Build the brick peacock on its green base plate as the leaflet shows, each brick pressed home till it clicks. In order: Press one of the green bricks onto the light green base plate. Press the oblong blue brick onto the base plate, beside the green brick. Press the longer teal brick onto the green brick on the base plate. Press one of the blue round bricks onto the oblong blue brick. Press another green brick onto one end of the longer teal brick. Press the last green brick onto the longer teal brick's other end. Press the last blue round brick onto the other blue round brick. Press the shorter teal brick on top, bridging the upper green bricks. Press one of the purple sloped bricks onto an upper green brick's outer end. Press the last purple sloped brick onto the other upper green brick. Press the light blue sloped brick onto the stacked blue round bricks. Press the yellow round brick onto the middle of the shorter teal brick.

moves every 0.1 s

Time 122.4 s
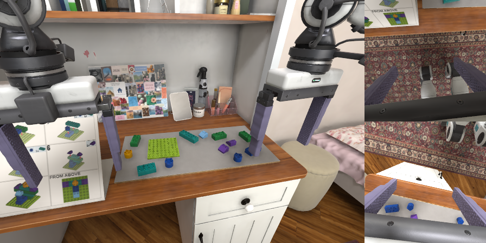C528 R557560328500600500404500471128e611497276 L452561307500600500596500529128e400505255

hold
B505500504
B516500513
B531501526
B545502536
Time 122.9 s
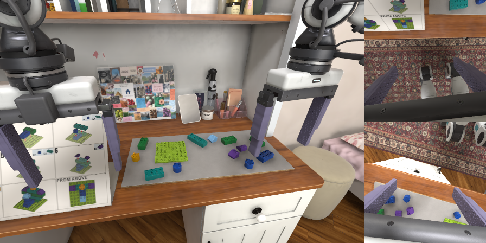C528 R557560328500600500404500471128e613497272 L452561307500600500596500529128e401505255

R498501502 L498501501 B553502543
B555502545
B553502544
B545502537
B533501527
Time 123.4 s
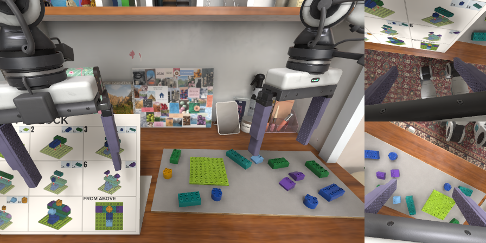C529 R557560328500600500404500471128e612497273 L452561307500600500596500529128e401505254

R501499498 B517500515
R502499498 L502499499
hold
hold
hold
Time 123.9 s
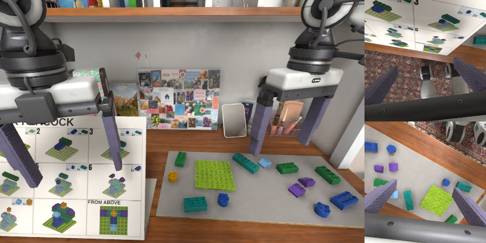C528 R557560328500600500404500471128e611497276 L453561307500600500596500529128e399505255

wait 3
R501500500
R504499501500502500500
R507498503501504501500
R511497504501506501500
R515497505502508501500e507501491
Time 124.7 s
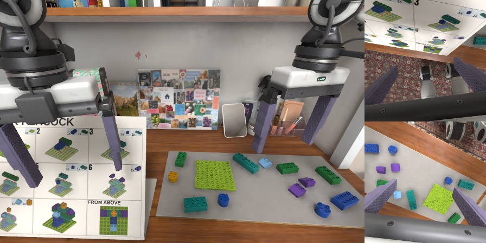C528 R559560329499600501403499475128e613498275 L453561307500600500596500529128e400505255

R519497505502510502500e508501488
R522496506502512502500e510504488
R525496506502514503500e512507488
R528497506502515503500e513508486
R531499505502516504500e513510485
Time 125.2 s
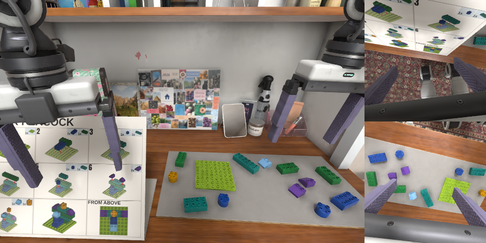C528 R573558332494600506400494500128e619501268 L453561307500600500596500529128e400505255

R532501504501517504500e514512485
R533503503501518505500e515514485
R533505503500519506500e515516486
R533508502499519506500e514519487
R531512501499519507500e513521488
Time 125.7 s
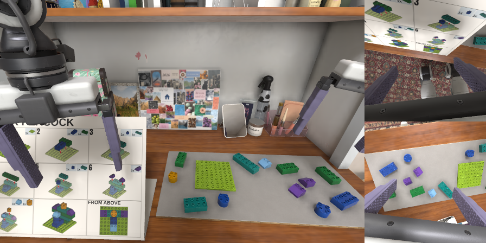C528 R591560334486599510407483534128e628510260 L453561307500600500596500529128e399505255

R528516501498519507500e513524490
R525519501497519508500e512525493
R521523501496518508500e510525496
R517525502495516508500e508526500
R511527503494515507500e506527504
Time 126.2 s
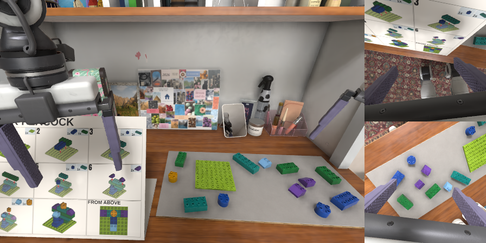C528 R603571335473596511428473564128e634525256 L453561307500600500596500529128e400505255

R506528504493514507500e505530507
R501528506493513506500e503528510
R496528508493511505500e501526513
R492527509493510504500e499523517
R489524511493509503500e497518519
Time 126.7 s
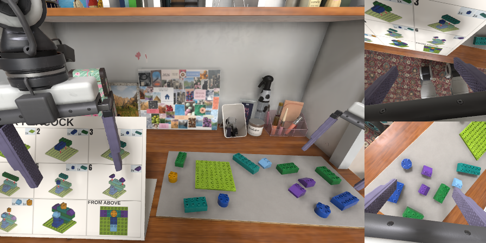C528 R603586338464593505448476582128e635539262 L453561307500600500596500529128e399505255

R488521512493507502500
R486518512493506500500
R485515513493506498500e491509522 Le500500500
R485511514494506497500e492504522
R486507516495506496500e489499523 Le500500500
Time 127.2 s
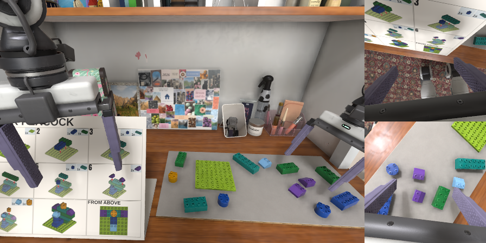C528 R595595345465594498459487590128e631545274 L453561307500600500596500529128e400505255

R488505515496505494500e490497521
R492501514497505493500e490494519 Le501499500
R494498513498505493500e489491517
R497495514499505492500e489490515
R499494513499505492500e489487514
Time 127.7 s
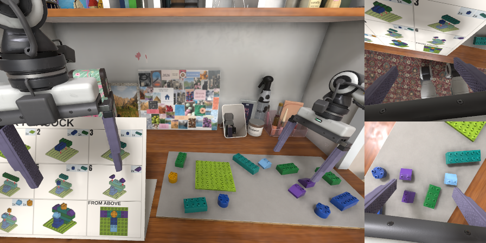C528 R591596353477597495467497594128e624542285 L453561307500600500596500529128e400505255

R501492512500505492500e491487511
R502489512501505492500e491486510
R503489511501505492500e492486507
R505489510501504493500e492488508
R506490508501504494500e494489505
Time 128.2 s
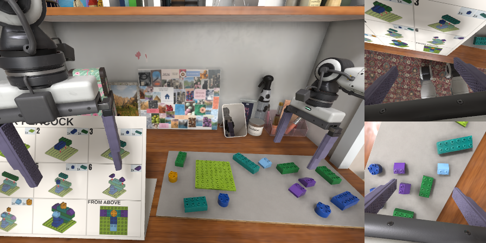C528 R592590359491600497476501597128e620534290 L453560307500600500596500529128e400505255

R505490506502504494500e496491503
R505491505502503495500e496490503
R504492505501503496500
R503494504501503497500
R502496502
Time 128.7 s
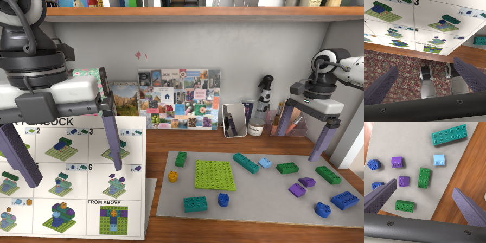C528 R595585362499600500483500598128e617530291 L453561307500600500596500529128e400505255

R501498500500500499500
hold
hold
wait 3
R501501499
hold
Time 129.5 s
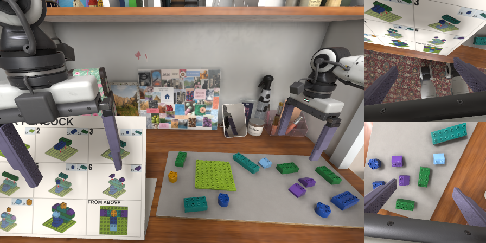C528 R595585362500600500483500598128e617529291 L453561307500600500596500529128e400505255

R500500500
hold
R500502500500500500460
R500510500500500500460
R500521500500500500460
R500530501
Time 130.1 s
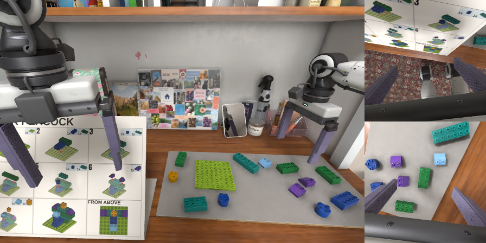C528 R595588362500600500483500598125e618531291 L453561307500600500596500529128e400505255

R500533501500500500460
R500526500501500500460
R500516500501500500464
R500507500
hold
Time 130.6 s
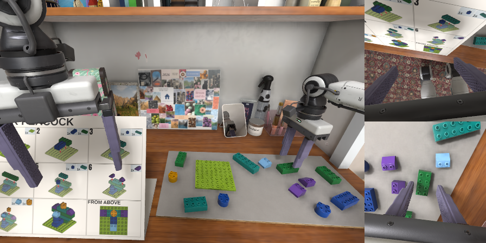C528 R595601362500600500483500598052e619535291 L453561307500600500596500529128e400505255

hold
hold
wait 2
R500506498
R500513496499501501500
R500516496e502500497
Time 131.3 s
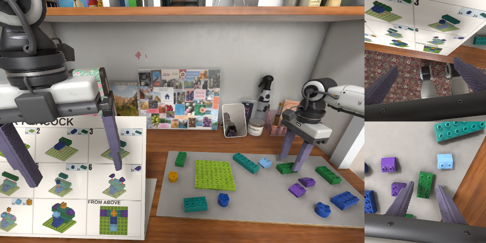C528 R595605361500600499483500599052e619536290 L453561307500600500596500529128e400505255

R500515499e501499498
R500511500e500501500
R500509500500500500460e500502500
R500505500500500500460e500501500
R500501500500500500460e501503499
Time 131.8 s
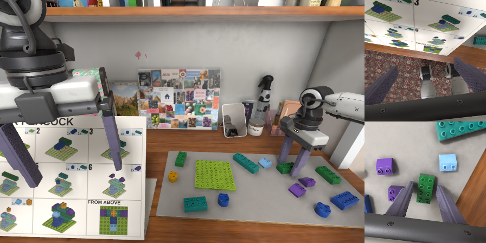C528 R595610361499600500483500599047e620536290 L453561307500600500596500529128e400505255

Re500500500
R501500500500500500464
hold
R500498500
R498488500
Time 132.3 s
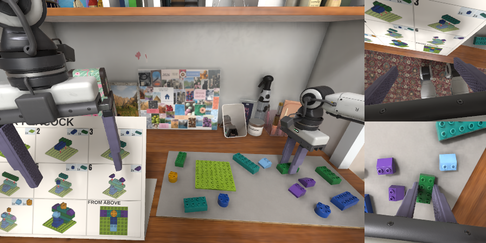C528 R595609361499600500484500599031e620536290 L453561307500600500596500529128e400505255

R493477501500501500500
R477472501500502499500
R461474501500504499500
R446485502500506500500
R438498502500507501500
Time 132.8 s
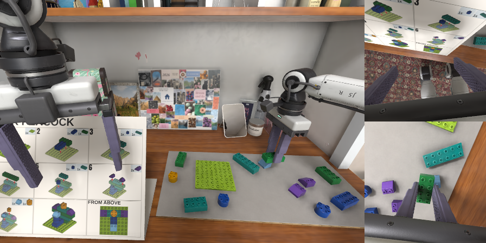C528 R576598362500600500491500600031e614531295 L453561307500600500596500529128e400505255

R435505502500507500500
R435506503500506500500e467493524
R434507502500506501500e463493524
R437508502500507501500e461495522
R444508502501506501500
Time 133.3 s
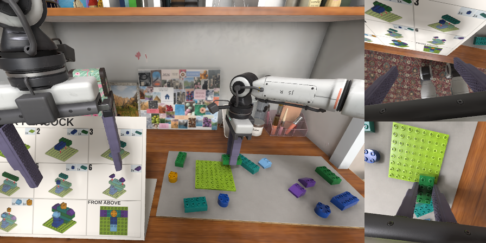C528 R541601363501600499503500600031e595528308 L453561307500600500596500529128e400505255

R454509502501504501500
R469508501500503501500
R483507501
R493504501
R498502500
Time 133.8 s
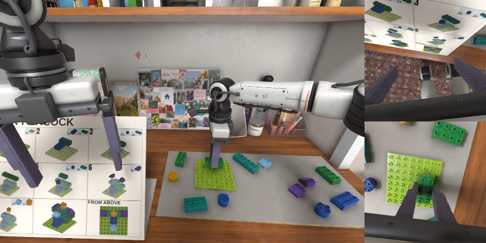C528 R529605363500600500507500600031e584529313 L453561307500600500596500529128e400505255

hold
R501500500500501500500
hold
hold
R500502500
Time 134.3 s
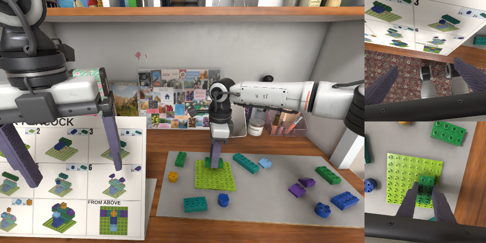C528 R529605363500600500508500600031e584529313 L453561307500600500596500529128e400505255

R500505501
R500506501
R500504500
R500503500
R500503500
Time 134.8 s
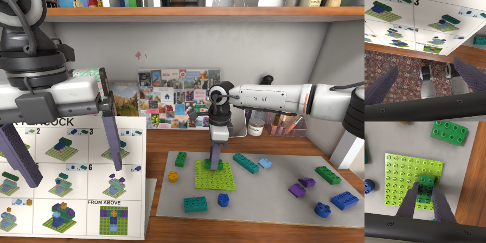C528 R529607363500600500508500600031e584530313 L453561307500600500596500529128e400505255

R500505500
R501509500
R501512500
R501516500
hold
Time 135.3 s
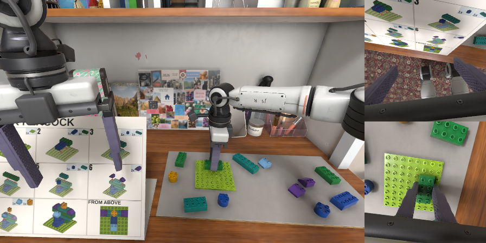C528 R529608364499600500508500600031e584531314 L453561308500600500596500529128e400505256

R501513500
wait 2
R501507500
R501501500500500499521
R501500500
hold
R500500500
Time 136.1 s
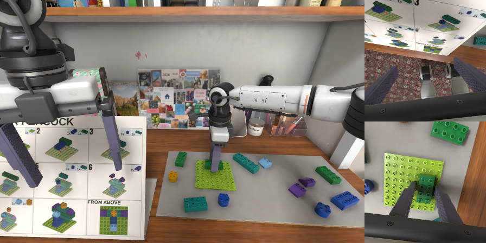C528 R529608363500600500508500600052e584531313 L452561307500600500596500529128e400505255

hold
hold
R501498500
R504489499
R511480496500499500500
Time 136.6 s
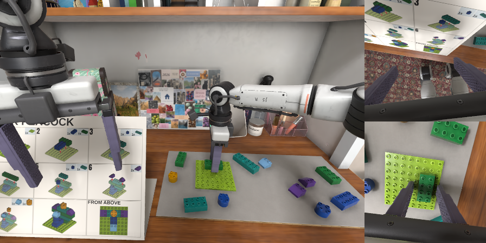C528 R530606363500600500508500600052e585530313 L453561307500600500596500529128e400505255

R528477489500496500500
R545479483499494500500
R555485479499493500500
R558492477500492500500e549502468
R560497476500491500500e547505464
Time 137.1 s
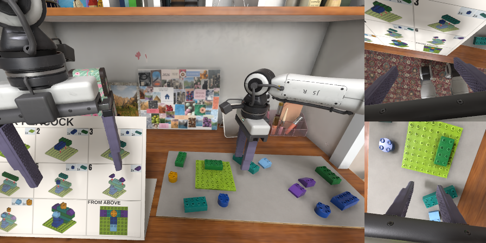C528 R553597354500600501497499600052e607528301 L453561307500600500596500529128e400505255

R560500476499492500500
R560503477499492500500
R560504477499492499500
R560504477499492499500
R560505477499492499500
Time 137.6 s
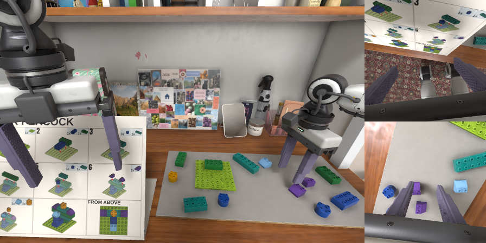C528 R586598342499600501481499598052e628537279 L453561307500600500596500529128e400505255

R560506477499492499500
R558506478500492499500
R551507481500493499500
R541507484499495499500
R528507489499496499500
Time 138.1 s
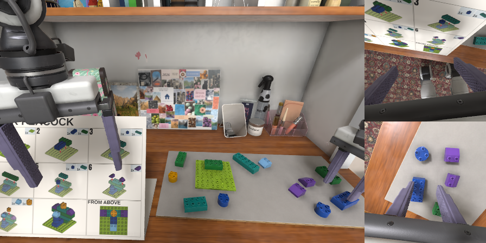C528 R613601331499600501469499595052e636548259 L453561307500600500596500529128e400505255

R516506494
R507504498
hold
hold
hold
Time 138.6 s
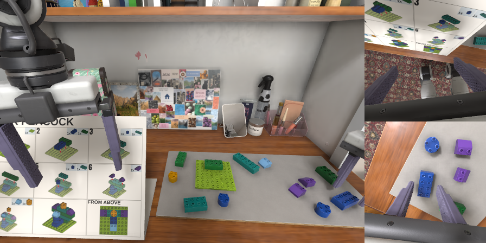C528 R619603329500600500466500594052e636549257 L453561307500600500596500529128e400505255

R499508500
R499515500
R500516500
R500512500500500500460
R500507500500500500460e500503498
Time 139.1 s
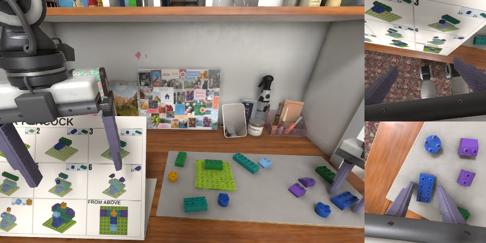C528 R619609329500600500466501594052e636549256 L453561307500600500596500529128e400505255

R500502501500500500460e500503499
Re500501500
R500500500500500500460
R500500500500500500490
R499499500500501500490
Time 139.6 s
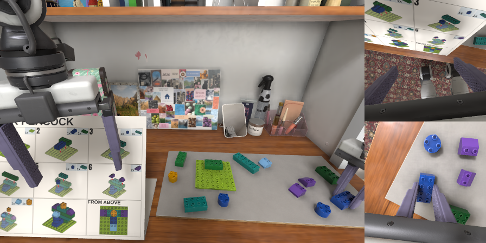C528 R619609329500600500466500594031e636550257 L453560307500600500596500529128e400505255

R496492501500503500490
R489485502500506500500
R476481506500515500500
R463481509500523500500
R452484511500529500500
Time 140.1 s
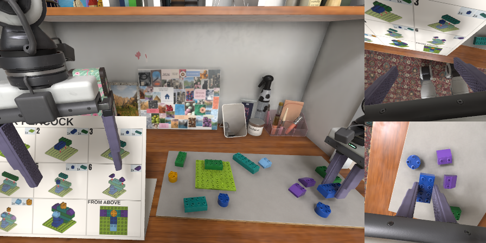C528 R609602331501600500488500599031e635546262 L453560307500600500596500529128e400505255

R446487513500534501500
R443491514500536501500
R442493514500537501500e482478535
R442495514501537501500e478476536
R443496514501537501500
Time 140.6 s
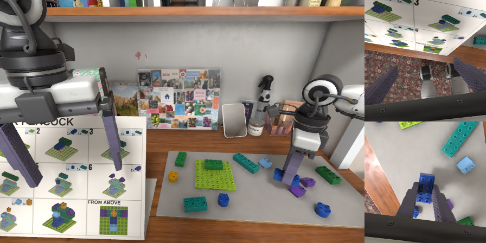C528 R578597339501600500552500586031e626535281 L453561307500600500596500529128e400505255

R442498513500537501500
R442499514500537501500
R442500514500537500500
R443502514501537500500e460485531
R448505513501534501500e461488526
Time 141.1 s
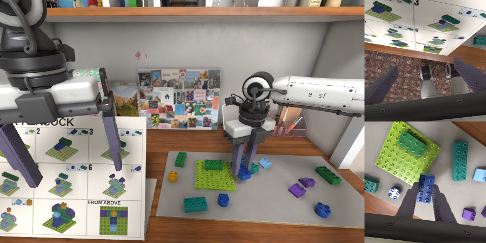C528 R544597347501600499596499527031e606526301 L453561307500600500596500529128e400505255

R454508512501530501500
R464512509501524501500
R473514507501518500500
R485514504500510500500
R494512502500504501500
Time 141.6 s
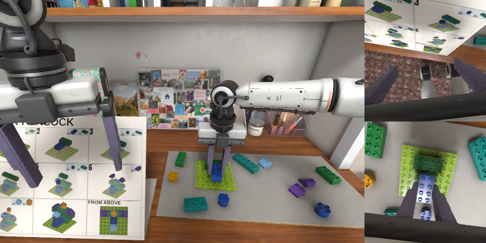C528 R529603350501600499600499494031e590525310 L453561307500600500596500529128e400505255

R498507501501502501500
hold
hold
hold
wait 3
R500499501
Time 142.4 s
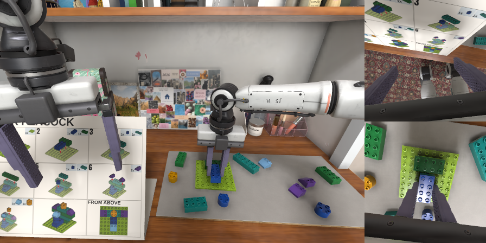C528 R528605350500600500600500492031e591526310 L453561307500600500596500529128e400505255

hold
hold
hold
R501503501
R501505502
R500505501
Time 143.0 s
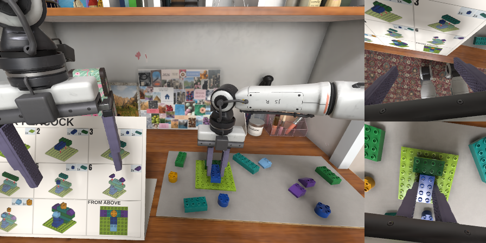C528 R528606351500600500600500492031e590527310 L453561307500600500596500529128e400505255

R500504500
R500503500
R500503500
R500505500
R500508500
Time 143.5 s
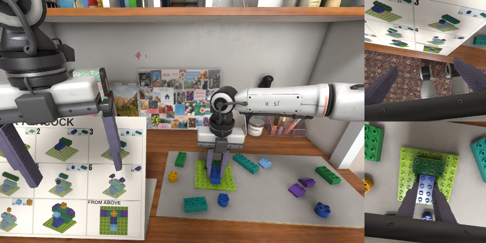C528 R528607351500600500600500492031e590527311 L453561307500600500596500529128e400505255

R500512500
R500515500
R500515500
hold
hold
R500507500
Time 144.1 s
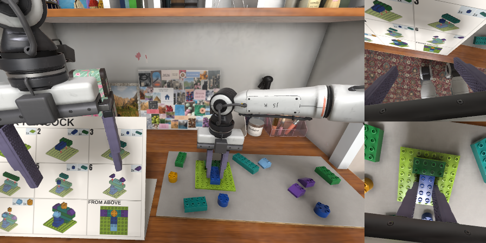C528 R528608352500600501600500492031e590528311 L453561307500600500596500529128e400505256

R500501500499499500521
R500500500
hold
hold
R500498500
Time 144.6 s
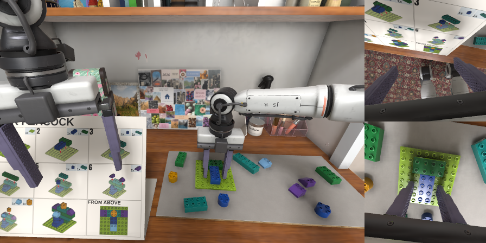C528 R528608351500600500600500493052e590528311 L453561307500600500596500529128e400505255

R501490500
R504481502500498500500
R512478507500493500500
R522480512500487500500
R534489517500480500500
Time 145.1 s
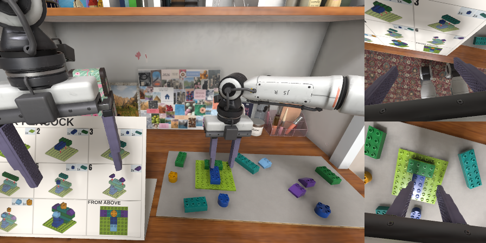C528 R535599355500600500600500507052e593526309 L453561307500600500596500529128e400505255

R543498522500475500500e517503492
R544504523500474500500
R540505521500476500500
R534507517500480499500
R527507514501484499500
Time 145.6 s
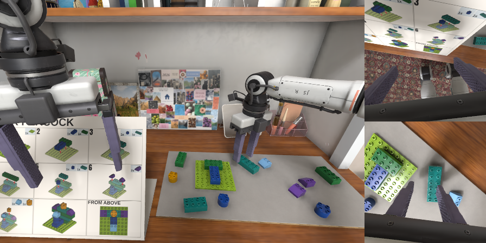C528 R556601366500600500588500548052e600529306 L453561307500600500596500529128e400505255

R517507509501490499500
R509507505500495500500
R503504502500498500500
hold
hold
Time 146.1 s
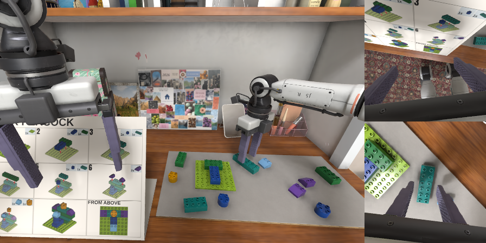C528 R560603368500600500584500554052e601531305 L453561307500600500596500529128e400505255

hold
R500508500
R500515500
R500516500
R500513500500500500460
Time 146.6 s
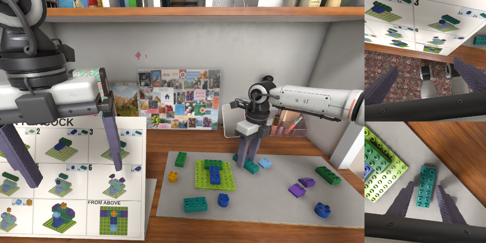C528 R560608368500600500584500554052e601533306 L453561307500600500596500529128e400505255

R500507500500500500460
R500503499500500500460
R500500500
R501500500500500500464
hold
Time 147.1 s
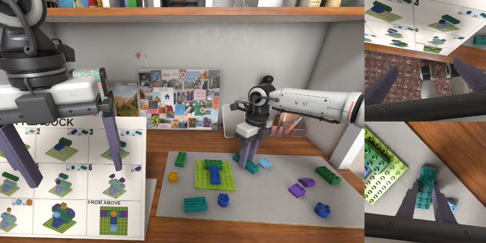C528 R560610368500600500584500554031e601533306 L453561307500600500596500529128e400505255

R500498500
R498491500500499500500
R494483499500496500500
R484478498500487500500
R474476496500478500500
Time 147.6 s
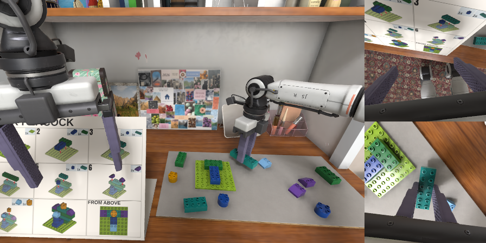C528 R557604367500600500579500562031e600531306 L452561307500600500596500529128e400505255

R464482495500470500500e482490508
R458490494500465500500e478493510
R458496494500465500500e477496510
R463499494500469500500
R471501496500475501500
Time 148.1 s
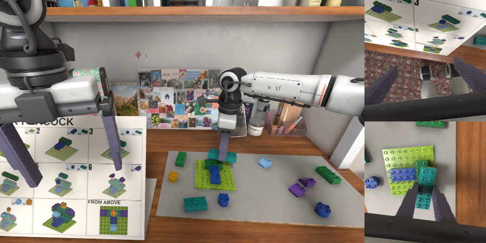C528 R536598364500600500529500596031e589528311 L453561307500600500596500529128e400505255

R478503497500481501500
R486505498500488500500
R492506499500493500500
R497504500
hold
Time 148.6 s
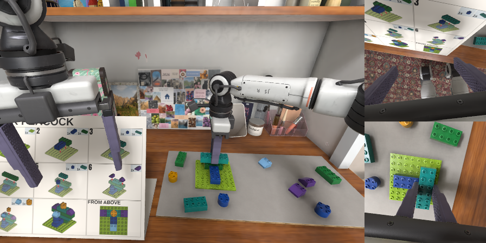C528 R529600363500600500508500600031e585529313 L453561307500600500596500529128e400505255

R500500500500500500500
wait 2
R500503500
R501505501500499500500
R501505501
R500504500
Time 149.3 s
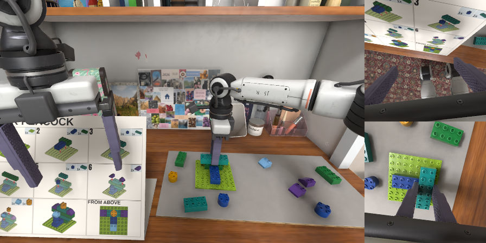C528 R529602363500600500507500600031e585530313 L453561307500600500596500529128e400505255

R500503500
R500503500
R500505500
R500509500
R500512500
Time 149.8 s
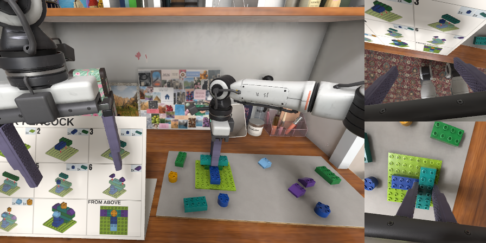C528 R529603364500600501507499600031e585530314 L453560307500600500596500529128e400505256

R500516500
R500516500
hold
hold
R500507500
R500501500499500499521
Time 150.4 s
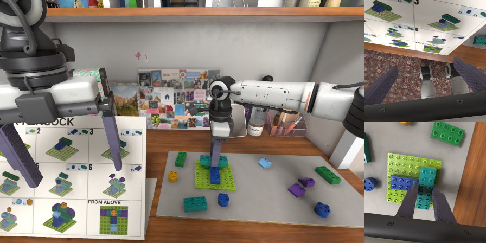C528 R529603364500600500507500600031e585531313 L452561307500600500596500529128e400505255

R500500500
hold
R500500500500500500500
hold
R500500500
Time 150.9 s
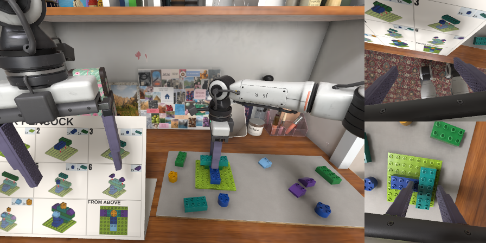C528 R529603364500600500507500600052e584530313 L453560307500600500596500529128e400505255

R500498499
R503489498
R509480495500499500500
R525478485500497500500
R540481475500495500500
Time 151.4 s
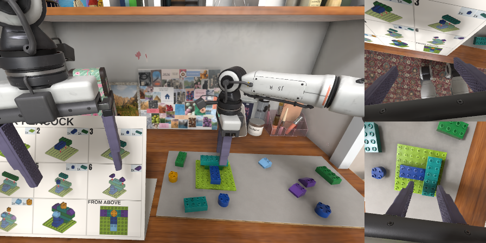C528 R537595359500600501504499600052e591528310 L453561307500600500596500529128e400505255

R550489469500495500500e551497471
R553497467499494500500
R555502466499494500500
R556503466499494500500
R555503465499494500500
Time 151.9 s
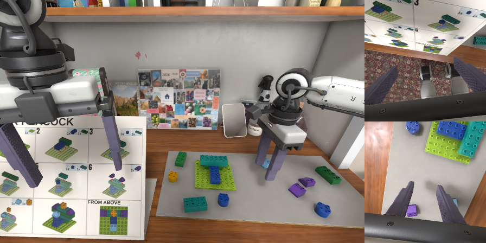C528 R566594341499600501493499600052e618532291 L453561307500600500596500529128e400505255

R555504466499494499500
R555506466499493499500
R553509467499493499500
R546512472499495499500
R537514478499496499500
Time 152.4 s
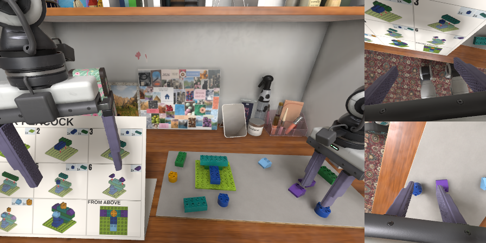C528 R593599324499600501482499598052e634545265 L453561307500600500596500529128e400505255

R524514486
R512512492499499499500
R504507497
hold
hold
hold
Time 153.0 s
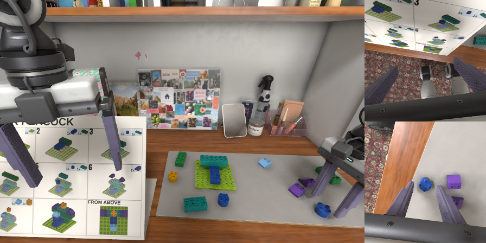C528 R598603321500600500480500598052e636548258 L453561307500600500596500529128e400505255

R500508500
R499516500
R499517500
R500512500500501501460
R500507500500501500460
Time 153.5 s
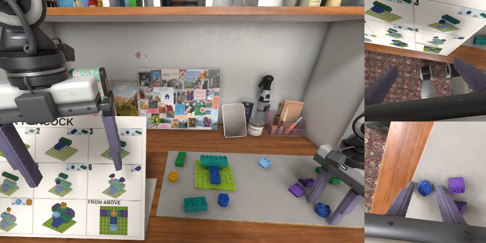C528 R597609321500600500481500598052e636548257 L453561307500600500596500529128e400505255

R500502500500500500460
hold
R500500500500500500464
hold
R500498501
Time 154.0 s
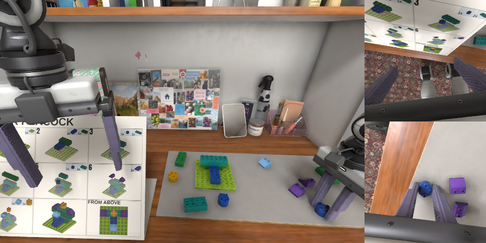C528 R597610321500600500481500598031e636548258 L453561307500600500596500529128e400505255

R496491502500499500500
R490483504500498500500
R475480509500495500500
R460480515500491500500
R450485519500489500500
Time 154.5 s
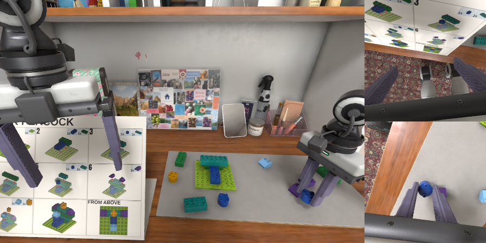C528 R584600327501600500471500596031e633544268 L453561307500600500596500529128e400505255

R446490520500489501500e477474545
R445494521500488501500e473475545
R446495522501488501500e469477542
R445499520501488501500
R445499521501488501500
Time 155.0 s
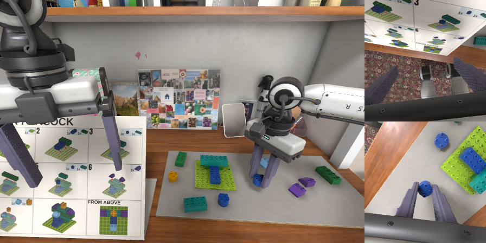C528 R554598338501600500450500587031e617531292 L453561307500600500596500529128e400505255

R446500521500488501500
R448501520500489501500
R456502517501491501500
R465503513501493501500
R477505509501495500500
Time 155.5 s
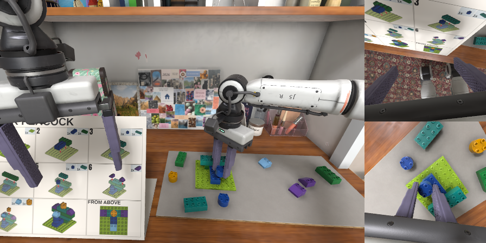C528 R531599346500600499437500578031e596527308 L453561307500600500596500529128e400505255

R487505505501497500500
R495503502
R499501501
hold
hold
R501502500
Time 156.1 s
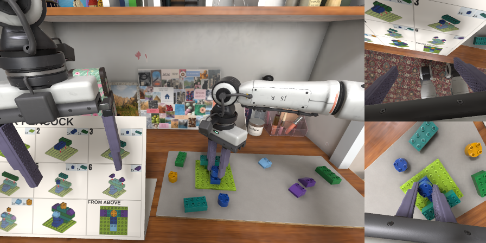C528 R528600347500600500435500576031e593528309 L453561307500600500596500529128e400505255

R501505500
R500505500
R500504500
R500503500
R500503500
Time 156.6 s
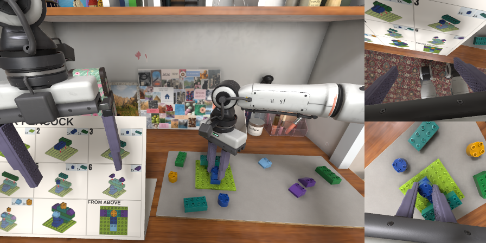C528 R528602348500600500435500576031e593529310 L453561307500600500596500529128e400505255

R500504500e499498500
R500506500
R500508500
R500510500
hold
hold
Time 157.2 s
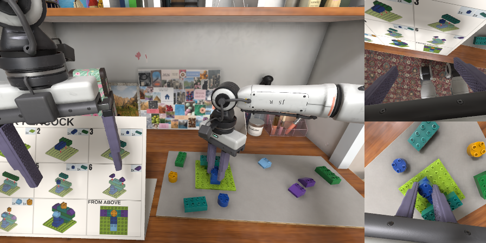C528 R528603348500600500435500576031e592529310 L453561307500600500596500529128e400505255

hold
R500504500
R500501500500500500521
R500500500
hold
hold
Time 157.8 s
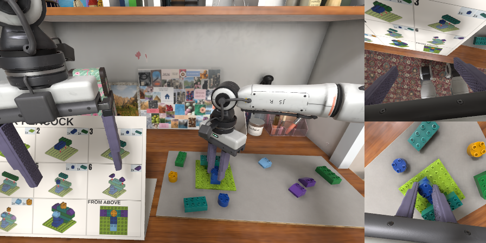C528 R528603348500600500435500576036e592528310 L453560307500600500596500529128e400505255

hold
hold
R500498500
R499490501500499500500
R496481503500497500500
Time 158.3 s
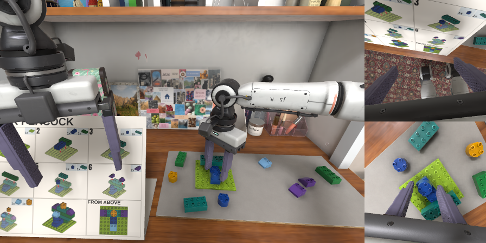C528 R527600348500600500434500575052e592528310 L453560307500600500596500529128e400505255

R488477509500493500500
R479480517499487500500
R468490526500480500500
R460500532500475500500
R458507533500474500500
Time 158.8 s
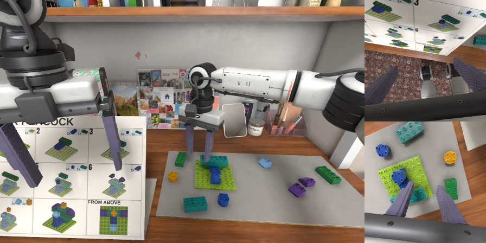C528 R512594360500600499413500549052e575527315 L453561307500600500596500529128e400505255

R461510531501475500500
R469514525501480500500
R478517518501486500500
R487517511502492500500
R495513506
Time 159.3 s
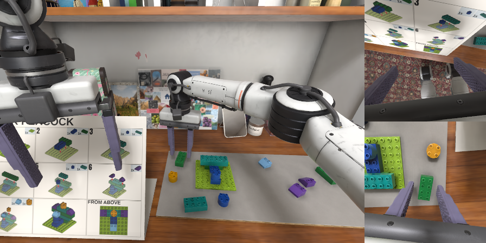C528 R499602370501600500403501523052e552533317 L453561307500600500596500529128e400505255

R499507502501499501500
hold
R500500500500500500500
hold
hold
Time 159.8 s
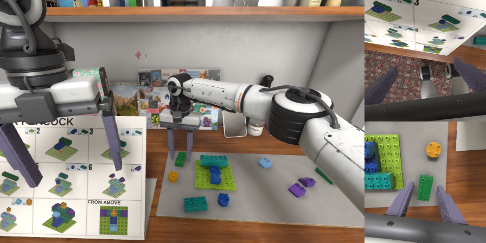C528 R499603370500600500403500523052e552534317 L453561307500600500596500529128e400505255

R500508502
R499515503
R500516502500501500500
R500512501500501500460
R500507501500500500460
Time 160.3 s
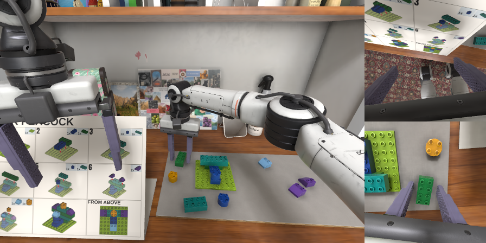C528 R499609371500600500403500523052e551537318 L453561307500600500596500529128e400505255

R500503500500500500460
hold
R501500500500500500466
hold
R500498500
R501490500500502500500
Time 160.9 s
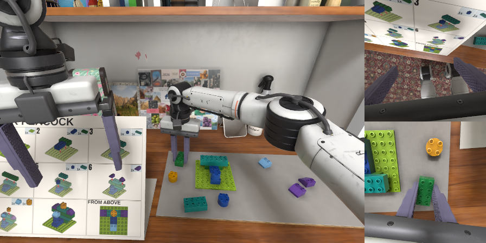C528 R499609371500600500403500523031e551538317 L453561307500600500596500529128e400505255

R504480499500505500500
R513471497500514500500
R523468495500525500500e527477498
R531474493500534500500
R536482492499540500500
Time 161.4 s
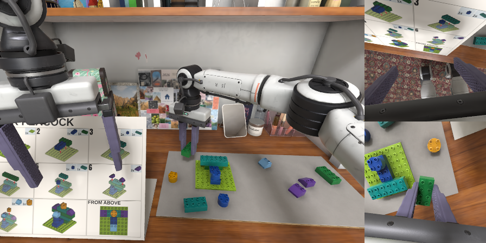C528 R508596370500600501417500556031e562529317 L453561307500600500596500529128e400505255

R538489491499543500500
R539493491500543500500
R537497491500541500500
R534499492499538500500
R528502494499532500500
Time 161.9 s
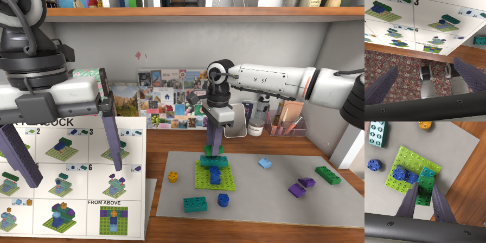C528 R527593365500600501474499596031e583526313 L453561307500600500596500529128e400505255

R521505496499525500500e517498493
R513507497500515500500
R507507498500508500500
R503505499
hold
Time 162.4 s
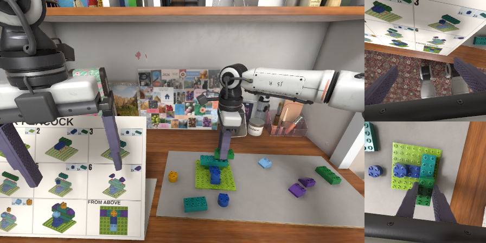C528 R535595363500600500507500600031e589526310 L453561307500600500596500529128e400505255

hold
hold
R500502500
R500505500
R501506500
R501504500
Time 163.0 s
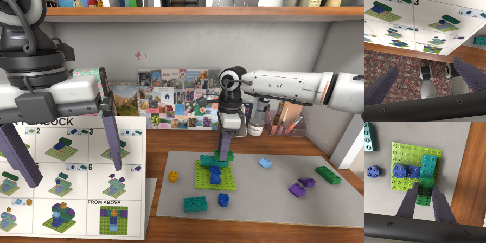C528 R535597363500600500507500600031e589526311 L453561307500600500596500529128e400505255

R500503500
R500503500
R500505500
R500508500
R500511500
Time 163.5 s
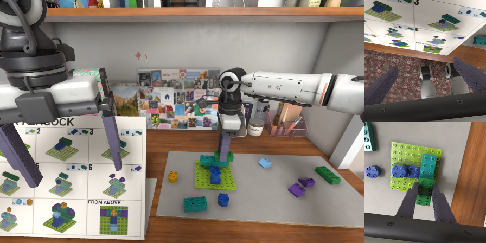C528 R535598364500600500507500600031e589527311 L453561307500600500596500529128e400505255

R500514500
hold
hold
R500510499
hold
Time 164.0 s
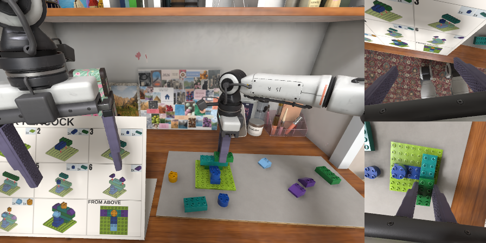C528 R535599364500600501507499600031e589527311 L453561307500600500596500529128e400505256

R500509500
R500505500
R500501500499500500521
R500500499
hold
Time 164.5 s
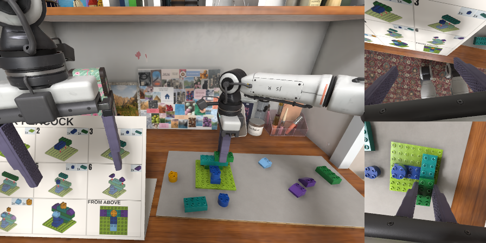C528 R535599363500600500507500600031e589527311 L453561307500600500596500529128e400505255

hold
R500500500
hold
R501498500
R504490500500501500500
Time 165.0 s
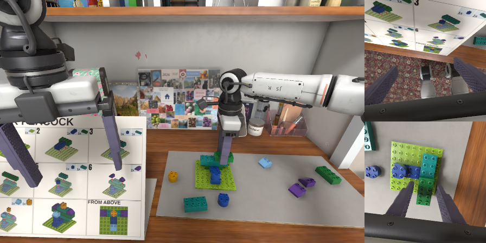C528 R536598363500600500507500600052e589527311 L453561307500600500596500529128e400505255

R511481499500504500500
R528480497500512500500
R545483494500520500500
R556491493500524500500
R561498492500526500500e538502475
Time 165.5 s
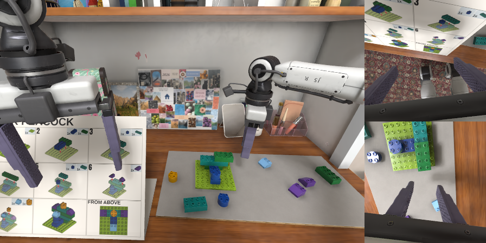C528 R557590361499600501538500593052e602525303 L453561307500600500596500529128e400505255

R562504492499526499500
R562506492499526499500
R562509492500527500500
R562510492500527500500
R562511493500526499500
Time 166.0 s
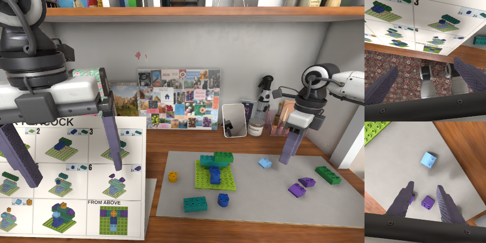C528 R588594357499600500575501566052e620531289 L452561307500600500596500529128e400505255

R561511493500526499500
R559512492500525499500
R556512493500524499500
R548512494500520499500
R537511496500516500500
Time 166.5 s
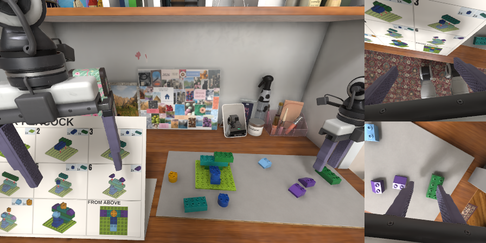C528 R621601353500600500597500524052e628538278 L453561307500600500596500529128e400505255

R524509497500510500500
R514507498500505499500
R506504499500502499500
hold
hold
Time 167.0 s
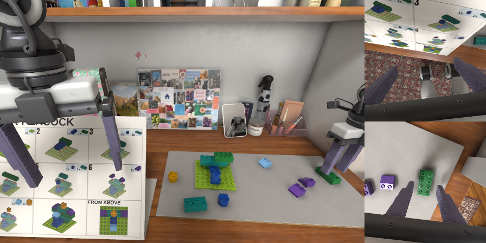C528 R626603352500600500599500516052e629539277 L453561307500600500596500529128e400505255

R499508499500501500500
R499515498
R499516498
R499512499500500500460
R500506500500500500460
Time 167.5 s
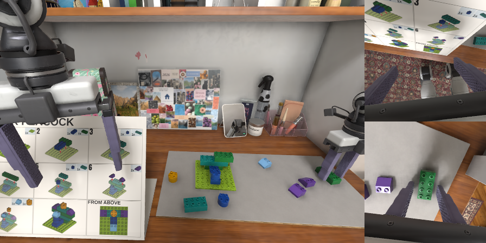C528 R626609351500600500599500515052e629541276 L453561307500600500596500529128e400505255

R500502501500500500460
R500500500500500500460
R500500500500500500490
R500500500500500500490
R498499500500499500490
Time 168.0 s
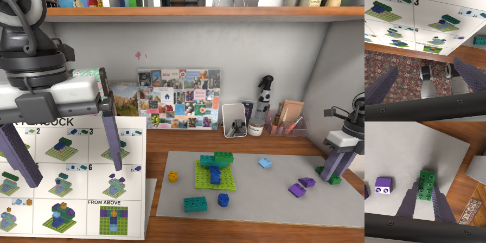C528 R626610351500600500599500515031e629541276 L453561307500600500596500529128e400505255

R493492501500497500500
R484484503500494500500
R468479505500488500500e494489509
R453477506500483500500
R444478507500480500500
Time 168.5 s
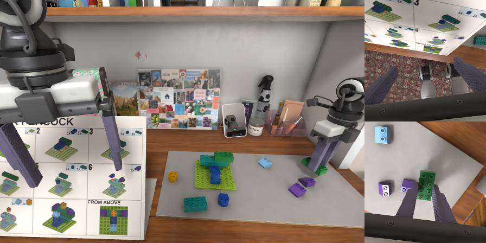C528 R609600354501600500594499535031e627537279 L453561307500600500596500529128e400505255

R441481507499478500500
R439483507499477501500
R438484508500477501500
R438485508500477501500e475483525
R438486508500477501500e471482526
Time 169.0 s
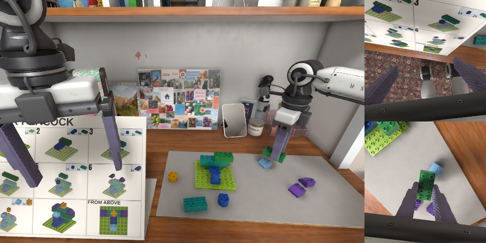C528 R575591358500600500570500572031e616529293 L453561307500600500596500529128e400505255

R438486508500477501500e467483526
R437488508500477501500
R437491508500477500500
R437494508501477500500
R438499508501477501500
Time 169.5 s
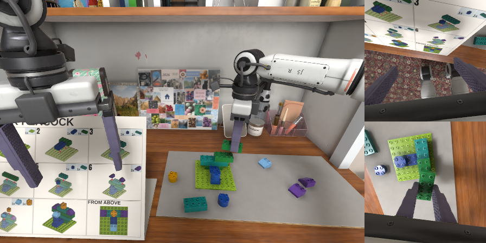C528 R541586362501600500532500595031e595522307 L453561307500600500596500529128e400505255

R442505508500478501500
R454514507500482501500
R467520505501487501500
R482519503501493501500
R493515501
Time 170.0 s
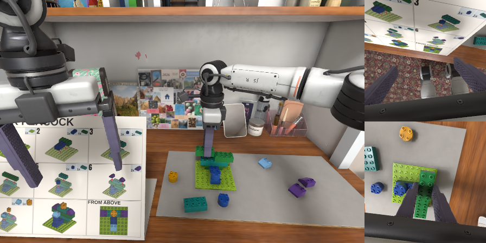C528 R522594364500600500507500600031e578525314 L453561307500600500596500529128e400505255

R499509500
R500503500500500500500
hold
hold
R503502499
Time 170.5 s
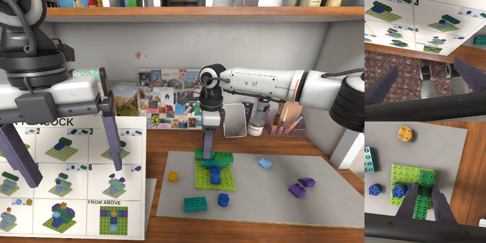C528 R522595364500600500507500600031e578526314 L453561307500600500596500529128e400505255

R504505498
R503505499
R501504500
R500503500
R500503500
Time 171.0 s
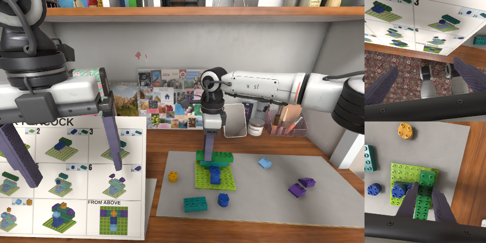C528 R523598364500600500507500600031e579527314 L453561307500600500596500529128e400505255

R500505500
R500507500
R500510500
R500513500e500501500
hold
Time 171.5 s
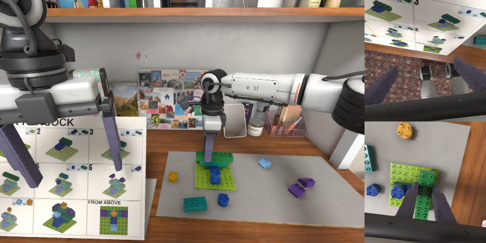C528 R523599364500600500507500600031e579527315 L453561307500600500596500529128e400505256

R500511500
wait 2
R500505500
R500501500500500500521
R500500500
hold
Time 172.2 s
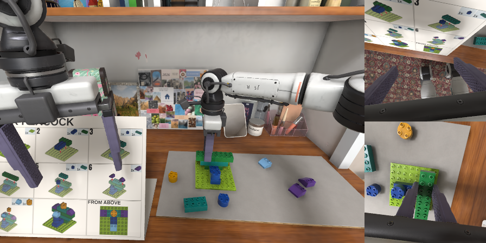C528 R523598364500600500507500600031e579527314 L452561307500600500596500529128e400505255

hold
hold
hold
R500498499
R500490498
R501482496
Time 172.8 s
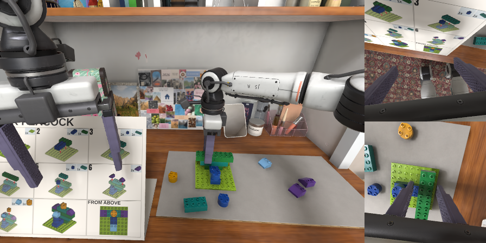C528 R523598364500600500507500600052e579526314 L453561307500600500596500529128e400505255

R504480486
R506483474499501500500
R509494461499502500500
R511506452500503499500
R512512448500503499500
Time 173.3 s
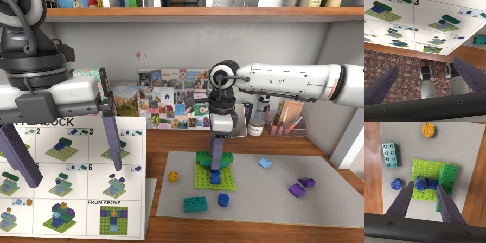C528 R526591350500600500509500600052e591522309 L453561307500600500596500529128e400505255

R511514449499503500500e527501486
R509519460
R506523473499501500500
R503520485499501500500
R501514494
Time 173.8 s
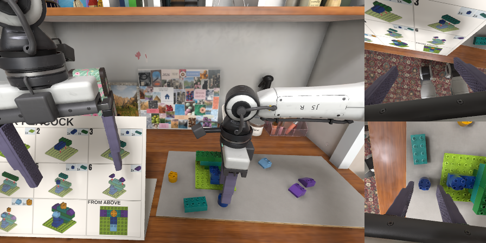C528 R531600329500600501513499599052e601525304 L453561307500600500596500529128e400505255

R500508499
hold
hold
hold
R501501501500500500494
R501504501500501500500
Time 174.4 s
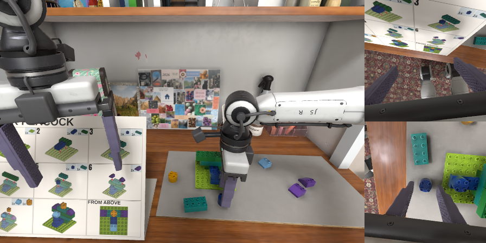C528 R531603329500600500513500599052e601526304 L453561307500600500596500529128e400505255

R501508501
R500511500
R500512500
R500511500
R500507500
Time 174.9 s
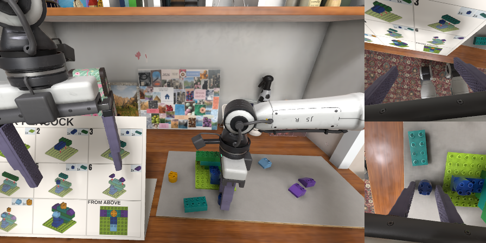C528 R531608329500600500514500599046e601528305 L453561307500600500596500529128e400505255

R500504500
hold
R500500500
R500500500500500500460
R500500500500500500460
R500500500500500500460
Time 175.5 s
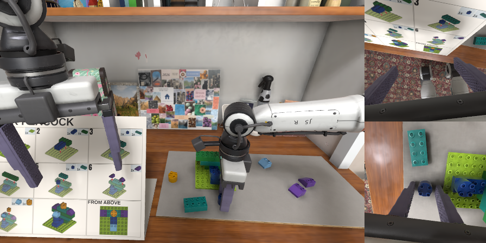C528 R531610329500600500514500599043e601529305 L453561307500600500596500529128e400505255

hold
R500500500500500500468
hold
R500498500
R500487501
R499475504500499500500
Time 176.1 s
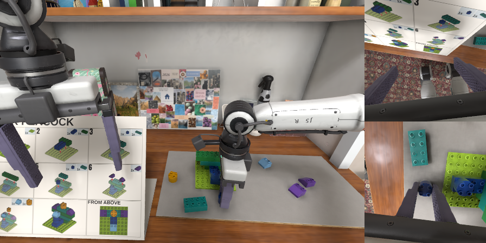C528 R531607329500600500514500599030e601528305 L453561307500600500596500529128e400505255

R498467515500498500500e494486500
R496465526500497500500e488485503
R494476534500497500500e482490507
R494490537500496500500
R496500529
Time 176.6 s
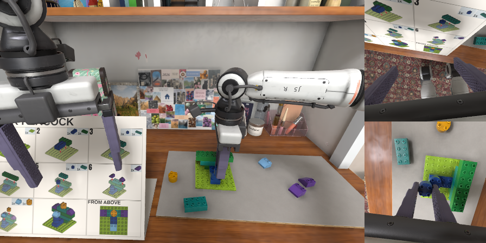C528 R529594343500600499508501600030e594522307 L452561307500600500596500529128e400505255

R498506516501498500500
R499505507
hold
hold
hold
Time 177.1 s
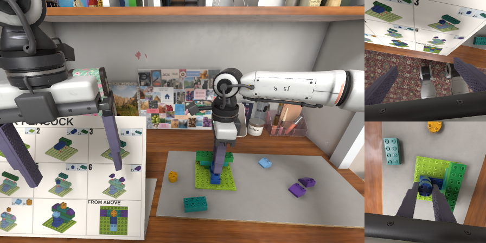C528 R528595348500600500507500600030e592523308 L453561307500600500596500529128e400505255

R500503499
R499506499
R500506500
R500504500
R500503500
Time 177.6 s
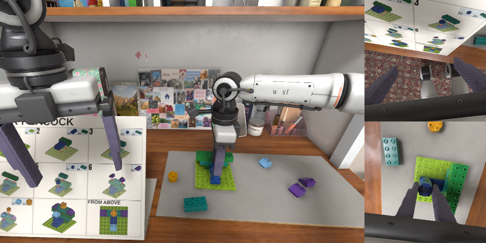C528 R528598347500600500507500600030e592524309 L453561307500600500596500529128e400505255

R500502500
R500504500
R500506500
R500508500
R500510500
hold
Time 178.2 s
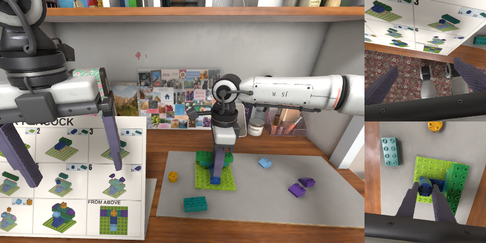C528 R528599348500600501507499600030e592525309 L453561307500600500596500529128e400505255

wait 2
R500504500
R500501500499499500522
R500500500
R500500500500500500500
hold
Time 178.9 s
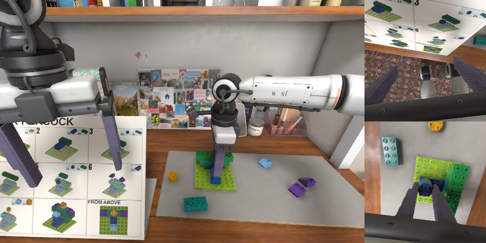C528 R528598348500600500506500600035e592525309 L452560307500600500596500529128e400505255

hold
hold
R500498500
R499489499
R496479496500499500500
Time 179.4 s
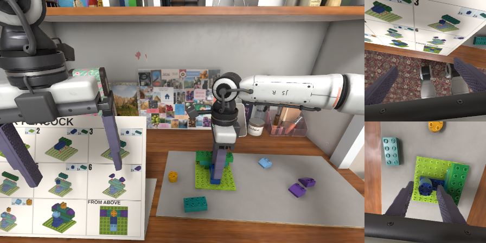C528 R528598347500600500506500600052e592524309 L453560307500600500596500529128e400505255

R489478487500497500500
R482485476500495500500
R473501466500492500500e489492502
R469517461500491500500
R472525465499492500500
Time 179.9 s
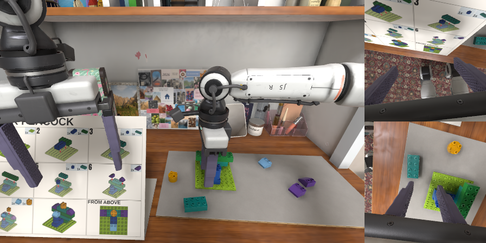C528 R517593333500600501495499600052e588520309 L453560307500600500596500529128e400505255

R479525473499494500500
R487520484
R494514492500499501500
R498508497
hold
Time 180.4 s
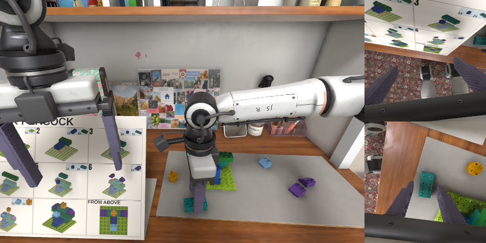C528 R510603325500600500489500599052e583523312 L453560307500600500596500529128e400505255

R500500501
hold
hold
hold
R500508501
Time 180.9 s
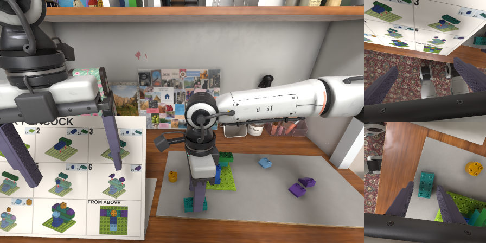C528 R510603325500600500489500599052e583523312 L453560307500600500596500529128e400505255

R501515502
R501516501
R500512500500500500460
R499507500500500500460
R500502500500500500460
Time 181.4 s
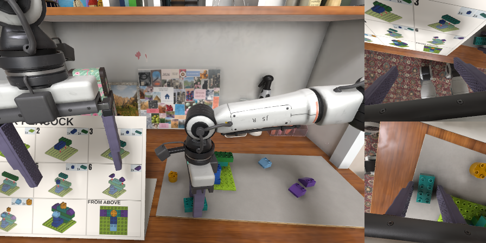C528 R510610326500600500490500599052e583526313 L453560307500600500596500529128e400505255

hold
R500500500500500500460
R500500500500500500469
R500498500
R500489501
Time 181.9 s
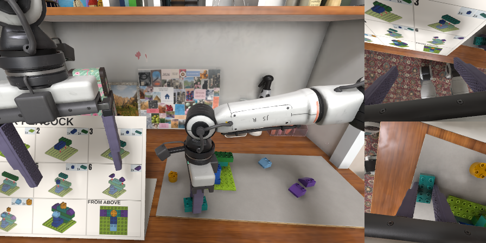C528 R510609325500600500489500599031e583526313 L453560307500600500596500529128e400505255

R501477503
R505463510500502500500e504483494
R510455519500503499500
R516461533500504499500
R522474545500506500500
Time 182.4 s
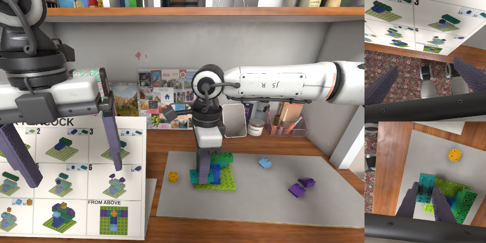C528 R516590337500600500495500600031e585520310 L453561307500600500596500529128e400505255

R526487552500507500500
R527497553501507500500
R523504547501506499500
R519506538501505499500
R512508525
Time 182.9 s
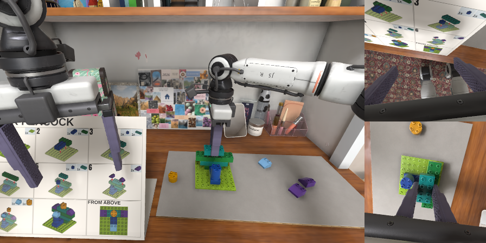C528 R527589360500600499505501600031e584523311 L453561307500600500596500529128e400505255

R507508514501501500500
R503505506
hold
hold
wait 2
R500503500
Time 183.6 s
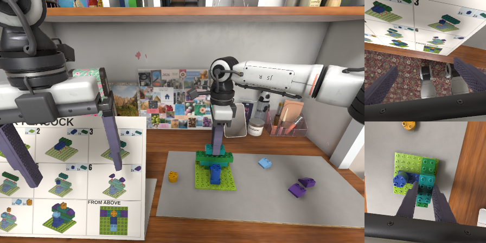C528 R529591364500600500506500600031e584524312 L453561307500600500596500529128e400505255

R500506500
R500506500
R500504500
R500503500
R500503500
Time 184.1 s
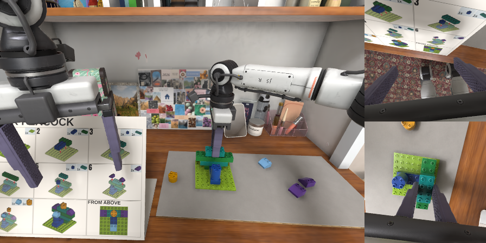C528 R529593364500600500506500600031e584525312 L453561307500600500596500529128e400505255

R500506500
R500509500e500500500
R500513500
R500516500
R500517500
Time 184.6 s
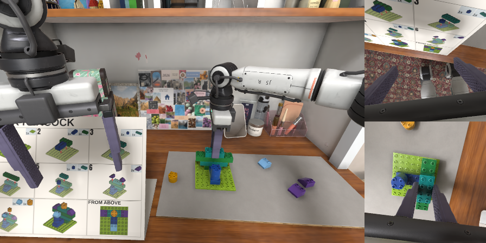C528 R529594364500600501506499600031e584525313 L453561308500600500596500529128e400505256

hold
hold
R500507500
R500502500499500500521
R500500500
hold
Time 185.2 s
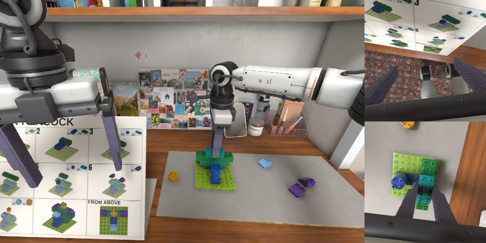C528 R529594364500600500506500600031e584525312 L452561307500600500596500529128e400505255

hold
hold
hold
R501498500
R504490499500502500500
R510481498500506500500
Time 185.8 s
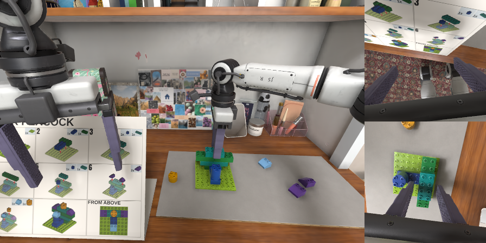C528 R530591363500600500509500600052e584524312 L453561307500600500596500529128e400505255

R527481494500514500500
R544487489500521500500
R556496487500527500500
R560504486500530500500
R561511486499530499500e542508472
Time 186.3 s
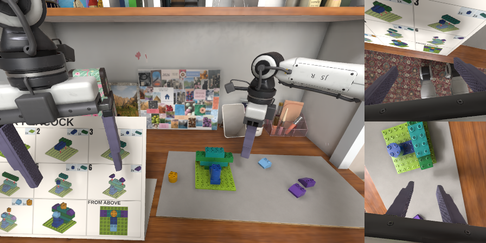C528 R557588357500600501552500585052e604524302 L453561307500600500596500529128e400505255

R560514486499529499500
R560515486500529500500
R560517486500529500500
R558518486499529499500
R554517487499527499500
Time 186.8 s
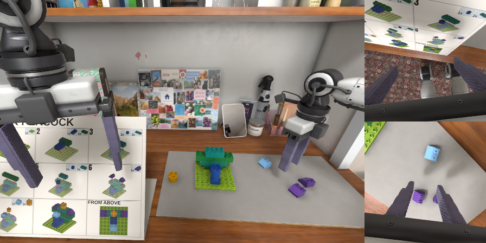C528 R589597350500600500589500545052e623533285 L453561307500600500596500529128e400505255

R545515489500522499500
R535514491500517499500
R523512495500511499500
R514509498500506500500
R506504499500503500500
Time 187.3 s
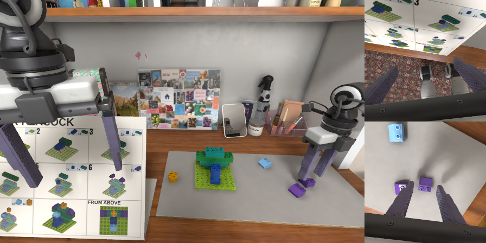C528 R604603346500600500597500522052e629539276 L453561307500600500596500529128e400505255

hold
hold
hold
hold
R499508499
R498515498
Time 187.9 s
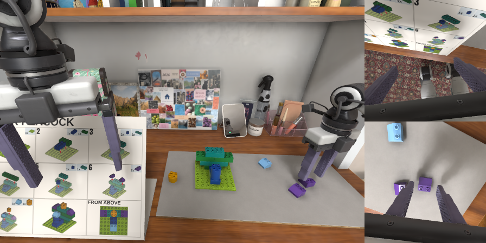C528 R604603346500600500598500522052e630540276 L453561307500600500596500529128e400505255

R499517498
R500513499500500500460
R500507500500500500460
R500502500500500500460
R500500500500500500460
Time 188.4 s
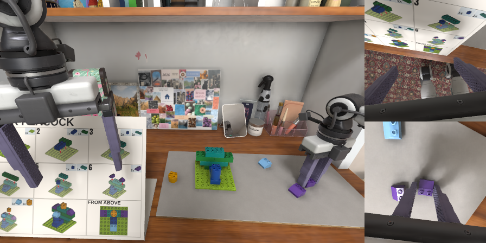C528 R603610346500600500597500522031e630541275 L453561307500600500596500529128e400505255

R500500500500500500469
hold
R500498500500501500500
R497489501500503500500
R492479502500506500500
R480473506500516500500
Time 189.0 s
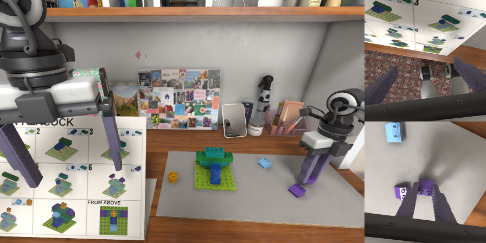C528 R602605346500600500598500517031e629540276 L453561307500600500596500529128e400505255

R468471510500528500500e488482518
R457474512500537500500e482477525
R450479513500543500500
R447487514500546501500
R447491515500546501500
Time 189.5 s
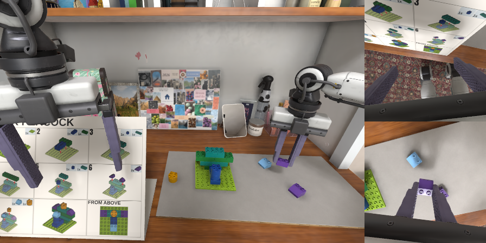C528 R581593352501600500591499458031e619529290 L453561307500600500596500529128e400505255

R447493515500546501500e467481528
R447494515500546500500
R451494514500543500500
R455497513500539501500
R463499511501533501500
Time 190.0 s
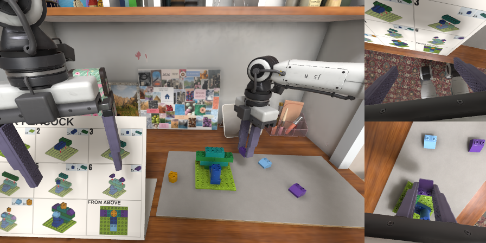C528 R551590360500600499523499403031e599521304 L453561307500600500596500529128e400505255

R471500508501526500500
R481502505501517500500
R489504503500510500500
R495503502
R499501501500501501500
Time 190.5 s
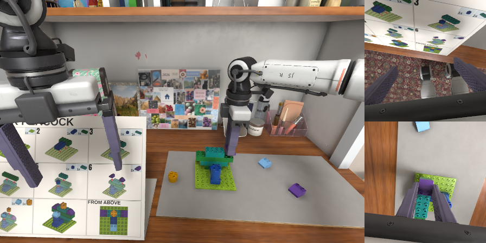C528 R541591363500600500494500400031e591520308 L453561307500600500596500529128e400505255

hold
hold
R498502500
R496505500500499499500
R497505499
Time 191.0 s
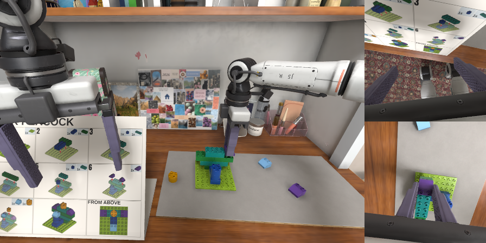C528 R540592363500600500494500400031e591521308 L453561307500600500596500529128e400505255

R499504500
R500503500
R500503500
R500504500
R500506500
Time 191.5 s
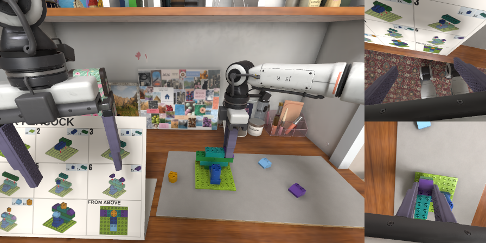C528 R540593363500600500494500400031e591521308 L453561307500600500596500529128e400505255

R500508500
R500510500
hold
R500508500
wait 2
R500504500
R500501500500500500521
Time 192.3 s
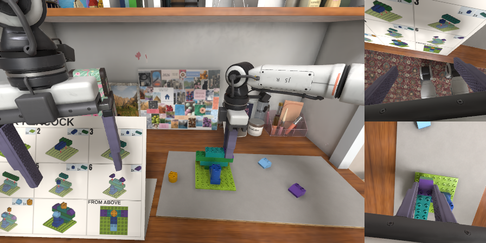C528 R540594363500600500494500400031e591522309 L453561307500600500596500529128e400505255

R500500500
hold
hold
hold
hold
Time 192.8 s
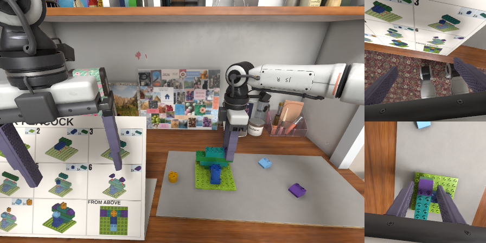C528 R540594363500600500494500400051e591521308 L453561307500600500596500529128e400505255

R501498500
R503490499500499500500
R507482496500498500500
R519481490500495500500
R533486483500491500500
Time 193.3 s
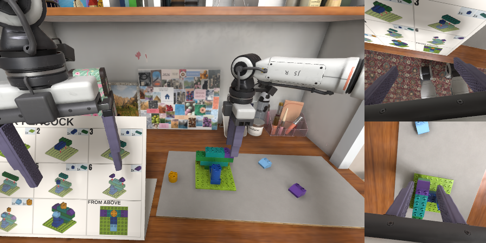C528 R544588361500600500498500400052e595520306 L453561307500600500596500529128e400505255

R544498478499488500500
R550508476499487500500e544512471
R552516475499487500500e543516468
R550519475500487500500e539520467
R548521476500487500500
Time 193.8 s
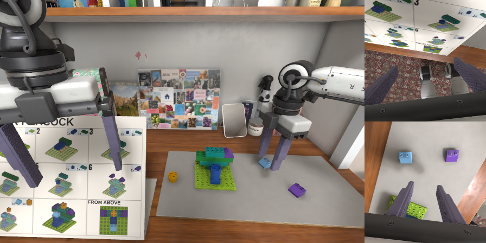C528 R570592348500600501522501402052e618527290 L453561307500600500596500529128e400505255

R546521477499488499500
R540519480499490499500
R531517485500492499500
R520513490500495500500
R511510495
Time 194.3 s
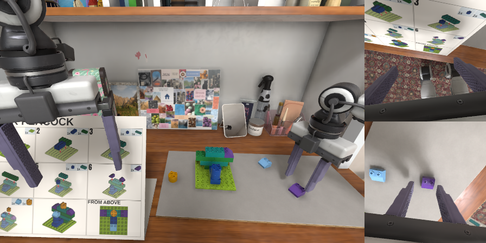C528 R589602338499600500539501408052e630539275 L453560307500600500596500529128e400505255

R504505498
hold
hold
hold
R499508500
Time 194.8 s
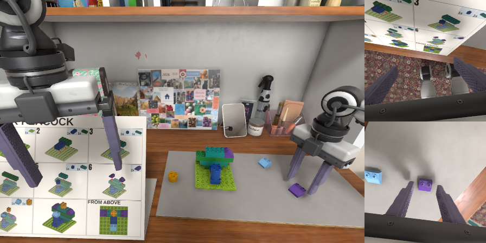C528 R590603338500600500539500408052e630539274 L453560307500600500596500529128e400505255

R498515500
R499516500
R500512500500500500460
R500507500500500500460
R500502500500500500460
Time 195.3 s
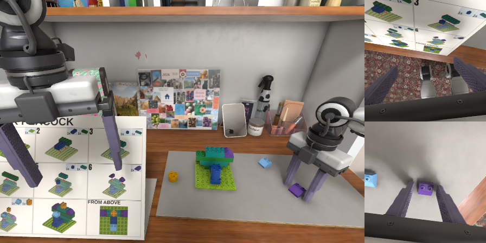C528 R590610338500600500539500408052e630540274 L453560307500600500596500529128e400505255

hold
hold
R500500500500500500466
R499498500
R498490501
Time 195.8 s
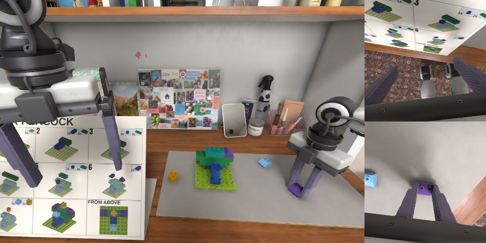C528 R590609338500600500539500408031e630540274 L453561307500600500596500529128e400505255

R494479502500501500500
R483468506500503500500
R471462511500505500500e485476522
R459466515500507499500
R451472518500509500500
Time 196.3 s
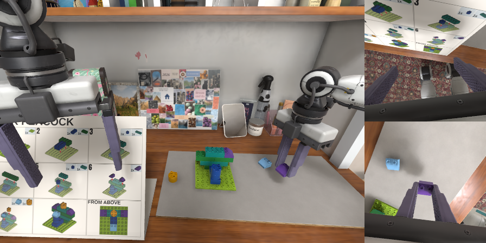C528 R575592343501600500530500405031e624531283 L453561307500600500596500529128e400505255

R447479519500510500500
R446484520500510501500
R444487520500509501500
R444489520501510501500
R444490520501510500500e453484525
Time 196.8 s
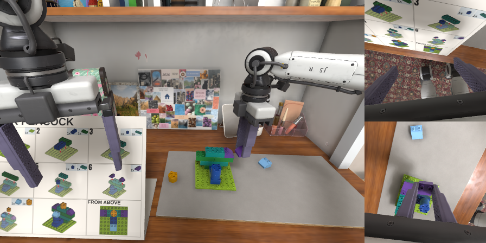C528 R545584354500600500511500401031e602519301 L453561307500600500596500529128e400505255

R445492520501510500500e449486523
R445496520501510500500
R448501519501509501500
R459512515500507501500
R472520511500505501500
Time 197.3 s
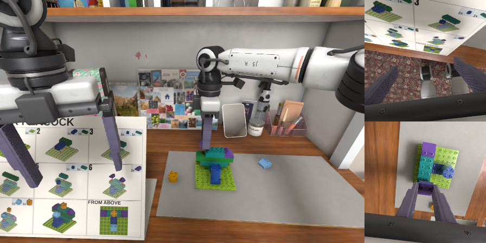C528 R518586363501600499495499400031e575517312 L453561307500600500596500529128e400505255

R486520506
R496515503
R500508501501500500500
hold
hold
hold
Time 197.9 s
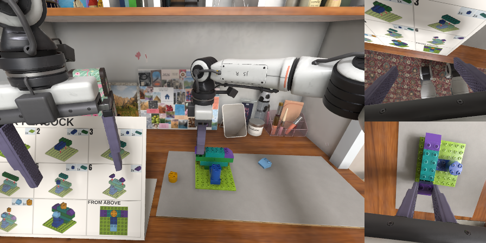C528 R516591364500600500494500400031e571520314 L453561307500600500596500529128e400505255

R502502499500501500500
R504504499
R503505499500501500500
R501504499
R500503500
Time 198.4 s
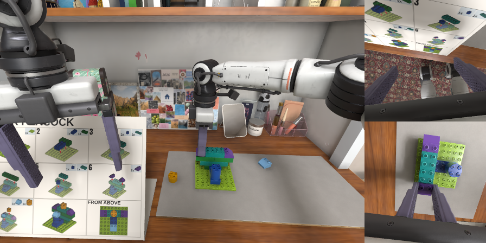C528 R517592364500600500492500400031e573520314 L453561307500600500596500529128e400505255

R500503500
R500504500
R500507500
R500509500
R500511500
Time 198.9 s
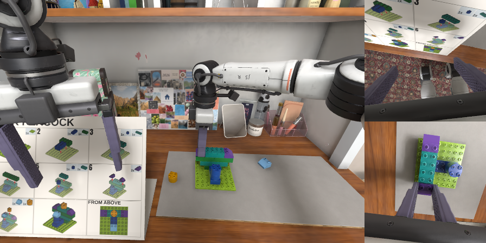C528 R517593364500600501492501400031e573520314 L453561307500600500596500529128e400505256

hold
hold
R500505500
R500499500
R500498501499498500500
R500498501500496500500
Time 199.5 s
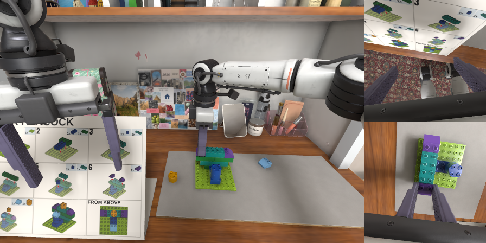C528 R517592364500600500493500400031e572520314 L452561307500600500596500529128e400505255

R500501501
R500502501
R500502500
R500502500
R500504500
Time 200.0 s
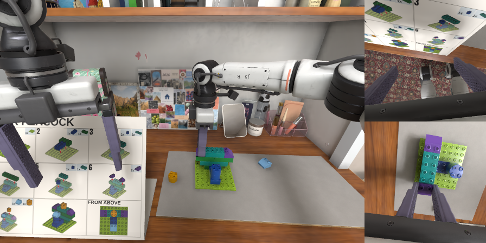C528 R517593364500600500496500400031e572521314 L453561307500600500596500529128e400505255

R500507500
R500509500
R500510500
R500508500
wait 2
R500504500
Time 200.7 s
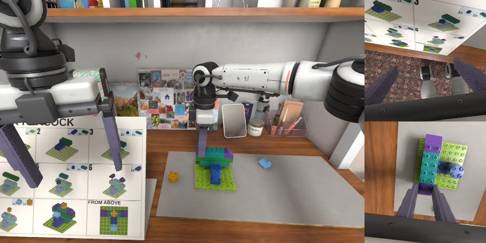C528 R517594365500600500495500400031e572521314 L453561307500600500596500529128e400505255

R500501500500499500521
R500500500
hold
hold
hold
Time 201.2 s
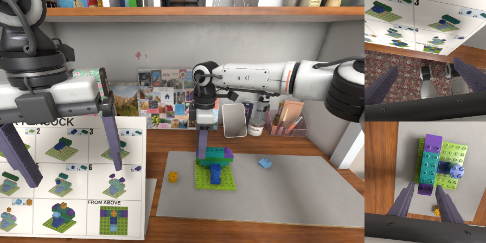C528 R517594364500600500496500400052e573521314 L453561307500600500596500529128e400505255

hold
R501498500
R504489500
R509480500500498500500
R526478502500495500500
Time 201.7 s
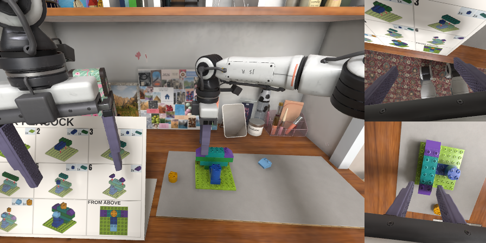C528 R520588364500600500498500400052e574519313 L453561307500600500596500529128e400505255

R546482503499492500500
R558492503499489500500
R562503503500488500500e541503486
R563510503500488500500
R562513504500488500500
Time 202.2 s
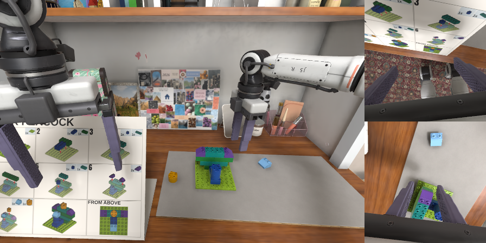C528 R553587366499600500519500402052e595520306 L453561307500600500596500529128e400505255

R561518504500489499500
R557522503500490499500
R546525502500491500500
R534527502500493500500
R520523502
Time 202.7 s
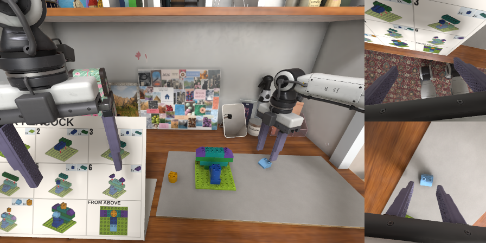C528 R578600368499600500535500406052e608528300 L453561307500600500596500529128e400505255

R508516501500499499500
R502508500
hold
hold
hold
R499507500
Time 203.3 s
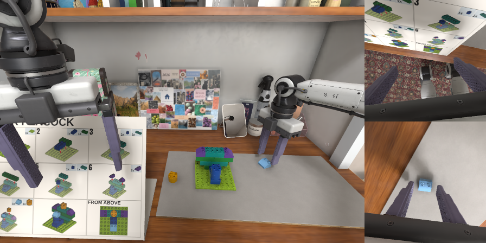C528 R579603368500600500535500406052e609530300 L453561307500600500596500529128e400505255

R498514500
R499516499
R500513500500500500460
R500507500500500500460
R500502500500500500460
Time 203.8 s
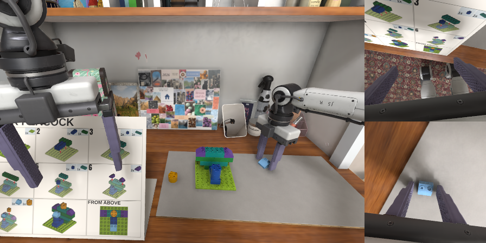C528 R578610368500600500535500406052e609532300 L453561307500600500596500529128e400505255

hold
R500500500500500500469
hold
R499498500
R498488499500499500500
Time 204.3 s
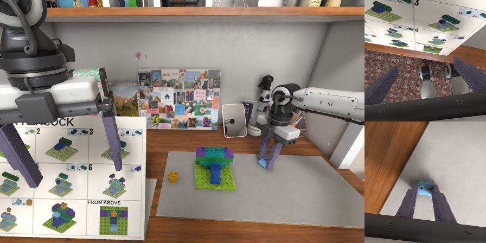C528 R578609368500600500535499406031e609532300 L453561307500600500596500529128e400505255

R495476498500497500500e499488498
R484464494500490500500
R471457489500481500500
R458460484500473500500
R449468481500467500500
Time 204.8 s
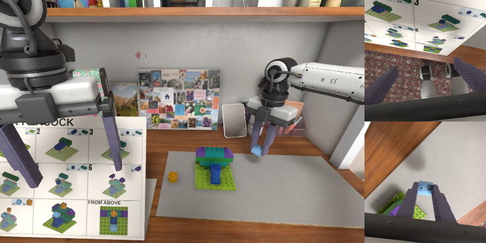C528 R566591363500600501559500419031e607525300 L453561307500600500596500529128e400505255

R444477479499464500500
R442484478499463500500e478487510
R444492478499464500500e477489510
R448498481500466501500e477494511
R458508484499473501500e481500510
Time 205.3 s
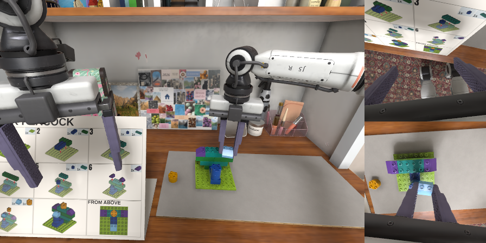C528 R534584351501600500598499480031e595519305 L453561307500600500596500529128e400505255

R470515489500480501500
R483517494500489501500
R493514498500496501500
R499509499
hold
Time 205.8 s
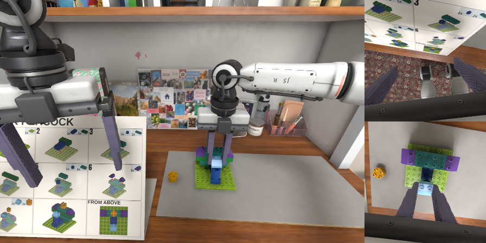C528 R527591348500600500600500494031e591521308 L453561307500600500596500529128e400505255

hold
hold
R501502500
R502505500
R502506500
R501504500
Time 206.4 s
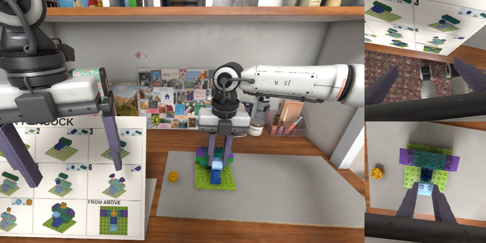C528 R528592348500600500600500494031e592522308 L453561307500600500596500529128e400505255

R500503500
R500503500
R500504500
R500507500
R500509500
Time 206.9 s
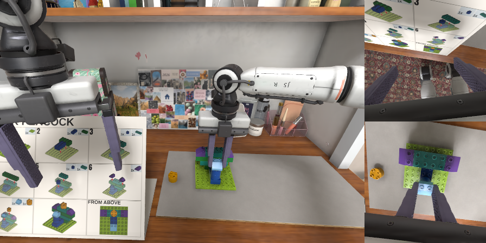C528 R528593348500600500600500494031e592522308 L453561307500600500596500529128e400505255

R500510500
hold
hold
R500504500
R500501500500500500521
R500500500
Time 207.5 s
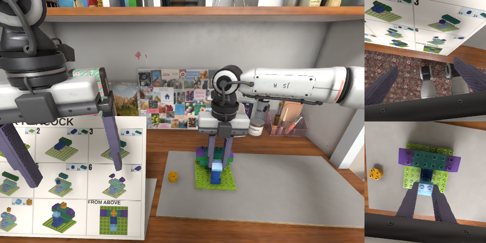C528 R528594348500600500600500494031e592522308 L453561307500600500596500529128e400505255

hold
hold
hold
hold
R500498500
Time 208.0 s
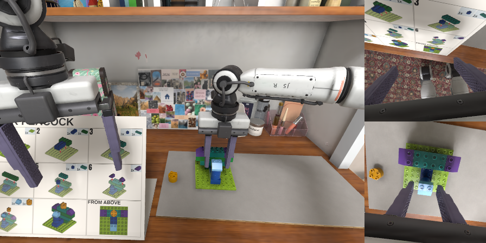C528 R528594348500600500600500494052e592522308 L453561307500600500596500529128e400505255

R499490500
R495481500500501500500
R484479501500504500500
R471484502500506500500
R459498502500508500500
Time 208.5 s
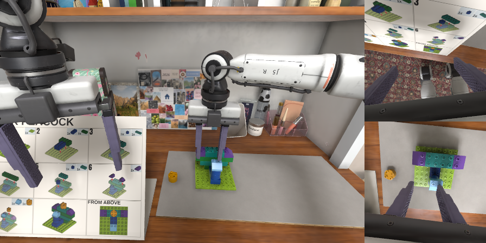C528 R519585349500600500599500487052e585519310 L453561307500600500596500529128e400505255

R451512502500510500500e456498512
R449521503500511500500
R453526503500510500500
R464528502500508500500
R475526501501505501500
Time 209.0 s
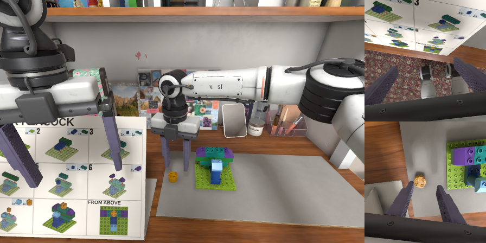C528 R495598350501600499595499470052e562522315 L453561307500600500596500529128e400505255

R486520501501503501500
R494514501
R499507501
hold
hold
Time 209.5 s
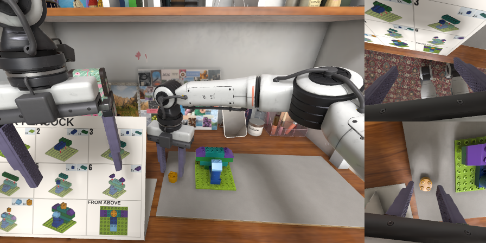C528 R493603350500600500595500469052e559525316 L453561307500600500596500529128e400505255

hold
R500508500
R501515500500501500500
R501516500
R500512500500500500460
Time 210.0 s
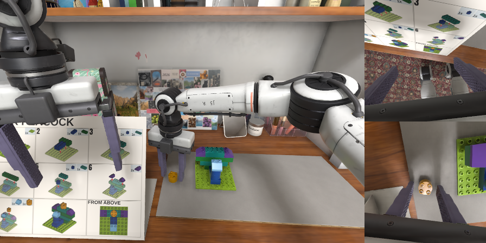C528 R493609350500600500595500468052e559528316 L453561307500600500596500529128e400505255

R500507500500500500460
R500502500500500500460
hold
hold
R500500500500500500466
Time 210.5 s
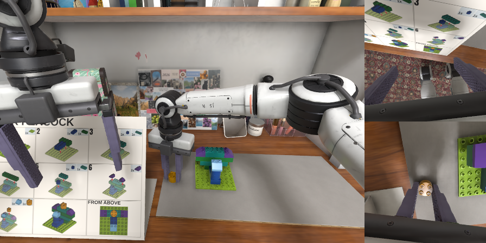C528 R493610350500600500595500468030e559528317 L453561307500600500596500529128e400505255

R500498501
R500489501
R502477501500499500500
R509462503500498500500
R517454506500496500500
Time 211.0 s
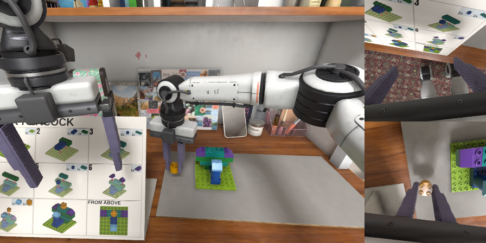C528 R496597351500600500595500470030e560524316 L453561307500600500596500529128e400505255

R530456511500494500500
R542464515500491500500
R550476518499489500500
R552487519500489499500e530497494
R546497517500490499500e526500494
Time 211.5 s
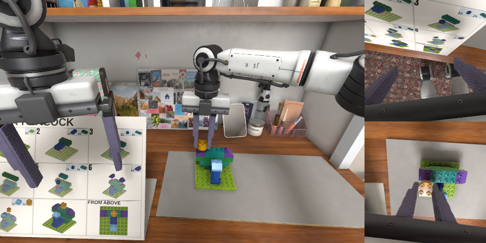C528 R520583360500600500599500488030e576519312 L453561307500600500596500529128e400505255

R537502514500492500500
R524507509500495499500
R512509505500497499500
R504506502
hold
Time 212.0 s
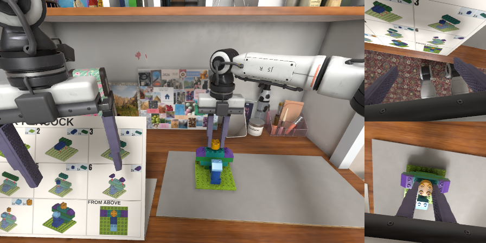C528 R529586363500600500600500495030e582521311 L453561307500600500596500529128e400505255

hold
R500503499
R500505499
R500505499
R500504500
R500503500
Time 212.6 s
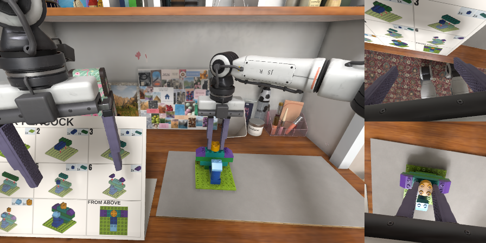C528 R529588363500600500600500495030e583522311 L453561307500600500596500529128e400505255

R500503500
R500504500
R500506500
R500508500
R500510500
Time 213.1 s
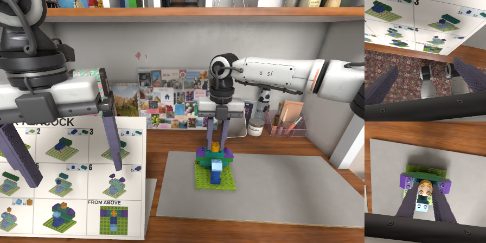C528 R529589364500600500600500495030e583522312 L453561307500600500596500529128e400505255

R500509500
hold
hold
R500504500
R500501500500500500522
R500500500
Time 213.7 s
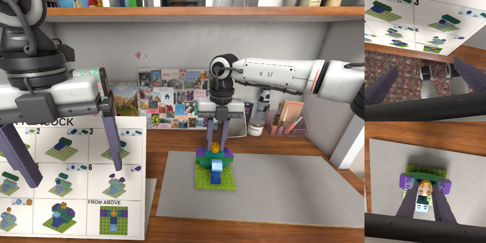C528 R529589363500600500600500495030e583522312 L452561307500600500596500529128e400505255

hold
hold
hold
hold
hold
hold
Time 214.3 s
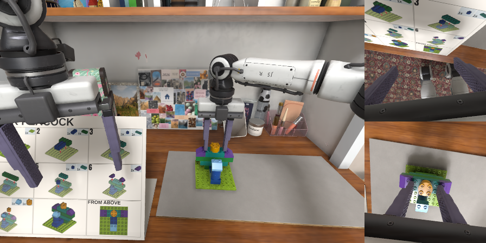C528 R529589363500600500600500495052e583522312 L453561307500600500596500529128e400505255

R500498499
R501490498500501500500
R503481496500503500500
R510471489500507500500
R519466480500512500500
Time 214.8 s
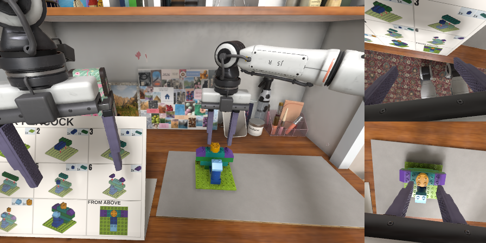C528 R532579360500600501599500487052e586519309 L453561307500600500596500529128e400505255

R527468470499518500500
R532474463499522500500
R535480460499524500500e541494472
R536484459499524500500e540498470
R534487461499523500500
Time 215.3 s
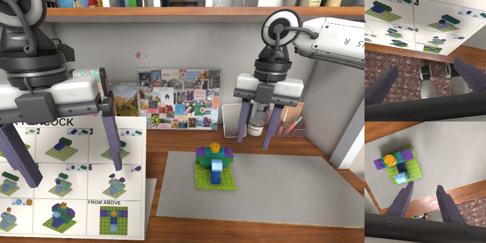C528 R550567339500600501585501448052e606515296 L453561307500600500596500529128e400505255

R532489464499522500500
R527491470499519499500
R521493476499514499500
R514495484499509499500
R509497490499506500500
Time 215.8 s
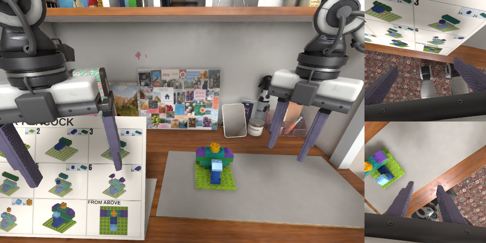C528 R561563327500600501569501427052e619519285 L453561307500600500596500529128e400505255

hold
hold
R500500500
hold
hold
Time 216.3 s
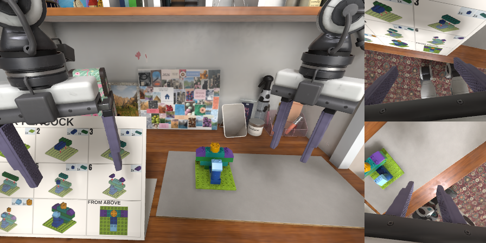C528 R562562326500600500567500426052e620520284 L453561307500600500596500529128e400505255

hold
hold
hold
hold
hold
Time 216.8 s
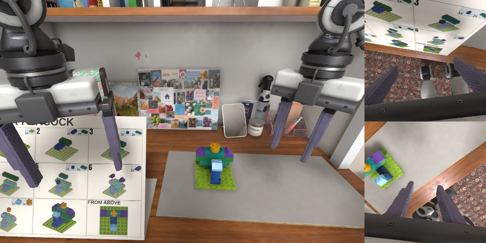C528 R562562326500600500567500426052e620520284 L453561307500600500596500529128e400505255

done
